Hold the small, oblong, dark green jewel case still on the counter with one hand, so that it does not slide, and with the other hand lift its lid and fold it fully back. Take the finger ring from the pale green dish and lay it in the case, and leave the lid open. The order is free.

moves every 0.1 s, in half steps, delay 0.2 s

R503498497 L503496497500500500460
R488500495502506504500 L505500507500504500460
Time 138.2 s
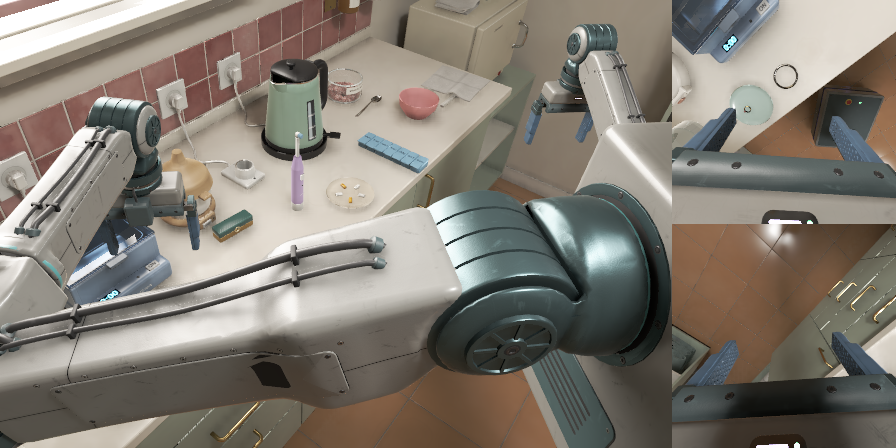C543 R630657493500600500401500486110e642636410 L441650396500600500599500514110e435597305

R467504493504514511500 L508504525502510501460
R436510486500526521500 L514510551503518500460
R410516480490536528500 L521516575504526498462
R393520473476544532500 L527524598504534498500
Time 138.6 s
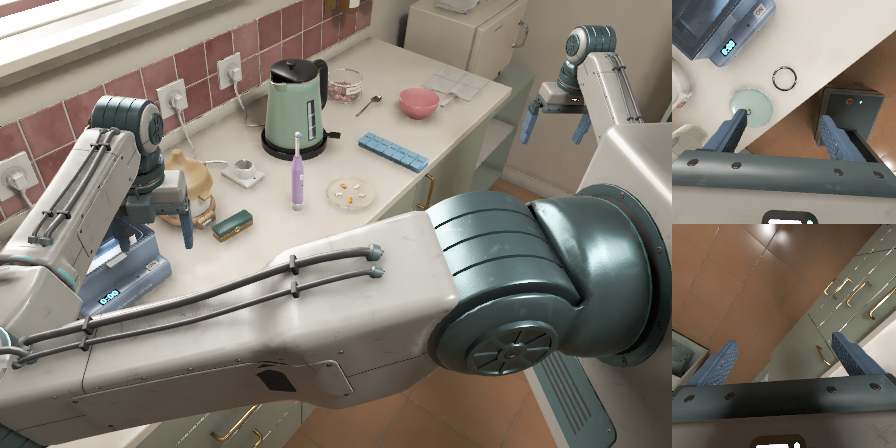C543 R626658492496600501400496491110e641636409 L442650398500600500599500510074e437603307

R384522471465546533500 L535528620506542500500
R382520466456546531500 L539530634506546500500
R382520464450544526500 L544530641507548501500
R377518463449544523500 L542530642507550501500
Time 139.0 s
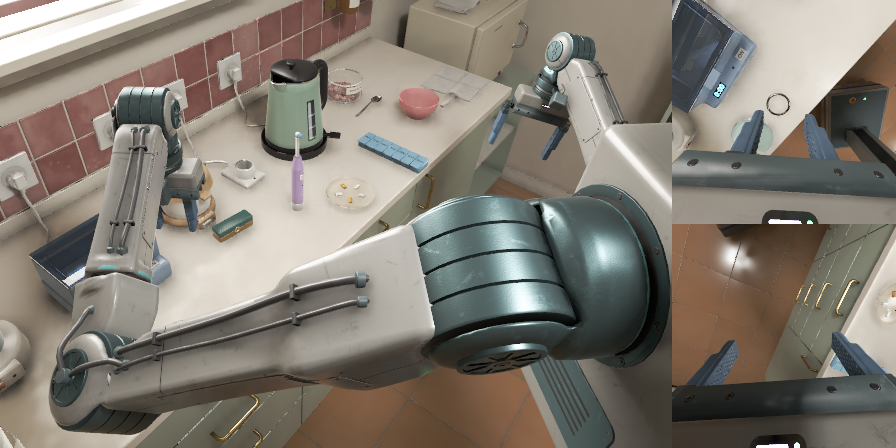C543 R607661488477597490404479519110e636636408 L446655416502600503599498489047e450629326

R372518463454548527500 L541530641507550501500
R365516465460552529500 L539530640507550501500
R364516467462554530500 L538530639508550499500
R362516468463554532500 L537528630508546499500
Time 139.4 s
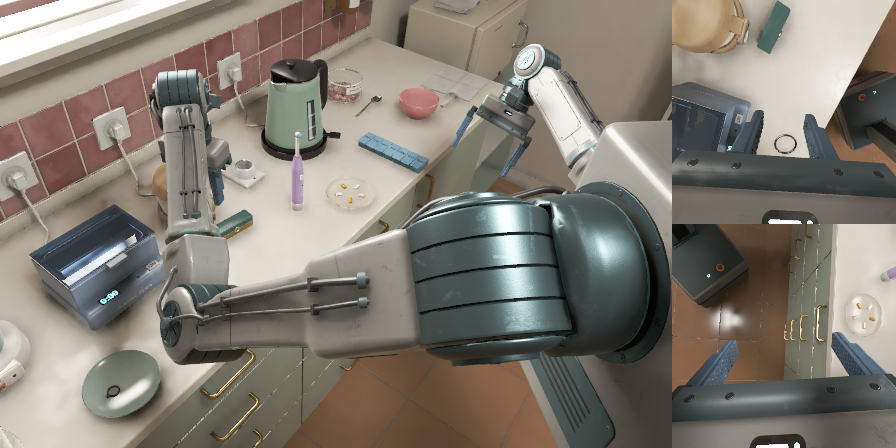C543 R582666481454584471420476556110e627632409 L453662445505600506590498457047e473640360

R365518471463554532500 L533526616507542501500
R364518472463556532500 L528520594506534502500
R366516474463556532500 L522516573506526502500
R370516475463554532500 L513508547504518501500
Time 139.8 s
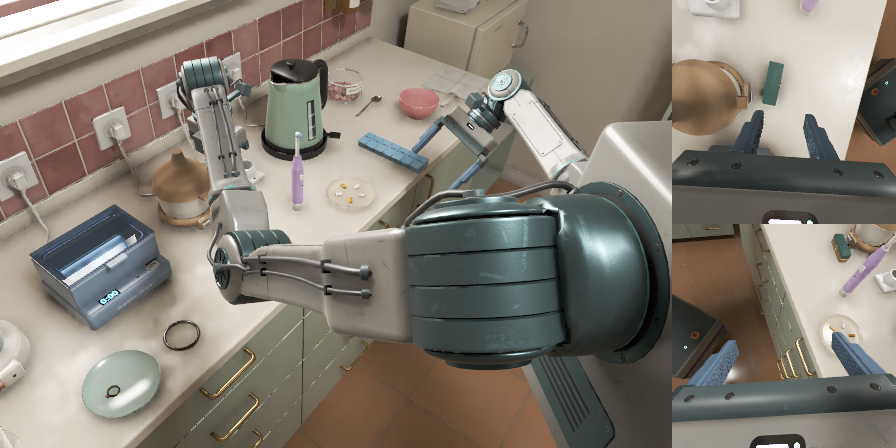C543 R557669477431567473448480583110e621636404 L459667466508599507576499435047e485634379

R374514476466552529500 L506502524
R393512478468542526500 L500498506
R413508482472530524500
R445504488480518517500
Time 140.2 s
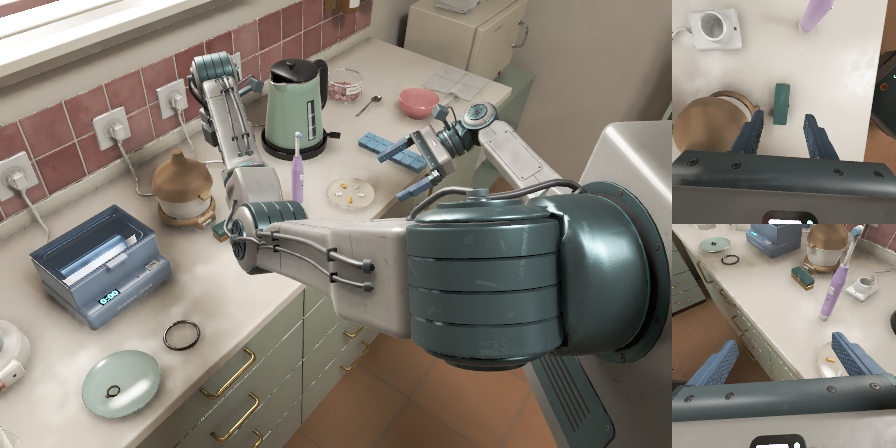C543 R537672473416551483475492597110e615639398 L461668473509599508570500429047e488630384

R475502492489508509500
hold
hold
hold
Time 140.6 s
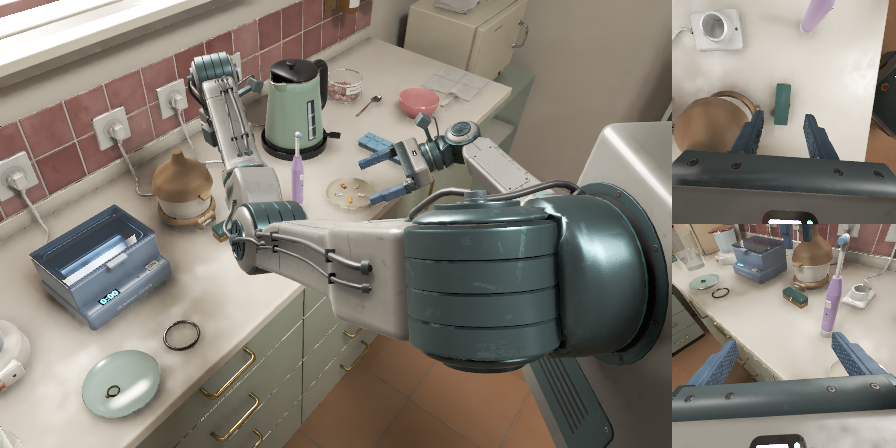C543 R527674471410541486486502599110e611640395 L461669473508599508570500429047e488630384

hold
hold
L503496497
R504494495 L504494495
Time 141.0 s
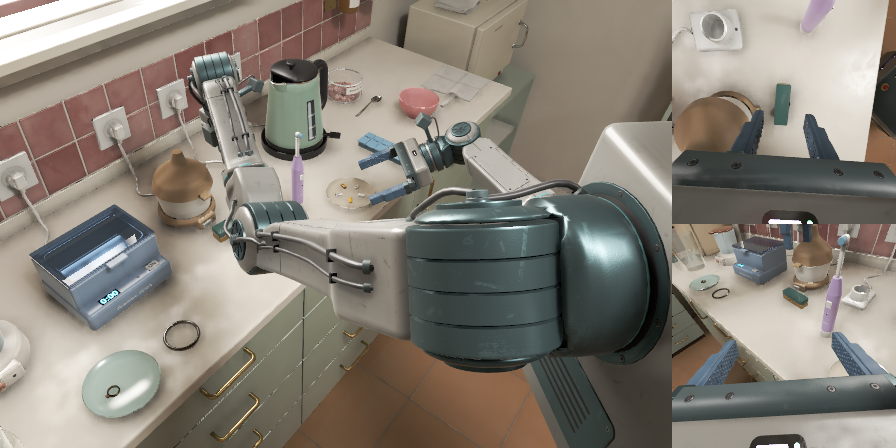C543 R527674471410541486486502599110e611640395 L460669473508599509571500429047e488630384

hold
hold
L503494497
hold
hold
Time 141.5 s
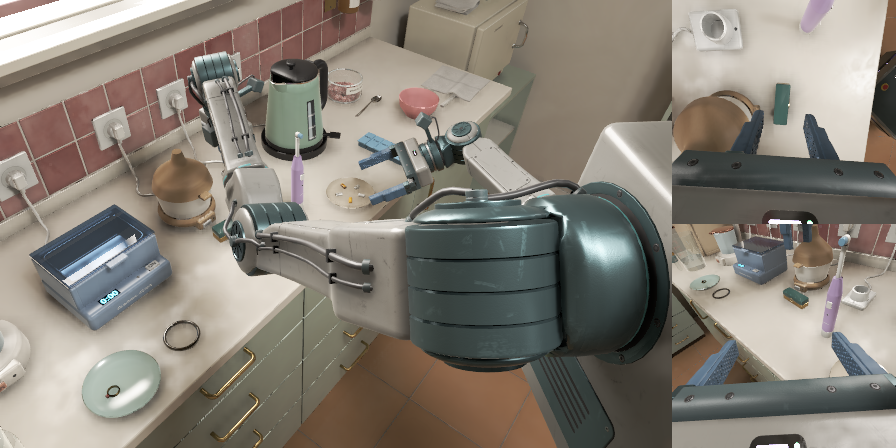C543 R528673471410541486486502599110e611640394 L461668472508599508571500429047e488631384

R503500497 L503500497
R503510497e501508508 L503510497e500508506
R503526497e501524508 L503526497e500526506
R503544497e501538508 L503544497e500542506
R503558500e502542510 L501558498e502548504
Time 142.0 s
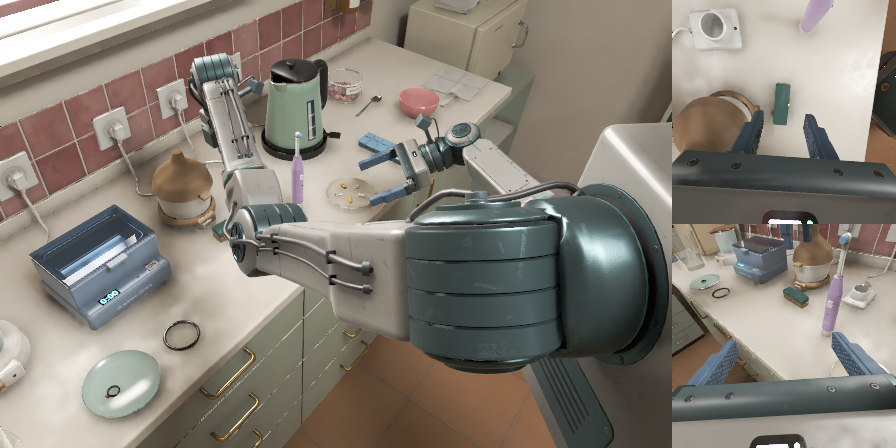C543 R528675471410541486486502599110e611642394 L461670472508599508571500429047e488633384

R503558500e502544510 L503558500e502548504
R501552498e501544508 L503552500e502548504
R503546497e500546506 L504546498e500546506
R503546497e500546506 L503544497e500546506
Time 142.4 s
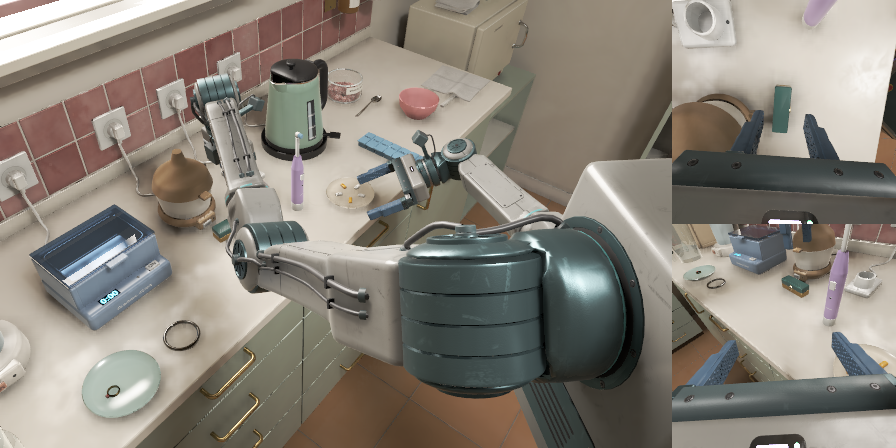C543 R528686471410541486486502599110e611651395 L461681473508599508571500429047e488642384

R504548495e502546507 L503546497e500548506
R503548497e502546507 L503546497e500546506
R503538497e499546504 L501538498e500544506
R501522498e499534504 L501522498e500532506
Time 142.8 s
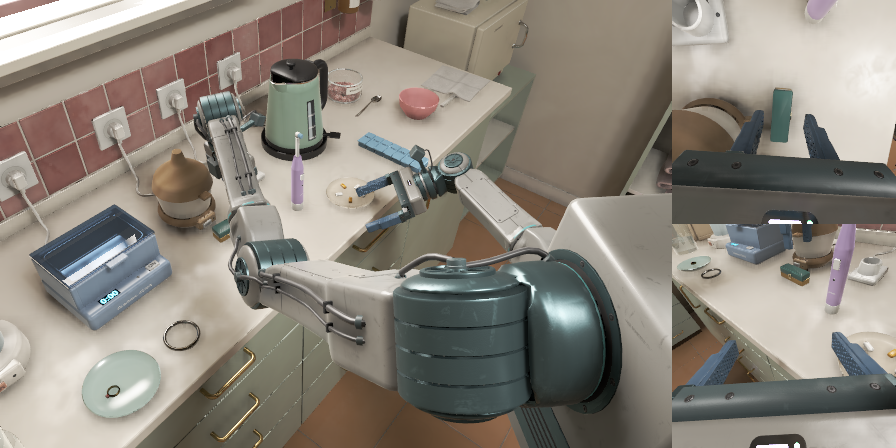C543 R528694471410541486486502599110e611658395 L461689472508599509571500429047e488649384

hold
hold
L504496495
hold
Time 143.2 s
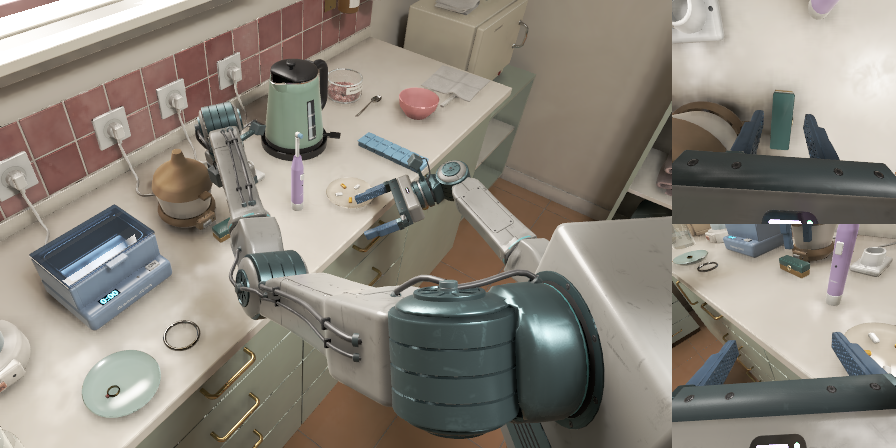C543 R527698471410541486486502599110e611665394 L461693473508599509571500429047e488656384

hold
L503512503
L503528505
L505542507
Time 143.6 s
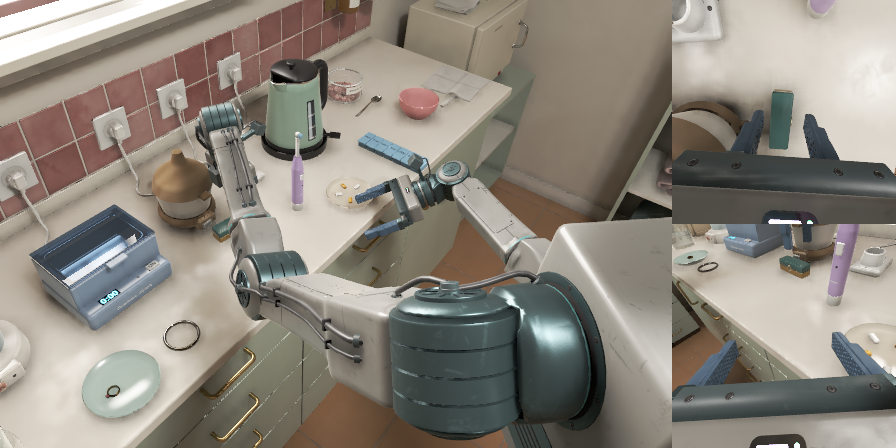C543 R527698471410541486486502599110e611665394 L461693473508599508571500429047e488656384

L506546505
L506544502
L503538500
L501530498
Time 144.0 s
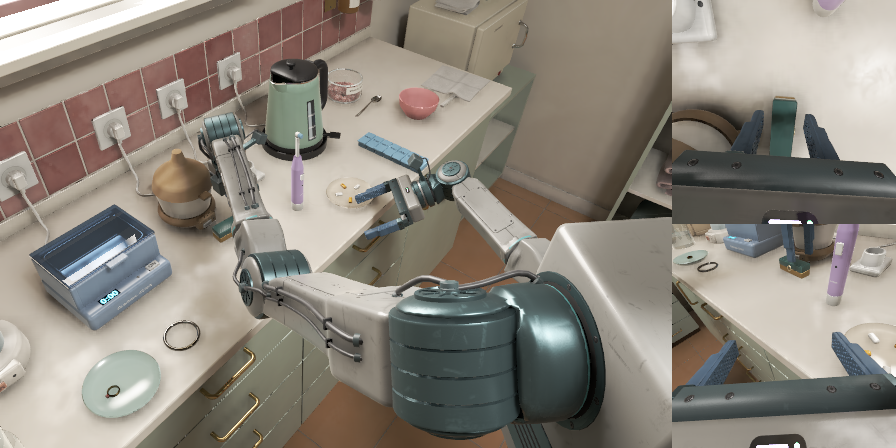C543 R528698471410541486486502599110e611665394 L461702474509599508570500429047e489656385

L501520498
L503510497
hold
hold
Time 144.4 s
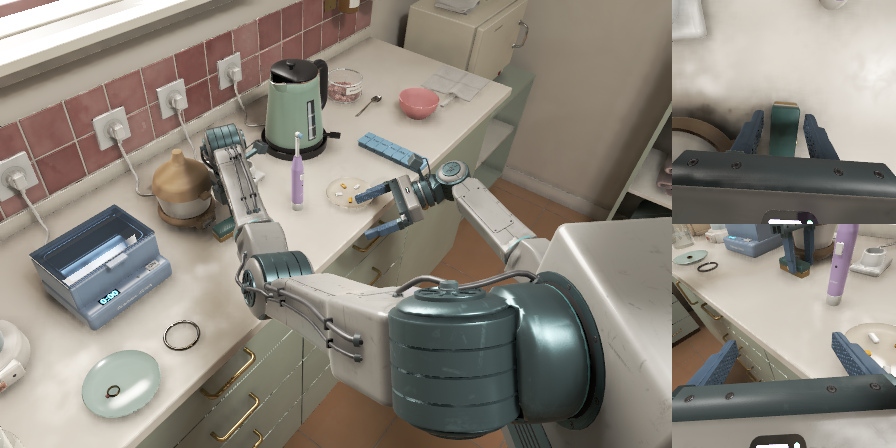C543 R527698471410541486486502599110e611665394 L461707474509599508571500429047e490656385

hold
R503496497500500500497 L501496498500502500477
hold
hold
hold
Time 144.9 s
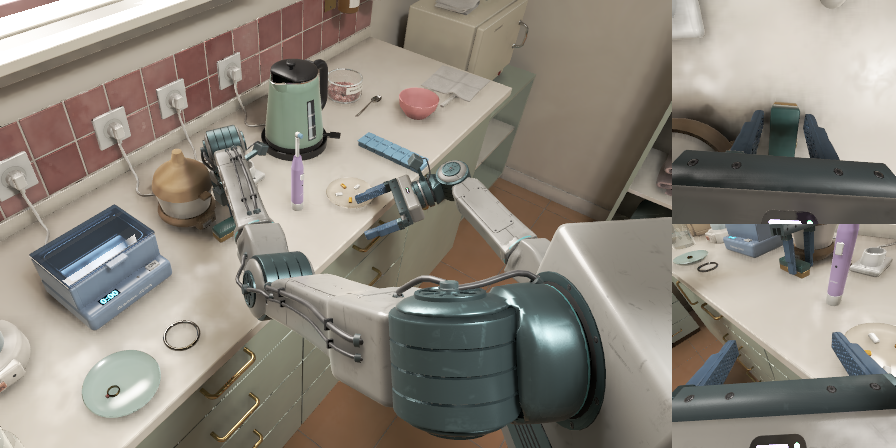C543 R528698471410541486486502599110e611665394 L461707474509599508570500429038e490656385

L503496497
hold
L503488497
L505472497500498500490
L522462492500492500500
L550460487500482500500
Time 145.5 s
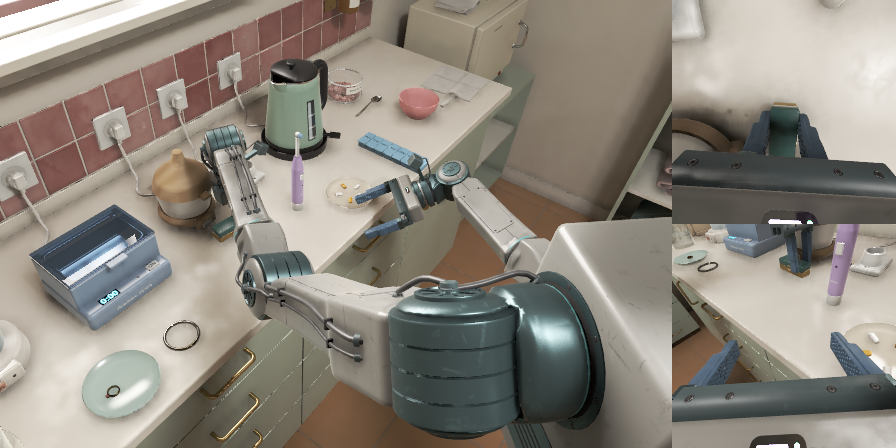C543 R527698471410541486486502599107e611665394 L461706474509599508570500428030e490656385

L585472483500470500500
L616484480500458500500
L633492484500448500500
L638496491500442500500
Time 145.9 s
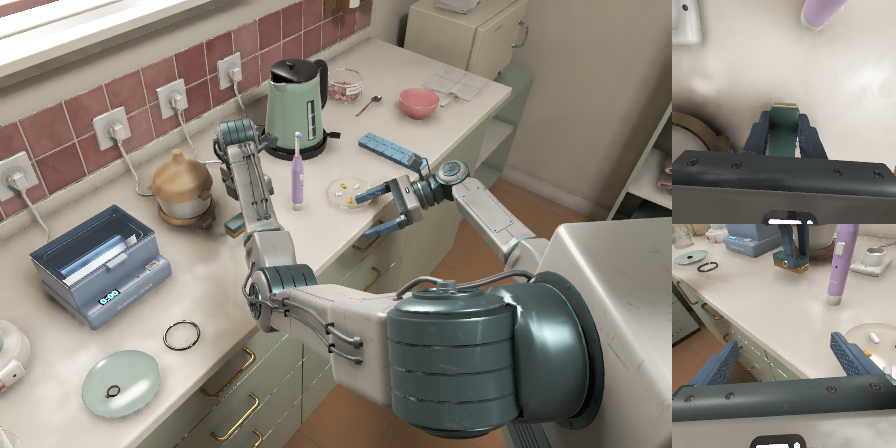C543 R527698471410541486486502599107e611665394 L470701472507599510578500438030e493661382

L632496498501438498500
L621498505501438498500
R494504498 L606498513500440500500
R481516497500504503500 L590498523498440499500
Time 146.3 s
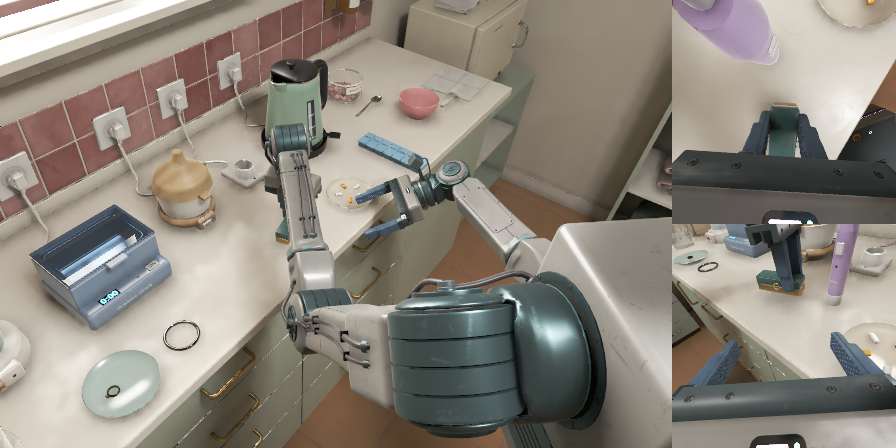C543 R528698471410541486486502599107e611665394 L496700471503599512596500474030e511672379

R464530499502506504500 L571504528498450499500
R454540498502508504500 L545520524500464500500
R450538500503506503500 L524530515500480500500
R453530497 L509530505
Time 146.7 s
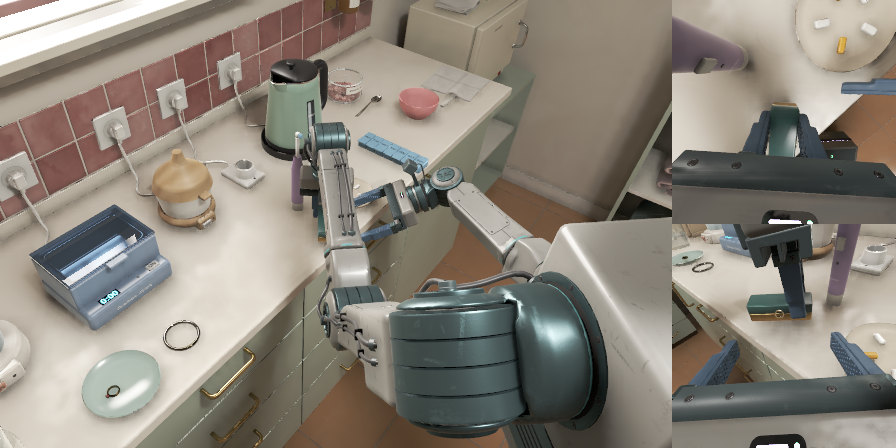C543 R523702471409539488488502599107e610664395 L509701475500599512600500503030e521672382

R460518495 L503520500501496498500
R471510494
R484504494 L503500497
hold
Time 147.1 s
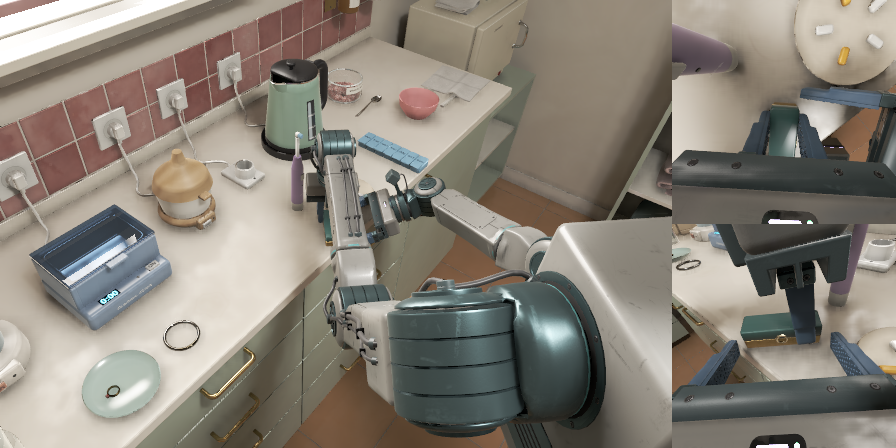C543 R514708471408539491490500600107e606654401 L510707477500599512600499509030e523672382

R498500493500502500500
hold
L498498499
hold
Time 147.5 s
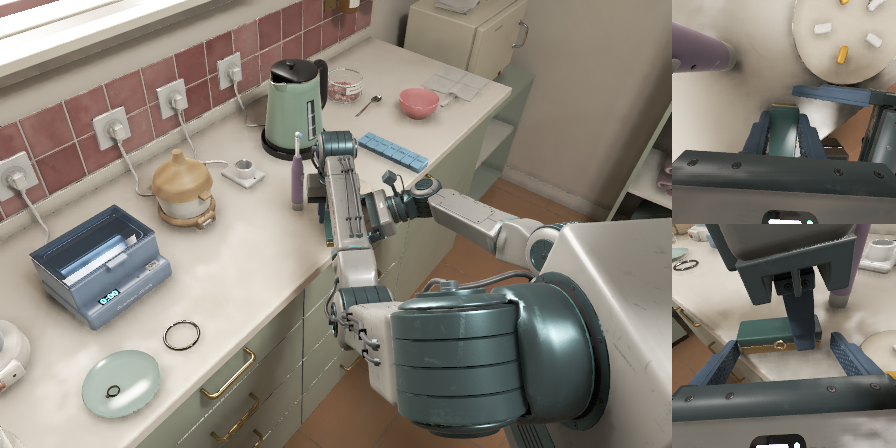C543 R514708471408539491491500600107e606653402 L511707477499599512600499509030e523672382

hold
hold
L500498500
hold
hold
L500498500
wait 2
R496500492500500500483
R496500489
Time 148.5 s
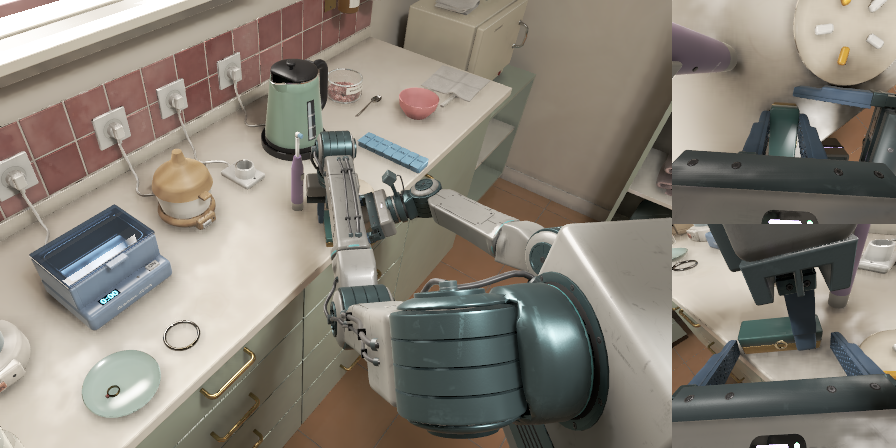C543 R514708471408539491491500600107e606653402 L511707477499599512600499509030e523672382

hold
hold
hold
hold
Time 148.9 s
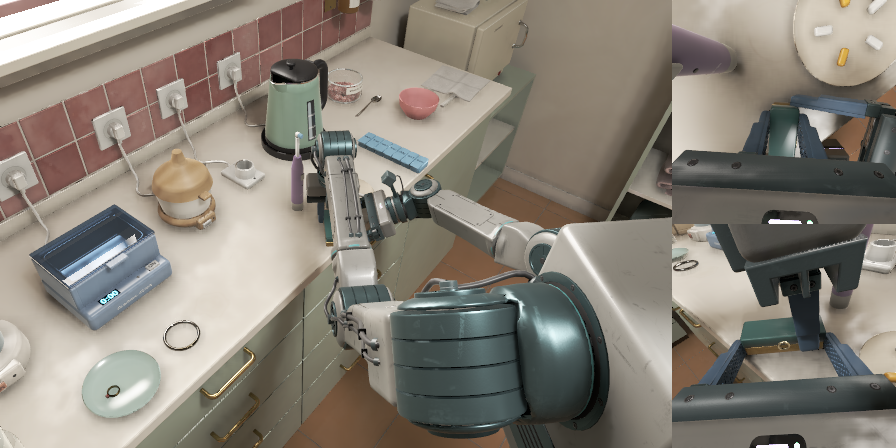C543 R513708471408539491491500600092e605654401 L511707477499599513600500509030e523672382

L500496497502500486500
L500494497503500469500
R500500494501500498497 L498492499503500456500
L497492497504500451500
L496492499504500451500
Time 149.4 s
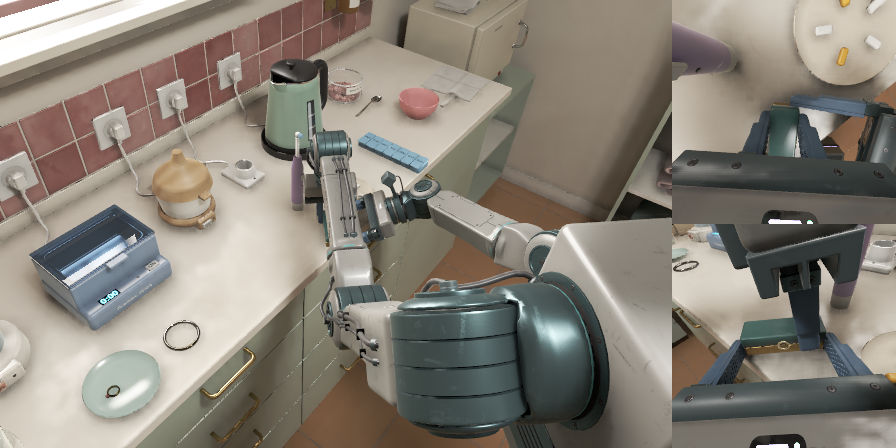C543 R513708470408538491491500600092e605654401 L511706477510599513599489509030e518671382

L496492499504498454500
L496494499503498469500
hold
hold
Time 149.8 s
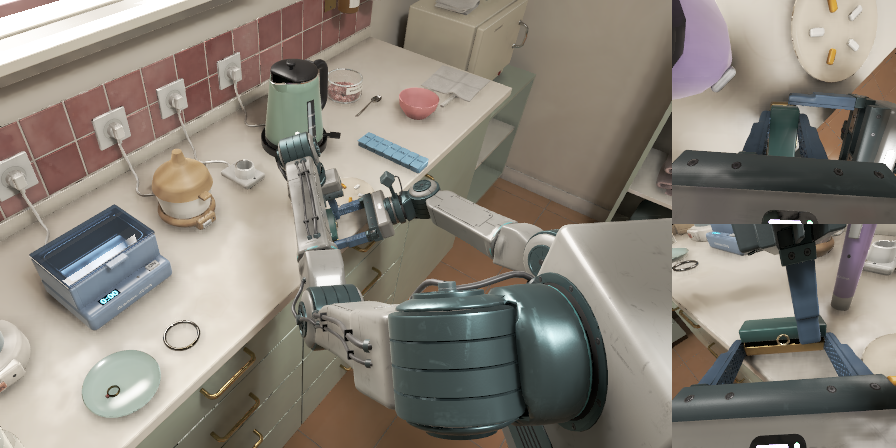C543 R513708470408539491490500600092e605653401 L510705477538591516592461508030e508670380

L500498500
hold
hold
hold
L498498499500500500510
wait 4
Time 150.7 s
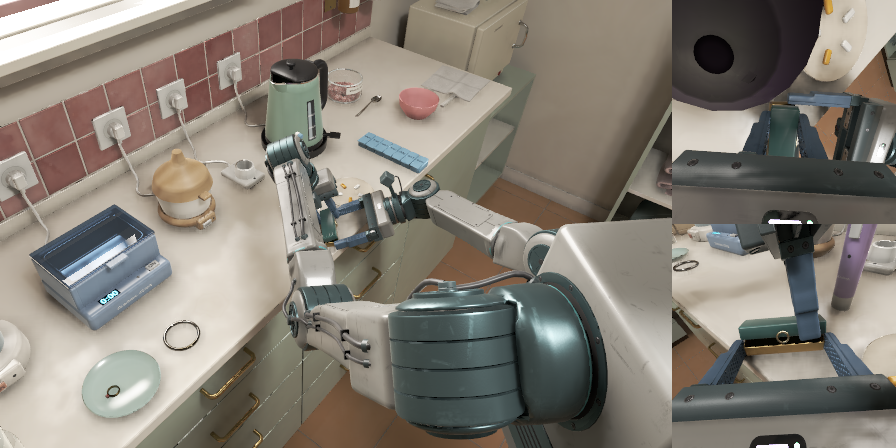C543 R513708470408539491490500600092e605654401 L510705477541590516590457508030e507670380

hold
hold
hold
L503498500499500510500
L503500500498500524500
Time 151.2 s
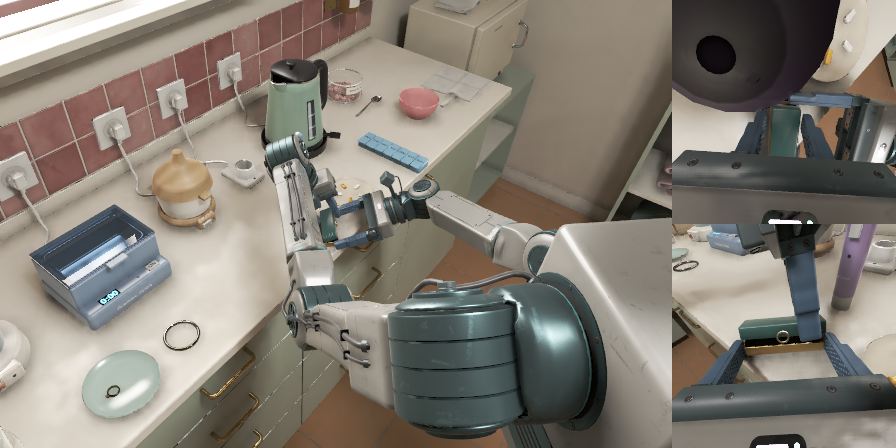C543 R513708470408538491491500600092e605654401 L510705477541590516590457508040e507670380

L503502500496500539500
L501504498496500546500
L498504499496500549500
L497502497496500549500
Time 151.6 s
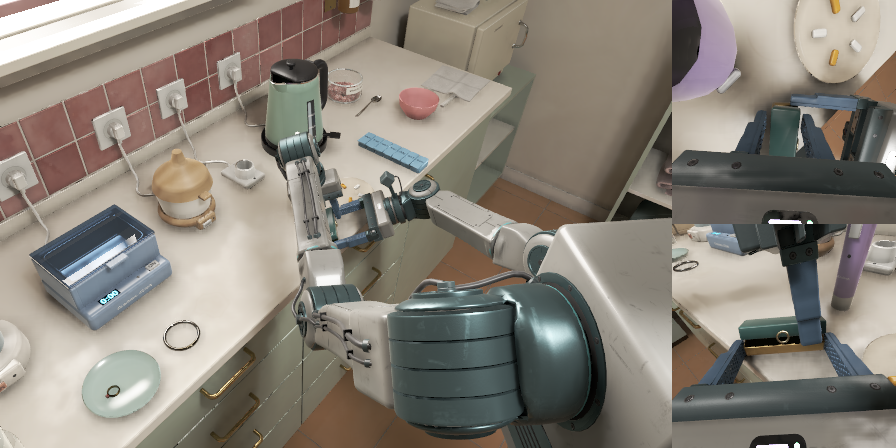C543 R513708470408538491491500600092e605654401 L510706477524596515596475509040e513671381

L494496498496500539500
L491488498498500524500
L486480498
L481474497
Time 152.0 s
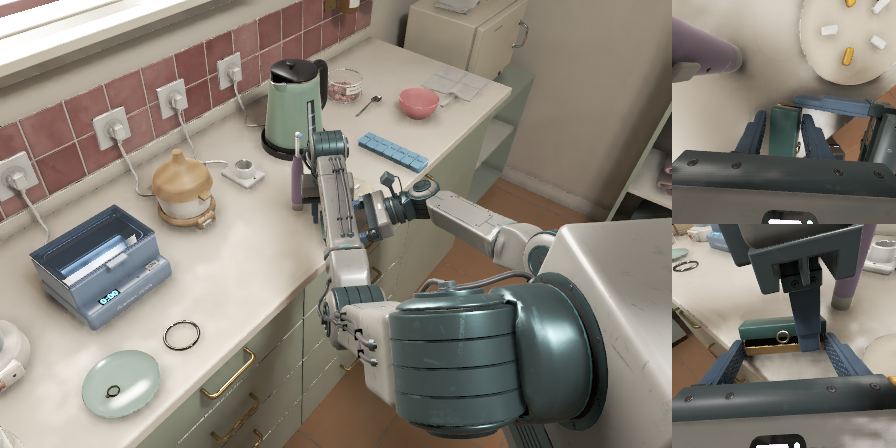C543 R513708470408538491491500600092e605654401 L509706477501599512600497509041e521672382

L475478495500500497500
L473484495500500494500
L471492497500500487500
L471498497502500478500
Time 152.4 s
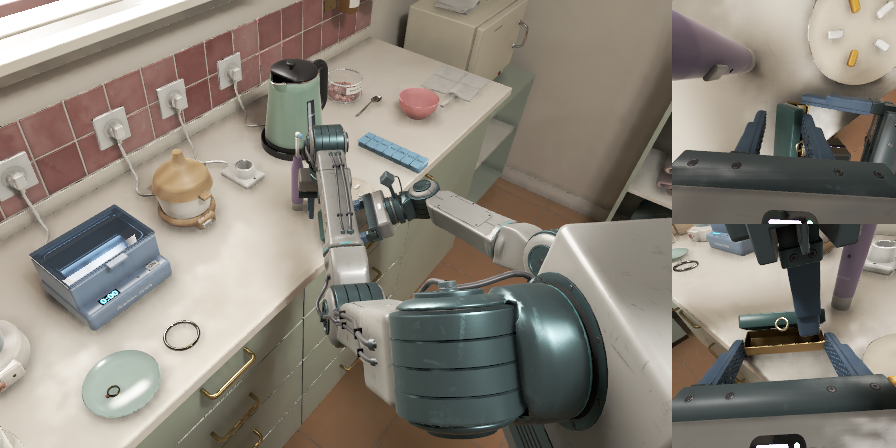C543 R513708470408539491491500600092e605654401 L506703476500599512600499509041e520671383

L477500496504500477500
L487498497503500484500
hold
hold
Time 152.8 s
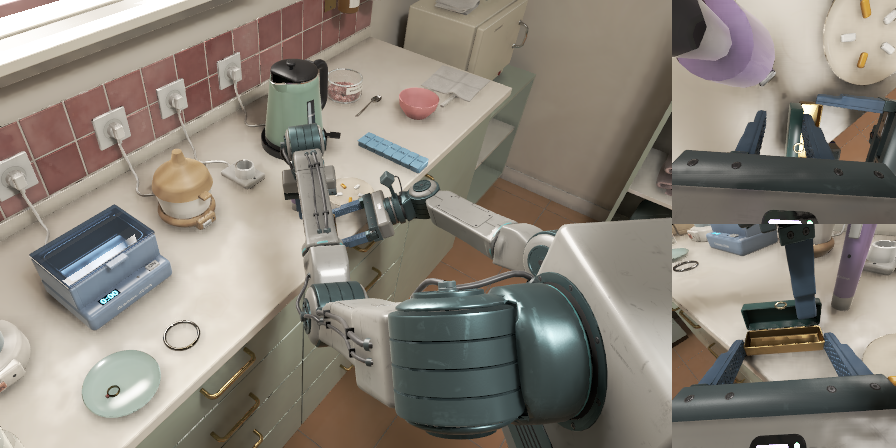C543 R513708470408539491491500600092e605654401 L501703476512598514599487509040e511670382

hold
hold
R505500497500500500513 L506498500500500500504
R508500496 L510494501
R521496497498498499500 L511476499500498500500
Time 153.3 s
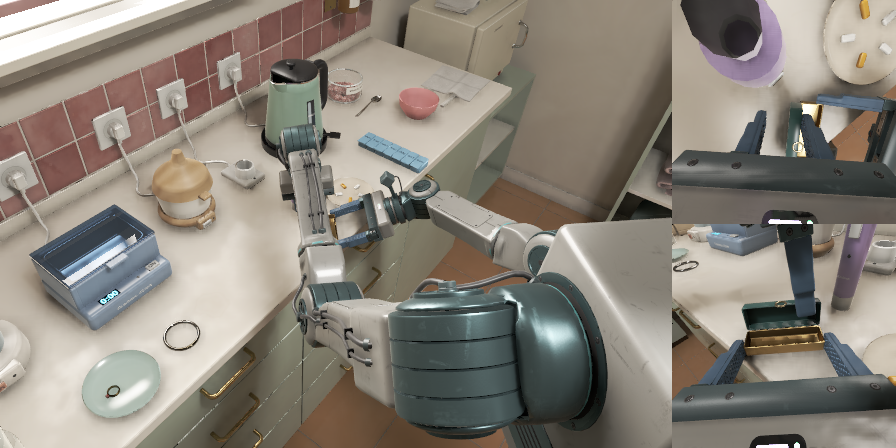C543 R513708470408538491491500600092e605654401 L501702476513598514599486509040e511670382

R537490500 L508458496500490500500
R558482502498498499500 L508458494497468500500
R573472504 L513472490493442502500
R586464504 L518486491492424504500
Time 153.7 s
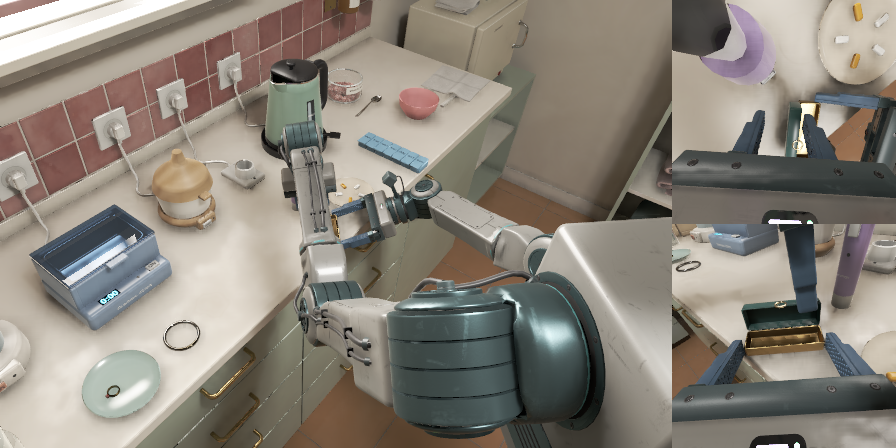C543 R516708470408538490489501599105e607659398 L502699476512598514598486512044e512669382

R596460504501502498500 L519494490492418504500
R597460506 L519498490492416504500
R590462505 L520502488492416504500
R574468505 L520502488492416504500
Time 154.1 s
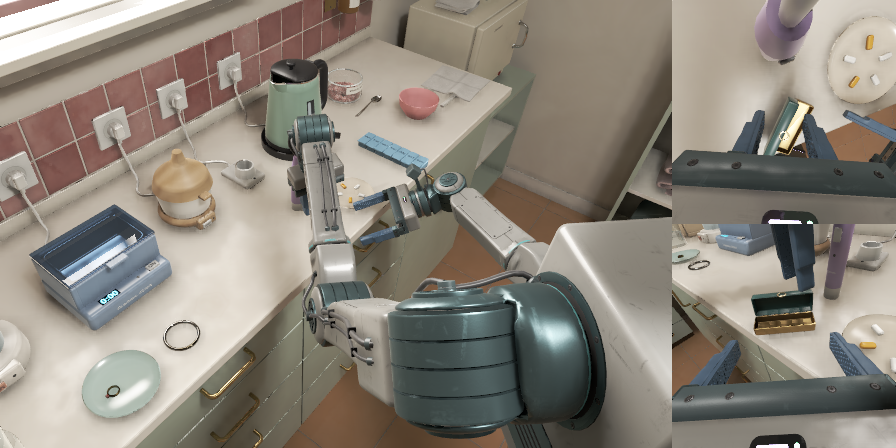C543 R531702472408539491490501600105e614669392 L504696475505599513583489554044e517671382

R557476503 L520504488492416504500
R536484501 L519504487492416504500
R517490499502500501500 L520504488493416502500
L519504487493416502500
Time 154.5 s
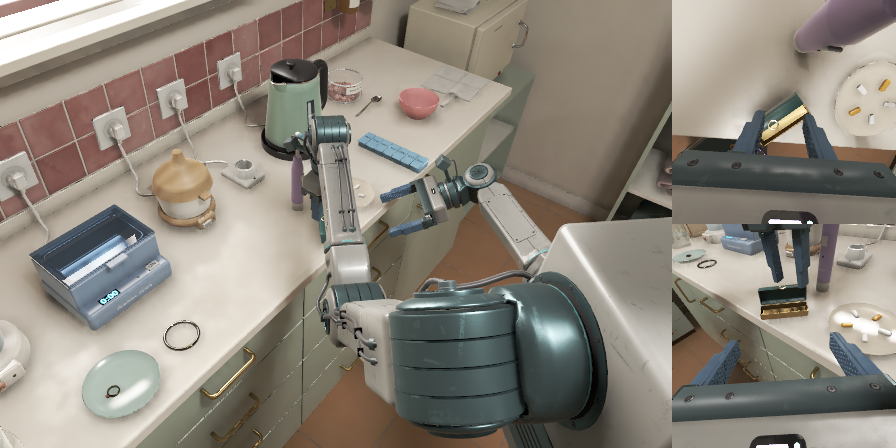C543 R543697473408539491490501600105e620673390 L508697473497600508546494589044e523671383

L519504487493420502500
R501498498 L513502490493444502500
L508500494
hold
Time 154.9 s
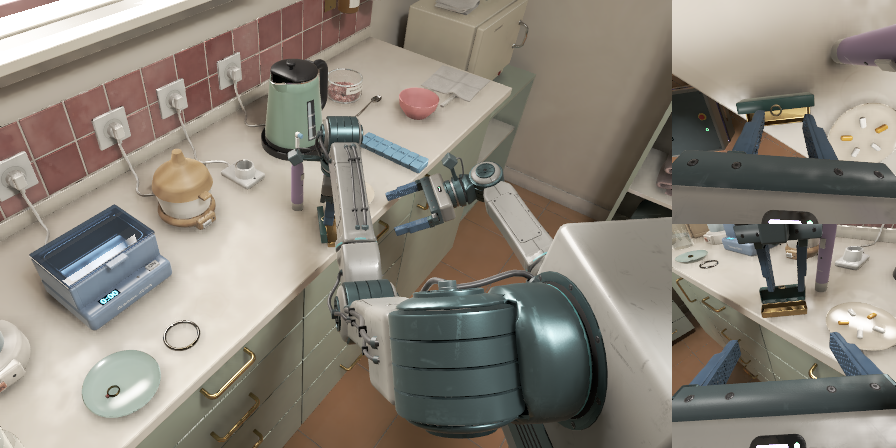C543 R544696473408539491491500600105e620673390 L511699471494600501497499600044e526670385

hold
hold
hold
hold
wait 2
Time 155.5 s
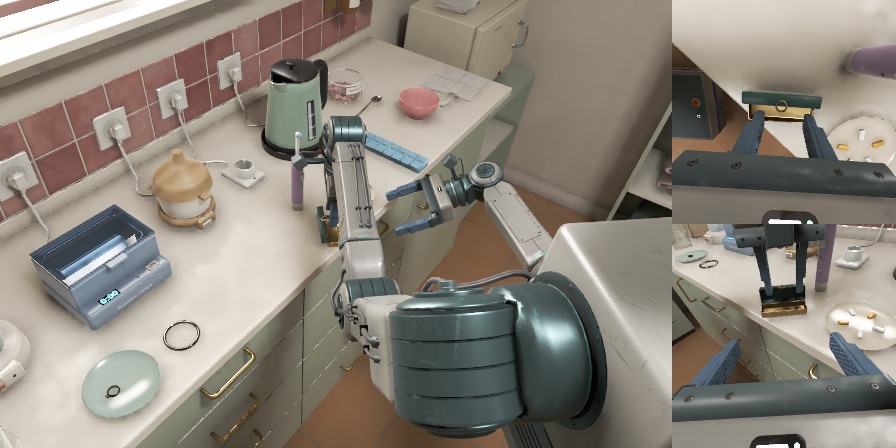C543 R544696473408539491491500600105e620673390 L511699471493600499491500600044e526670385

hold
L504510495502498501500
L506522492
L506534492
L502536494500498500500
L500532497
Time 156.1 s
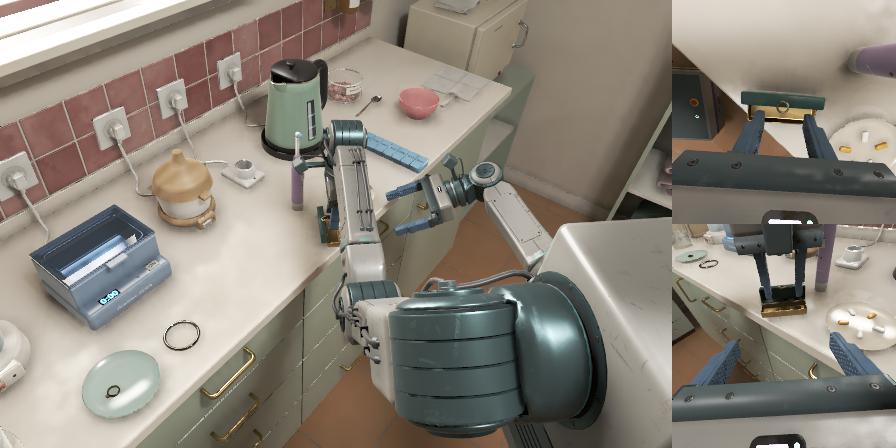C543 R544696473408539491490500600105e620673390 L512701470493600500490500599044e527671384

L498528499
L500522497
L500516497
L501508498
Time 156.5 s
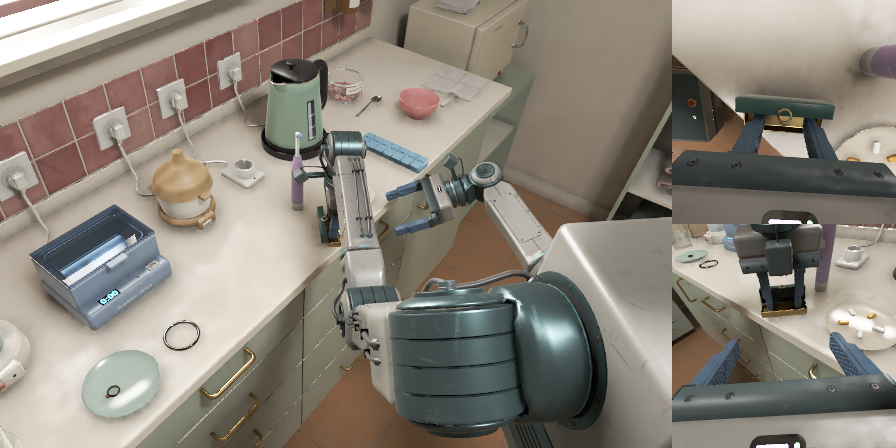C543 R544697473408539491491500600105e620673390 L512708470493600499489500599044e527672382

L501502498
hold
hold
L501502498500500500527
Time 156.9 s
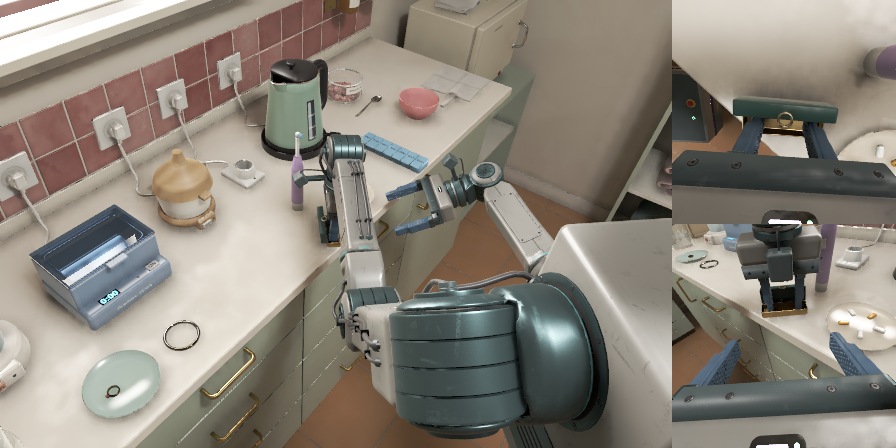C543 R544696473408539491490500600105e620673390 L512709470493600499489500599044e527672382

hold
hold
hold
hold
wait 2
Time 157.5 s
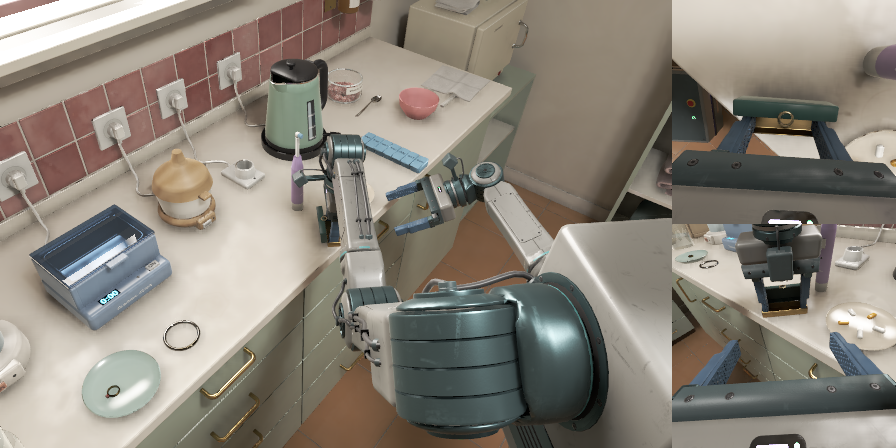C543 R544696473408539491490500600105e620673390 L512709470493600499489500599067e527672382

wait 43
L501500496
L501488496
L497472495500504500500
L479462485500520500500
L455460476500536500500
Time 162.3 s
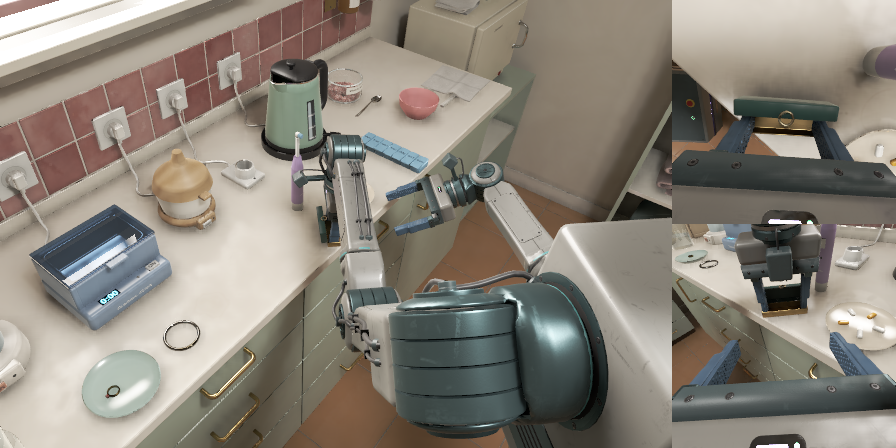C543 R544697473408539491491500600105e620673390 L512708470493600499489500599067e527673382

L425474471500550500500
L399486478500560500500
L378496487500564500500
L369498495500564500500
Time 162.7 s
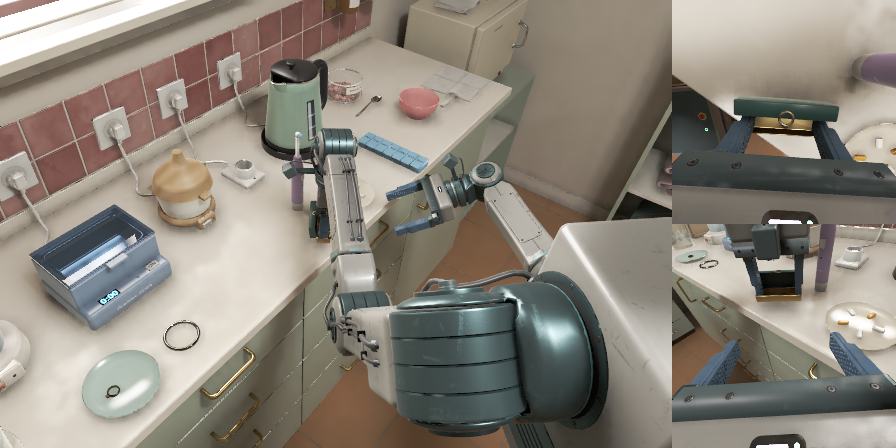C543 R544696473408539491490500600105e620673390 L503703466493600501511499599067e518674379

L371496501500558500500
L378494505499554502500
L390494510499546502500
L400496513502538501500
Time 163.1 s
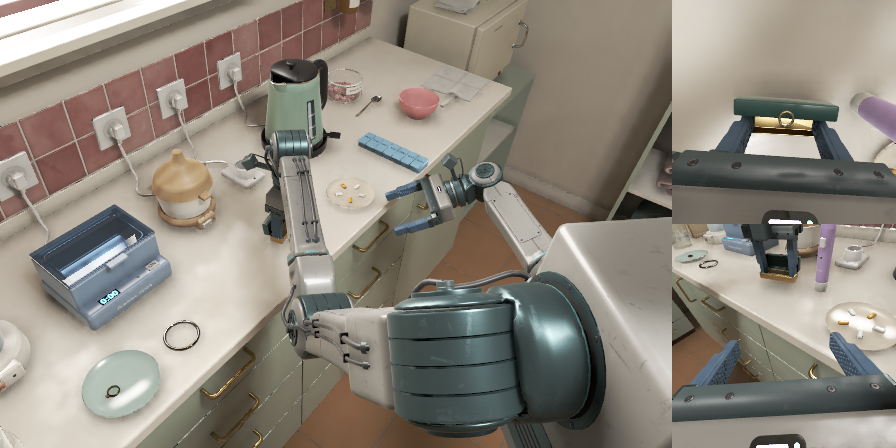C543 R544697473408539491491500600105e620673390 L480703466494600504547499588067e502670378

L415500515502530501500
L427504515502524501500
L450516510500516500500
L469524506500510500500
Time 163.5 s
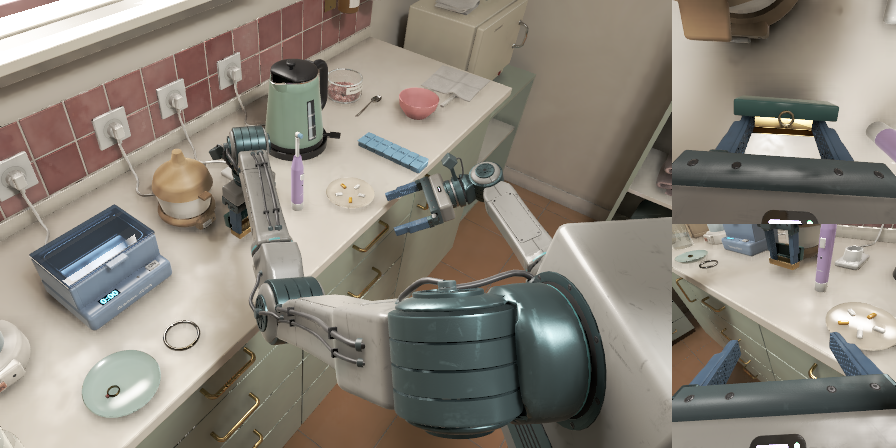C543 R544696473408539491491500600105e620673390 L463703468495600505567500575067e492662381

L486528501
L496522499
L500512497
hold
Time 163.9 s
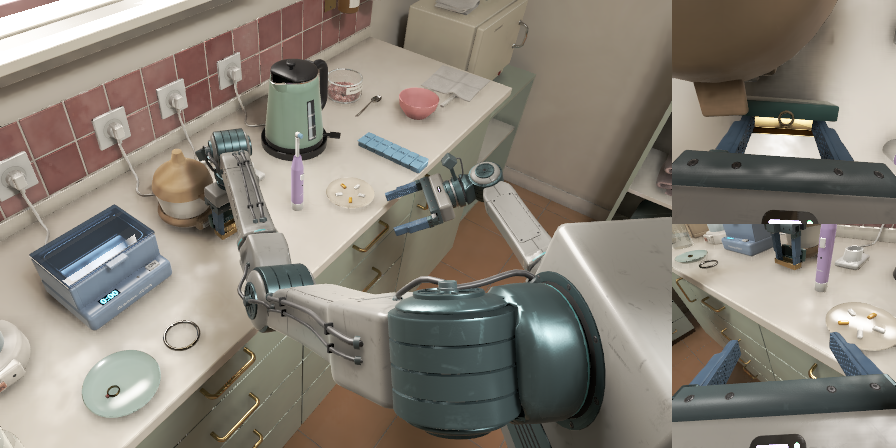C543 R544697473408539491491500600105e620673390 L457708470496600505571500570067e491660382

hold
L503502497
hold
L503502497499500502490
L503502497499500502490
L503502497499500502490
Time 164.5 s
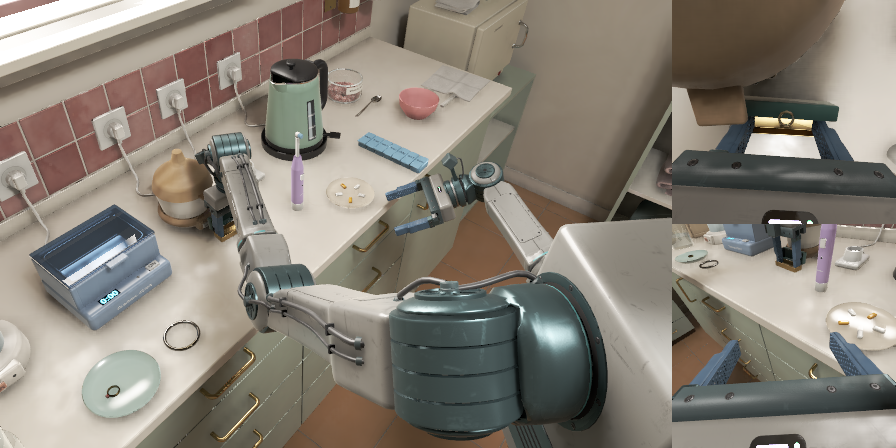C543 R544696473408539491490500600105e620673390 L457709470496600506571499570067e491660382

L503502497500500500490
L504502498500500500476
hold
hold
hold
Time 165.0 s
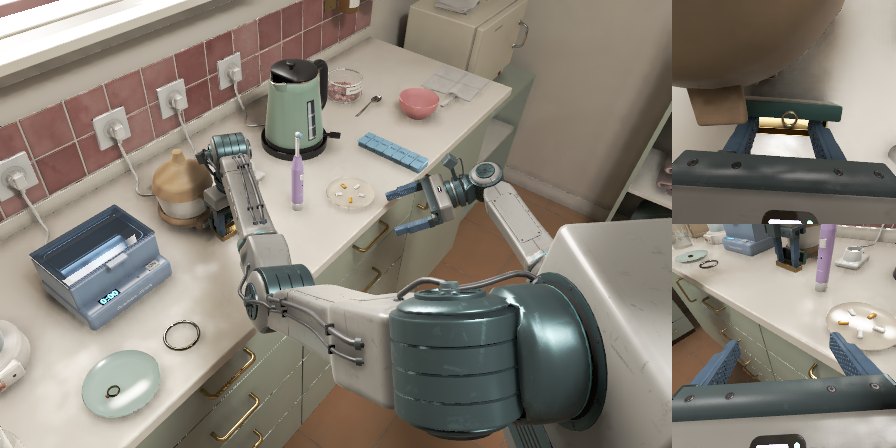C543 R544696473408539491491500600105e620673390 L457709470495600505571500570057e491660382

hold
hold
hold
hold
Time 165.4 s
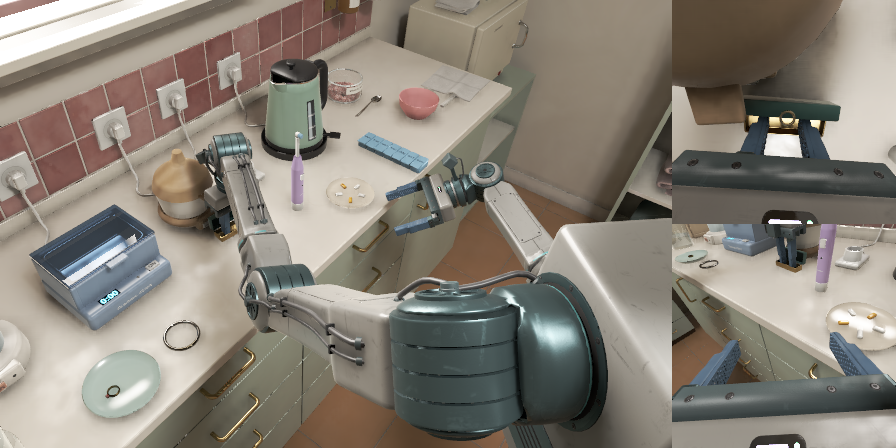C543 R544696473408539491491500600105e620673390 L457709470495600505571500570033e491660382

R501494498 L501498498
R501484498e500482506 L501488498e502482504
R501468498e500464506 L501470498e502466504
R501448498e500450506 L503448497e502450504
R503434497e499446504 L504432495e499444504
R504436495e499446504 L504434495e500444506
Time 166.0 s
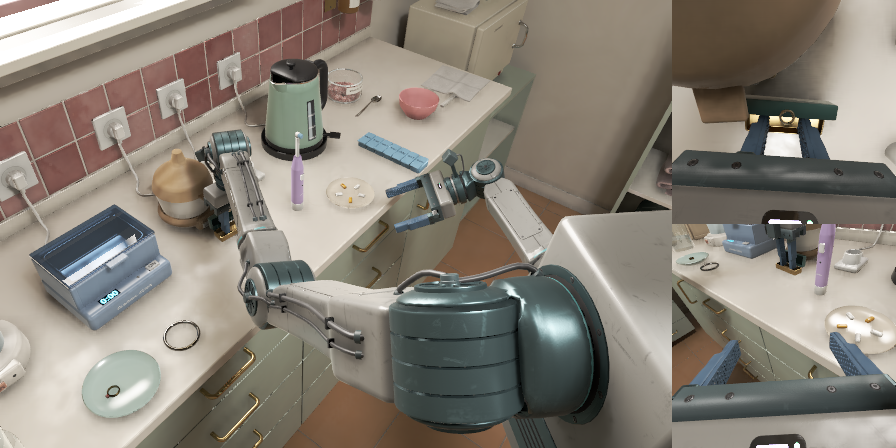C543 R544692473408539491490500600105e620669390 L457705470495600505571500570033e491656382

R503440497e500446506 L503438497e500444506
R501448498e500446506 L501446498e500444506
R501450498e500446506 L501448498e500444506
R503450497e500446506 L501450498e500444506
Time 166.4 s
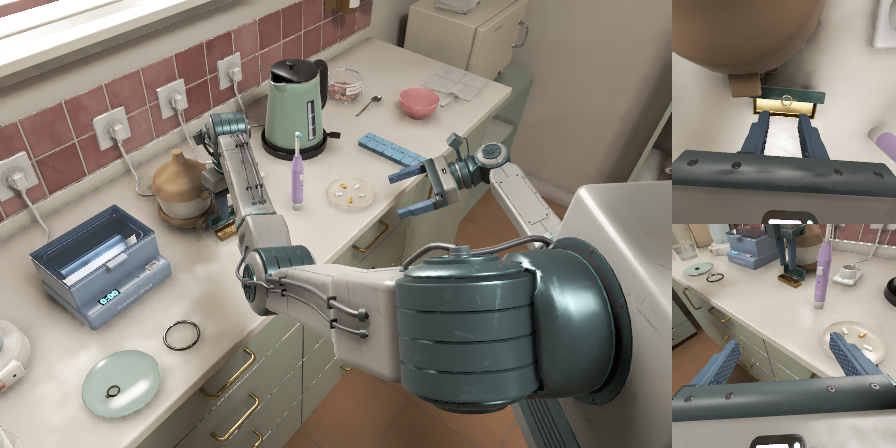C543 R544681473408539491491500600105e620660390 L457694470495600505571500570033e491647381

R503446497e500446506 L503448497e500444506
R504446498e500446506 L503446497e502444507
R504450498e502446507 L503450497e503446505
R504464498e502448507 L504462498e503448505
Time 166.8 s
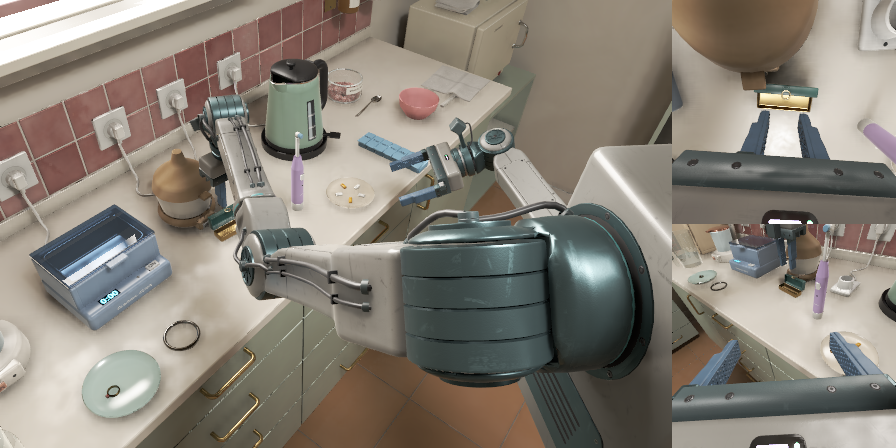C543 R544673473408539491491500600105e620651390 L457686470495600505571500570033e491638381

R501480498
R501492498
L501496498
hold
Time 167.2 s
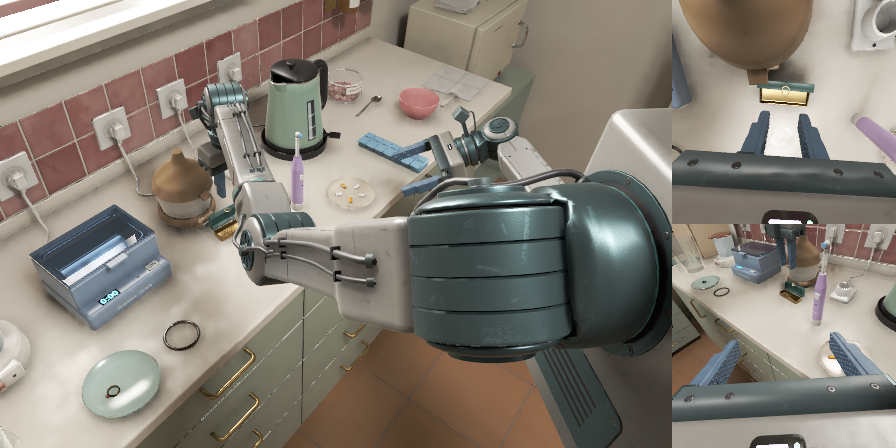C543 R544669473408539491490500600105e620645390 L457682470495600505571500570033e491633381

hold
hold
L497498479
L489502457
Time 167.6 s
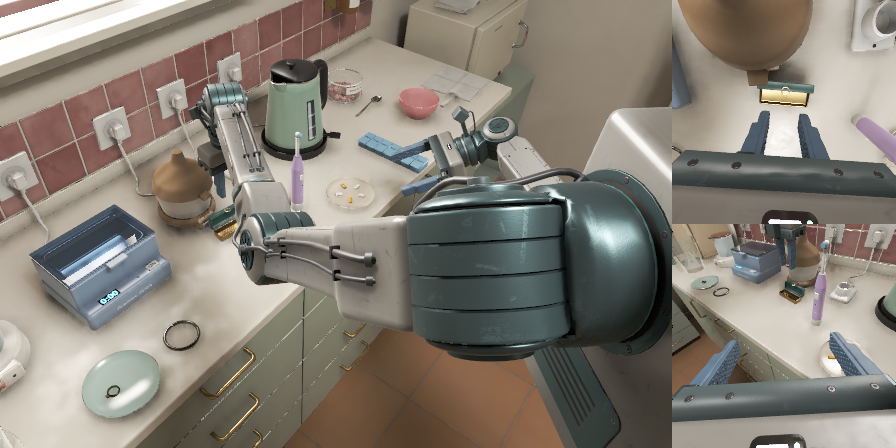C543 R544669473408539491490500600105e620645390 L457682470495600505571500570033e491633381

L477508428500498500500
L468512408498496499500
L460516386
L457518370497496497500
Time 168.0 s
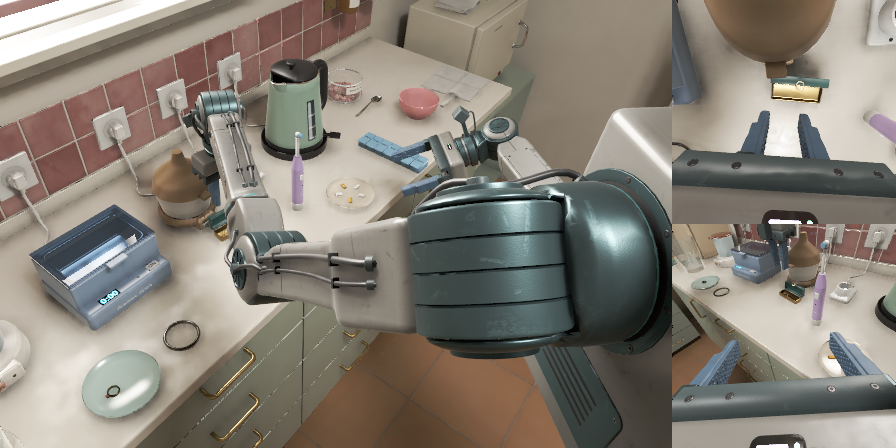C543 R544669473408539491490500600105e620645390 L454683462495600505571500571033e489637376

L453520359497494497500
L452520355498494496500
L450520354497494497500
L449520353497494497500
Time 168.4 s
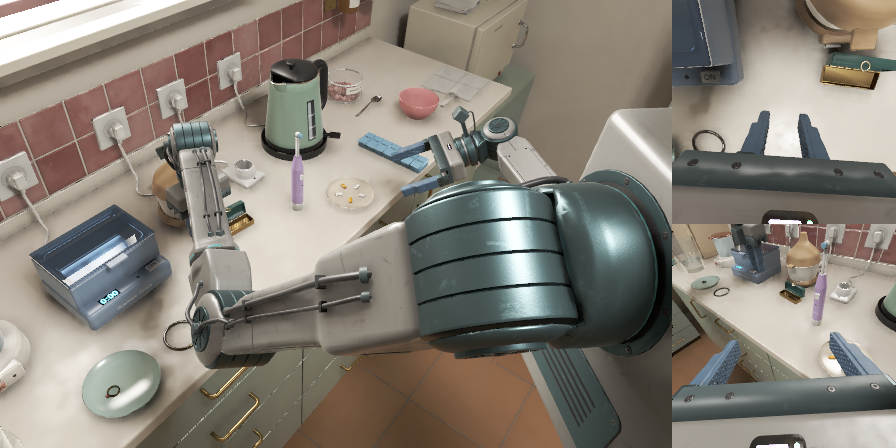C543 R544669473408539491490500600105e620645390 L445687436496600504568500573033e475645348

L450522354
L450522354500494497500
L450520354498494496500
L450520354
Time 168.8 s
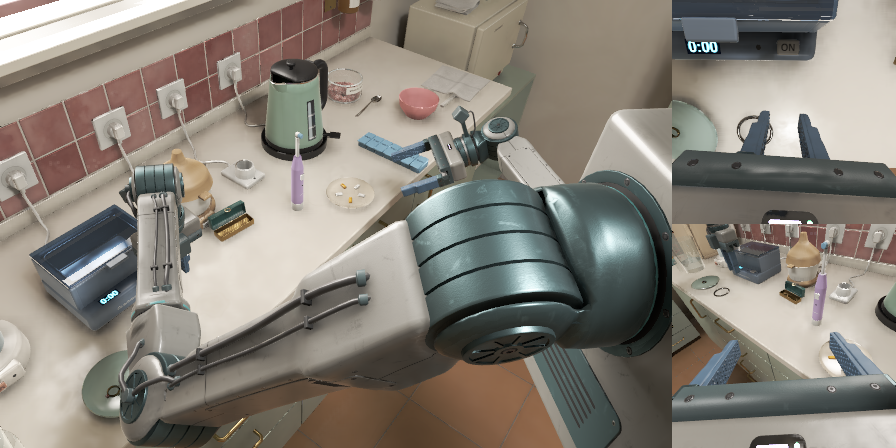C543 R544669473408539491490500600105e620645390 L437691414497600502566500575033e464642328

L450520357497496497500
L452520361497494497500
L458516376
L463512391498496499500
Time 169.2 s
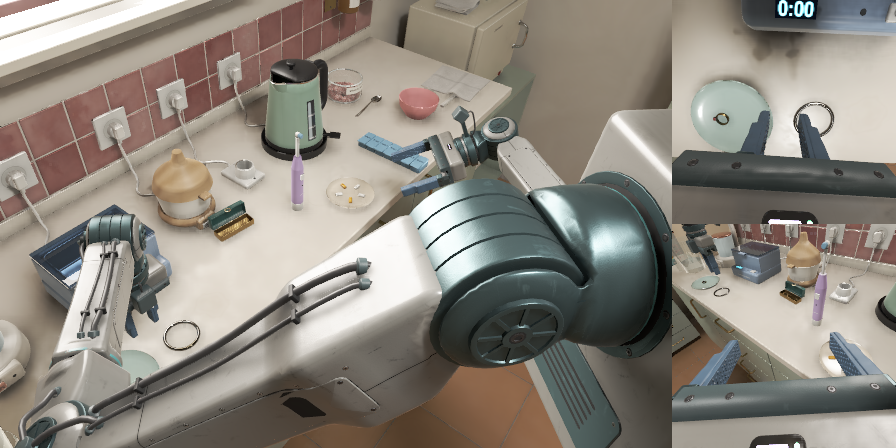C543 R544668473408539491490500600105e620645390 L428696388499600501564500577033e450627303

L471508416498498499500
L480506436498498499500
L490502463
hold
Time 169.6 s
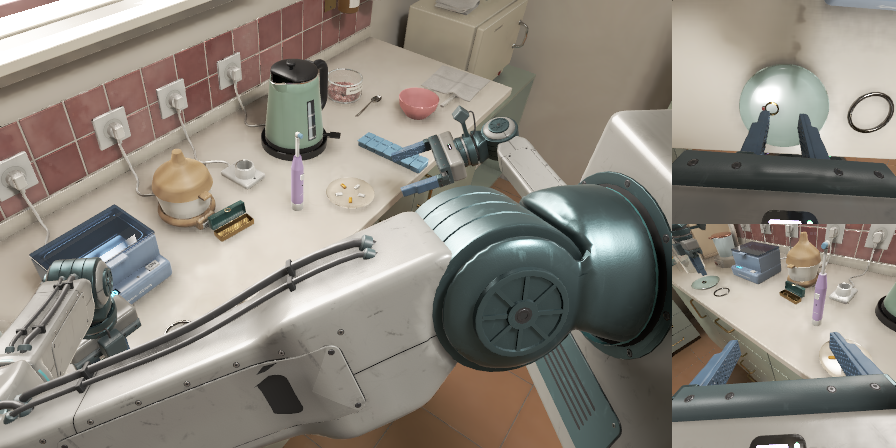C543 R544668473408539491490500600105e620645391 L421699369500600500562500579033e440602290

hold
hold
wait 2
L500514497500502500500
L497530497500506500500
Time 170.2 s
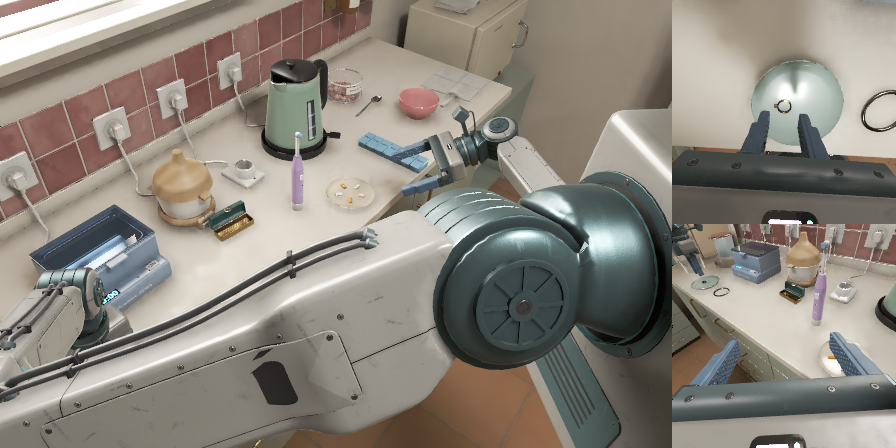C543 R544669473408539491490500600105e620645391 L420699367500600500561500579033e439599290

L498544499500506500500
L500542500500506500500
L501536498
L503526497
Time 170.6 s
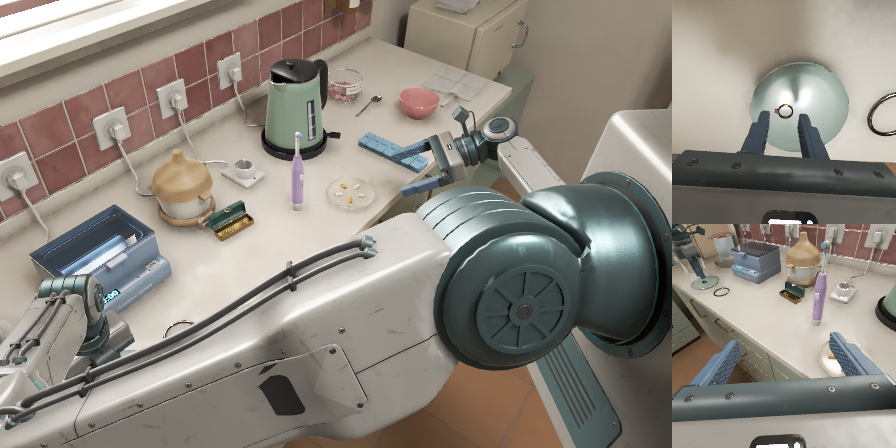C543 R544668473408539491491500600105e620645391 L419705367500600500564500577033e444610289

hold
hold
L501500498
hold
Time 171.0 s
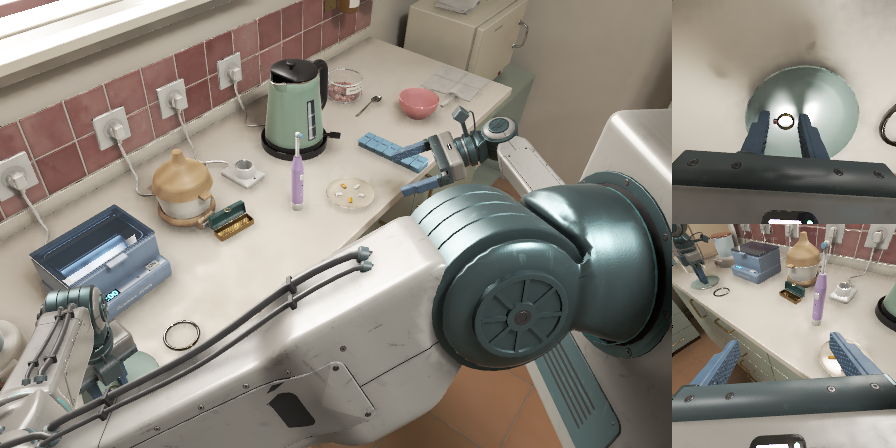C543 R544668473408539491491500600105e620645391 L420709367500600500564500576033e446615290

hold
L501500498500500500486
hold
hold
hold
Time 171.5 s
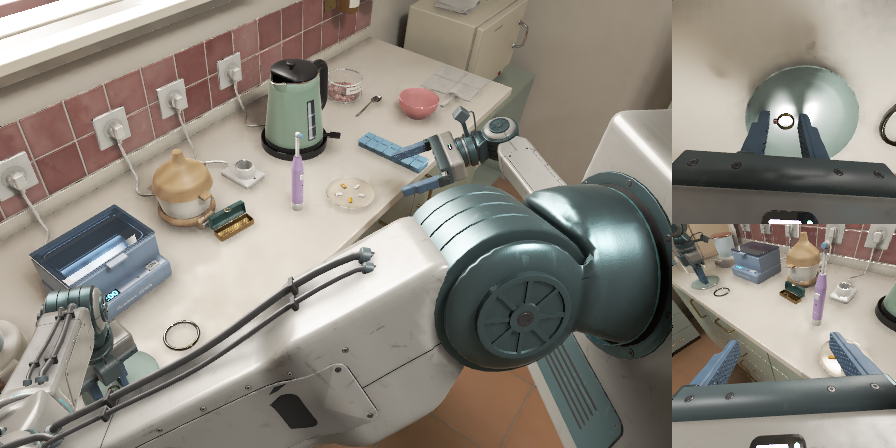C543 R544668473408539491490500600105e620645391 L420709367500600500564500576033e446615290

hold
hold
L503496497
L501478498502500501494
L503456500
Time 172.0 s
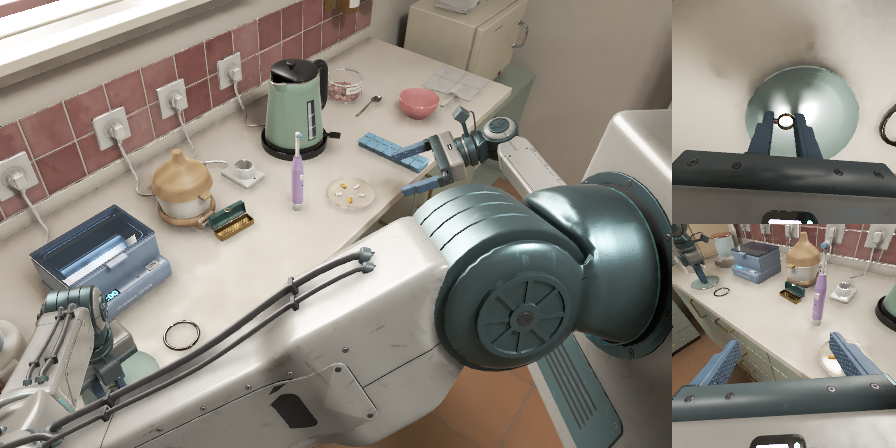C543 R544668473408539491490500600105e620645391 L419709367500600500564500576023e446615290

L508430515
L519420537502502501500
L532434568503502503500
L541460597505502504500
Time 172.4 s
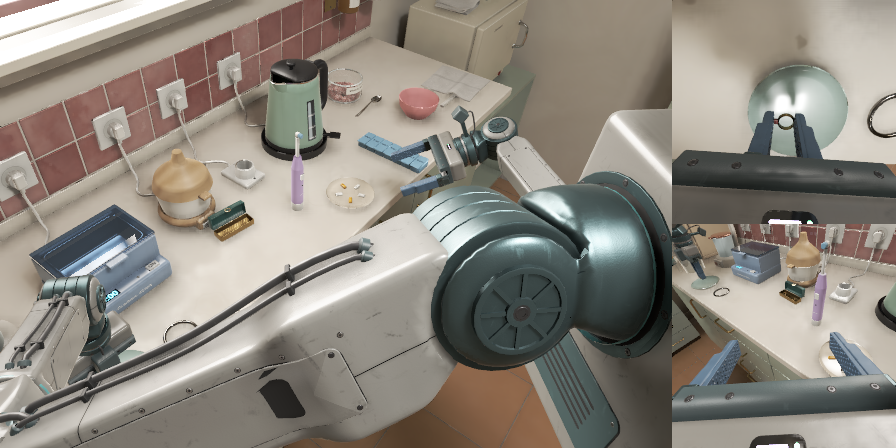C543 R544668473408539491490500600105e620645391 L420700370499600501565500576023e441605290

L547486615506502505500
L548496624506504508500
L548500624506504508500
L551500623506504508500
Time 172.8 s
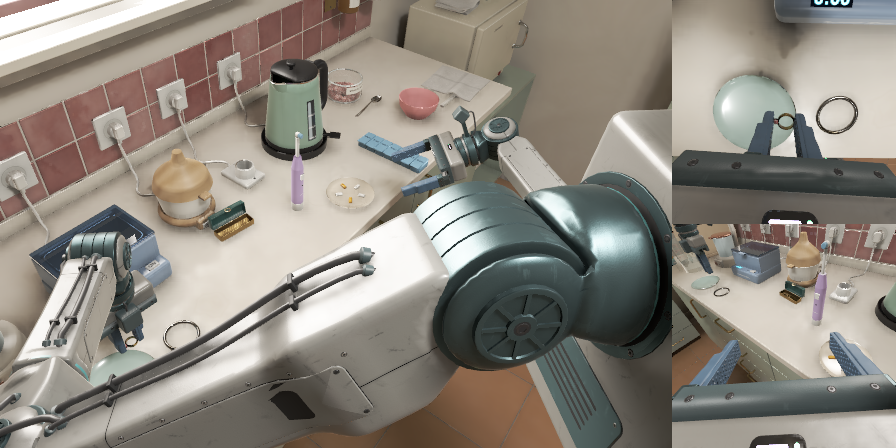C543 R544668473408539491491500600105e620645391 L426696386497600503566499575023e445616296

L552500622506502508500
L552498622506502508500
L550498620506502508500
L549498622506504508500
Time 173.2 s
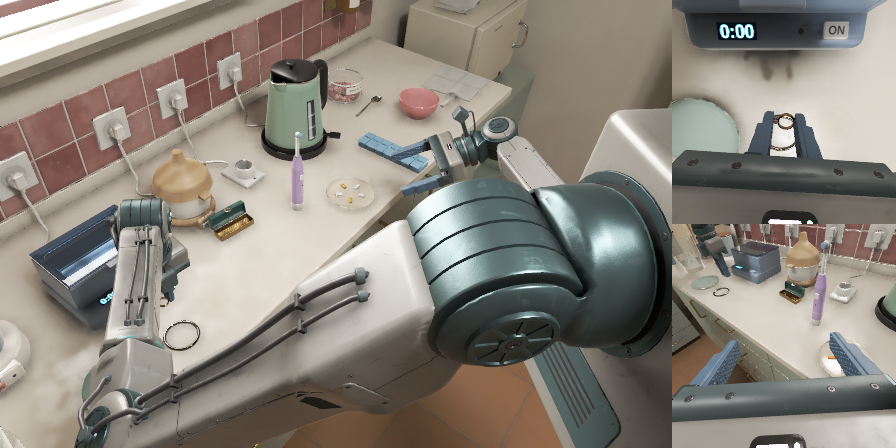C543 R544668473408539491491500600105e620645390 L436696411493599507567500574023e462641318

L549500622506504508500
L549500622508504506500
L550500620508504506500
L549498619508504506500
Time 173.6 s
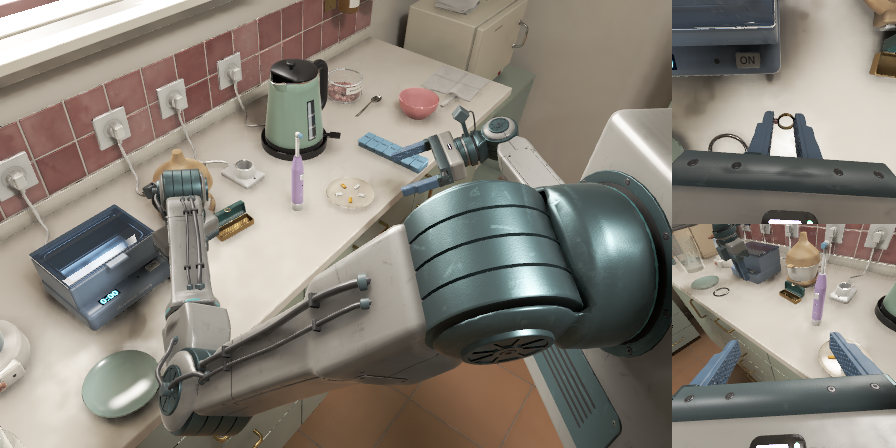C543 R544669473408539491491500600105e620645390 L443697430489599510569500573023e473648334

L549498616506502508500
L546498614506502508500
L542498600505502507500
L536498585506502505500
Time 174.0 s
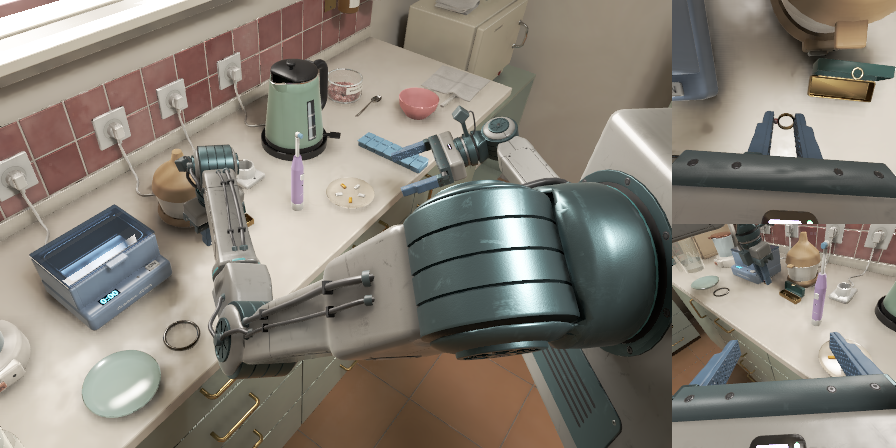C543 R544669473408539491491500600105e620645390 L451697451486598514570500571023e485649355

L527498564505502504500
L520498545
L512496523
L506494508502500501500
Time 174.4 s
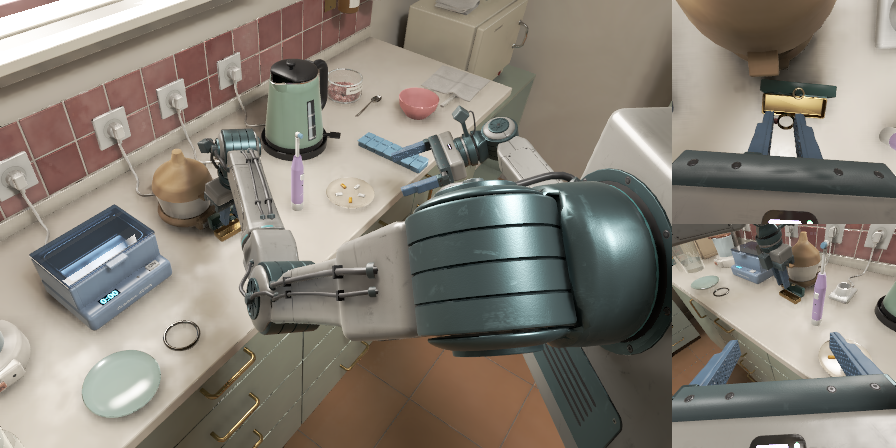C543 R544669473408539491491500600105e620645390 L457698467483597517571500570023e495644371

hold
hold
hold
L497514503502500501500
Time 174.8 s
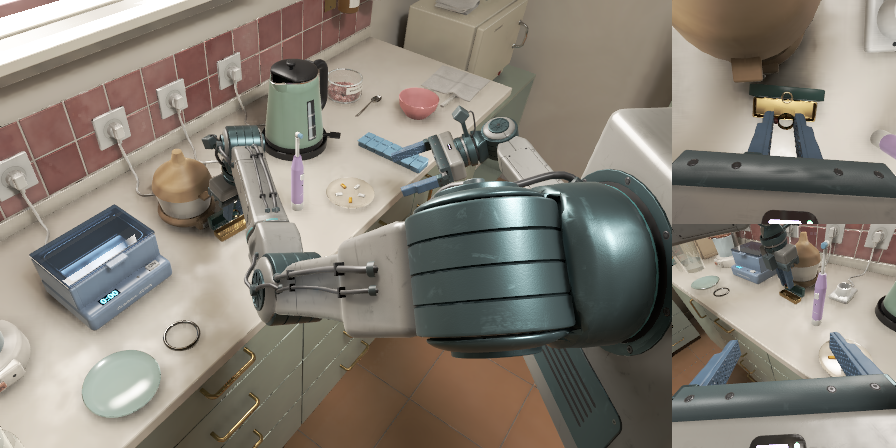C543 R544668473408539491491500600105e620645390 L458697469483597517571500570023e495643372

L495530509503500503500
L494542510
L495540509
L497532503
L501522498500500500500
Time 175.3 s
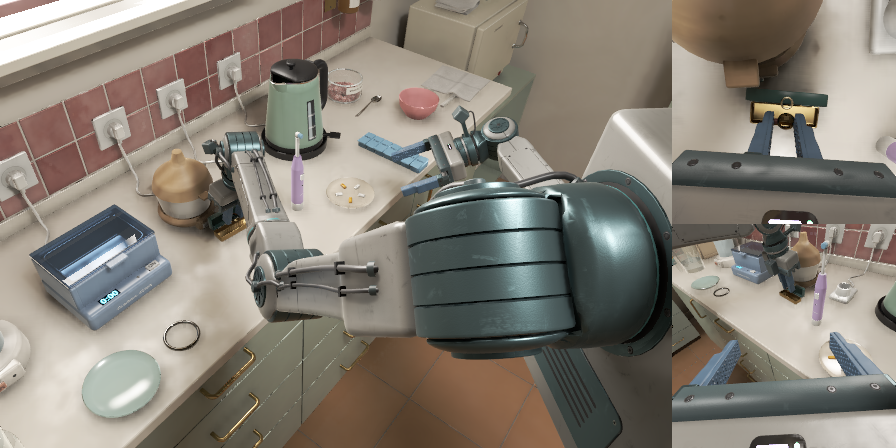C543 R544669473408539491491500600105e620645390 L457702470482597518571500570023e496642374

L504514495495500496500
L505508494491500492500
L504508495487500487500
L504512495484500484500
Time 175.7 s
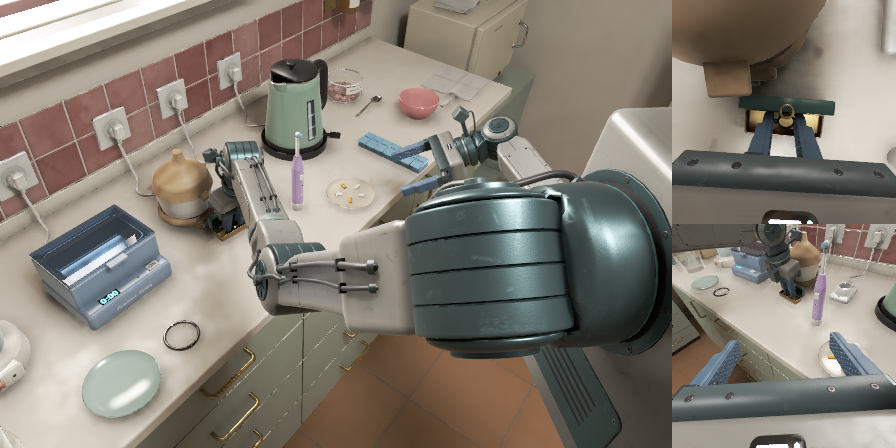C543 R544668473408539491490500600105e620645390 L456707471483597517571500570023e496640377

L503514497483500483500
L503516497483500486500
L503516497488500490500
hold
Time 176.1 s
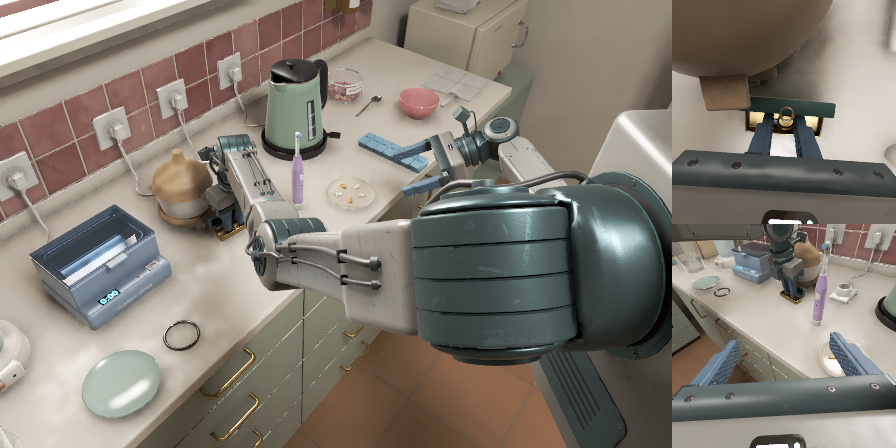C543 R545668472408539491490500600105e620645390 L456707470491599509571500570023e494631385

hold
hold
hold
hold
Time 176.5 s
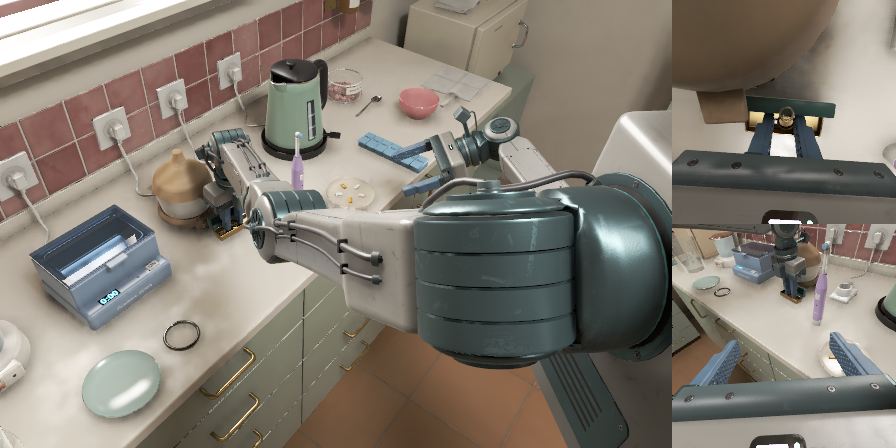C543 R545668472408539491490500600105e620645390 L456707471494600506571500570023e494627388

hold
L506518492497500497510
L506518492497500497508
hold
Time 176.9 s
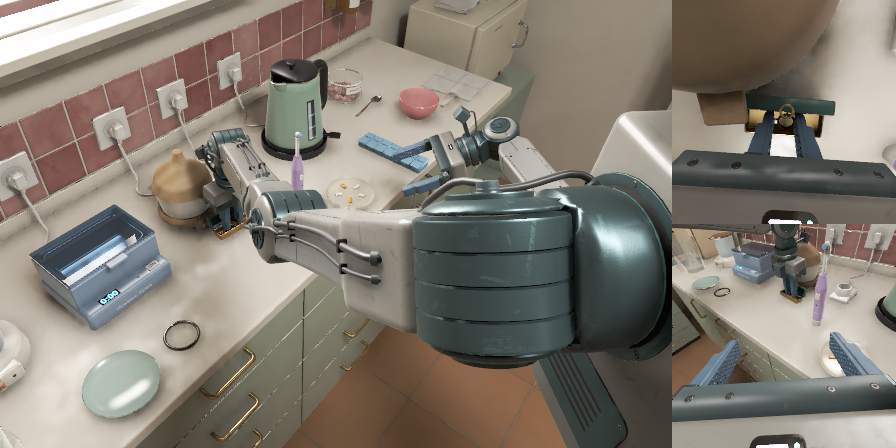C543 R545668473408539491491500600105e620645390 L456707471494600506571500570023e494627388

hold
L505514494
L506502492
L508486491
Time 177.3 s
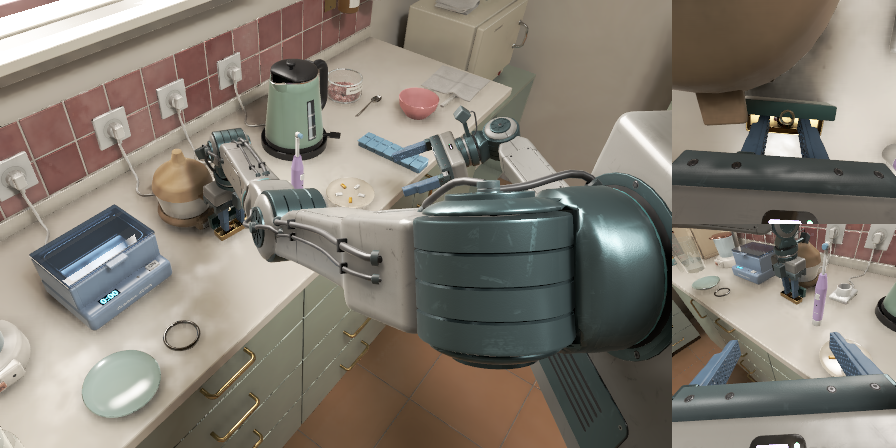C543 R545668473408539491491500600105e620645390 L456707471494600506571500570032e494627388

L510460488500500500500
L514432483505500504500
L524414471512500510500
L535416461516500516500
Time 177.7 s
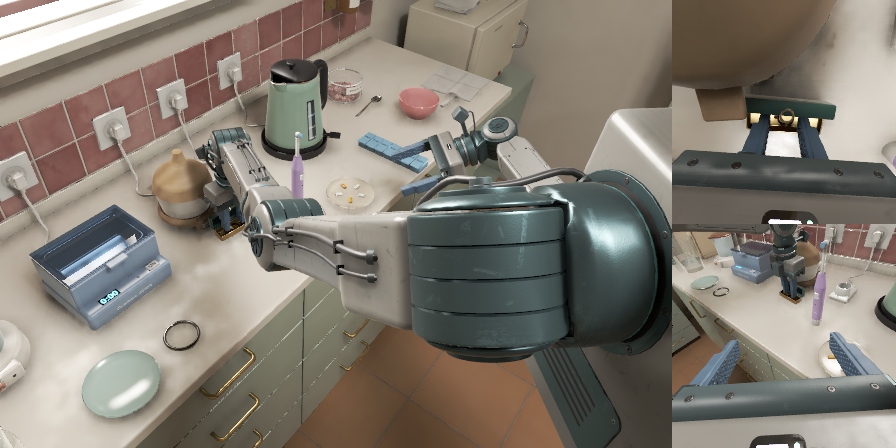C543 R544669473408539491491500600105e620645390 L457705471495600505571500570031e494631385

L535430461517500517500
L530446468514500514500
L518468481
hold
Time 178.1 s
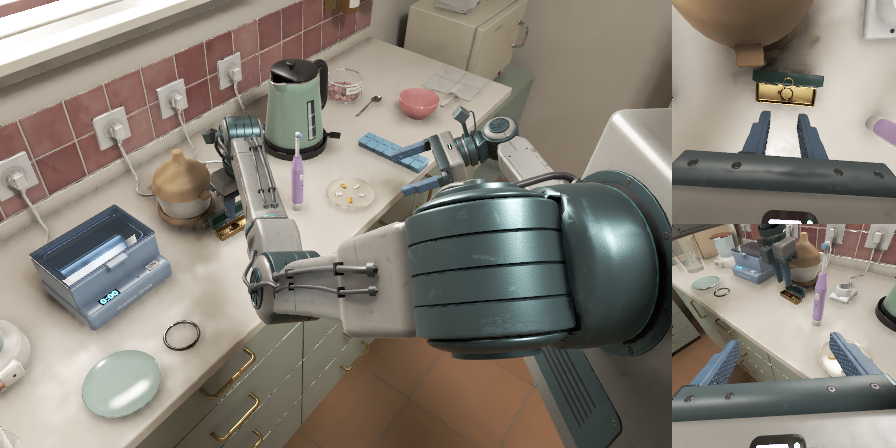C543 R544668473408539491490500600105e620645390 L462690465486598515571500570031e496646368

L504494498502500501500
hold
hold
R504496495
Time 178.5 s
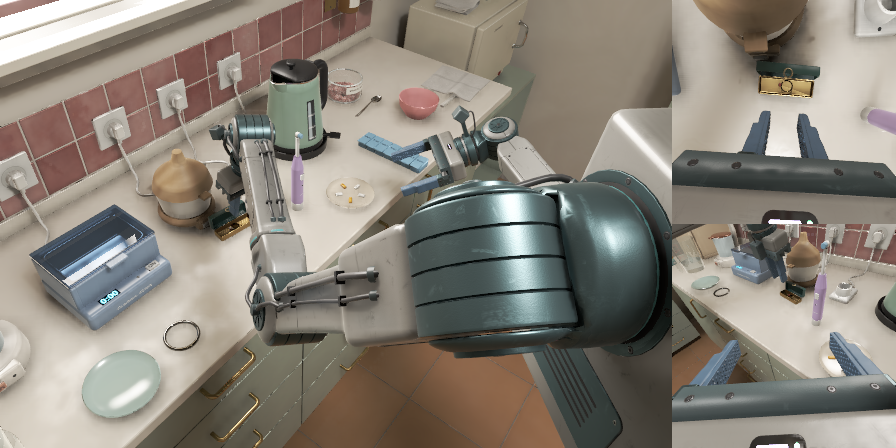C543 R544669473408539491490500600105e620645390 L463688463483597517571500570031e496648366

L503496497
hold
hold
hold
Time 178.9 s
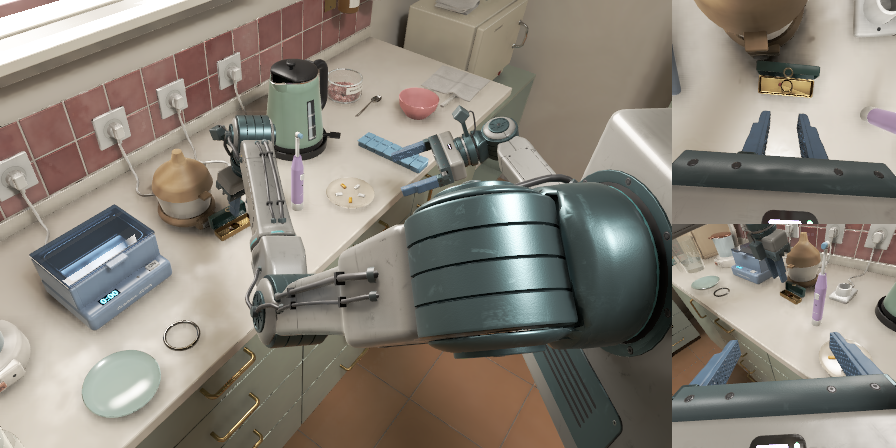C543 R544668473408539491490500600105e620645390 L463688463483597518571500570031e496648366

hold
hold
hold
hold
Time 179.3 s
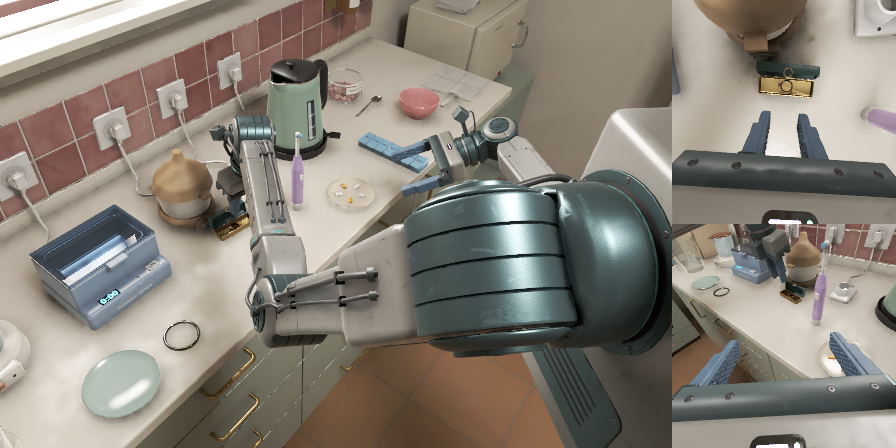C543 R544668473408539491491500600105e620645390 L463688463483597518571500570031e496648366

hold
hold
hold
hold
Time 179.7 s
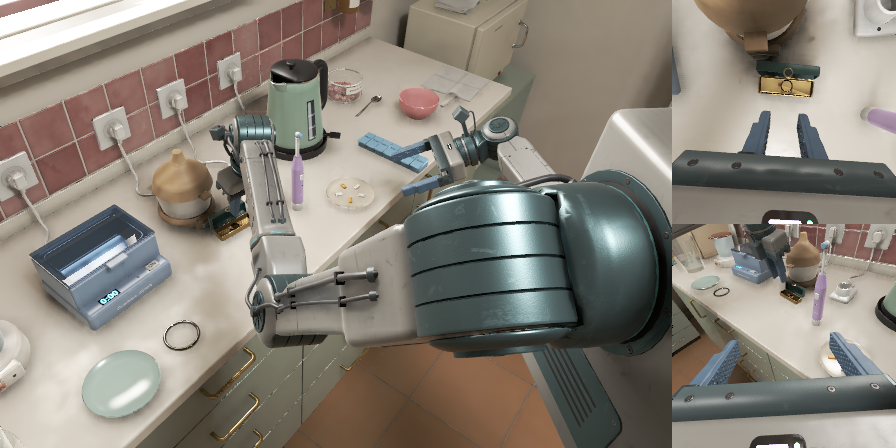C543 R544668473408539491491500600105e620645390 L463688463483597518571500570031e496648366

done
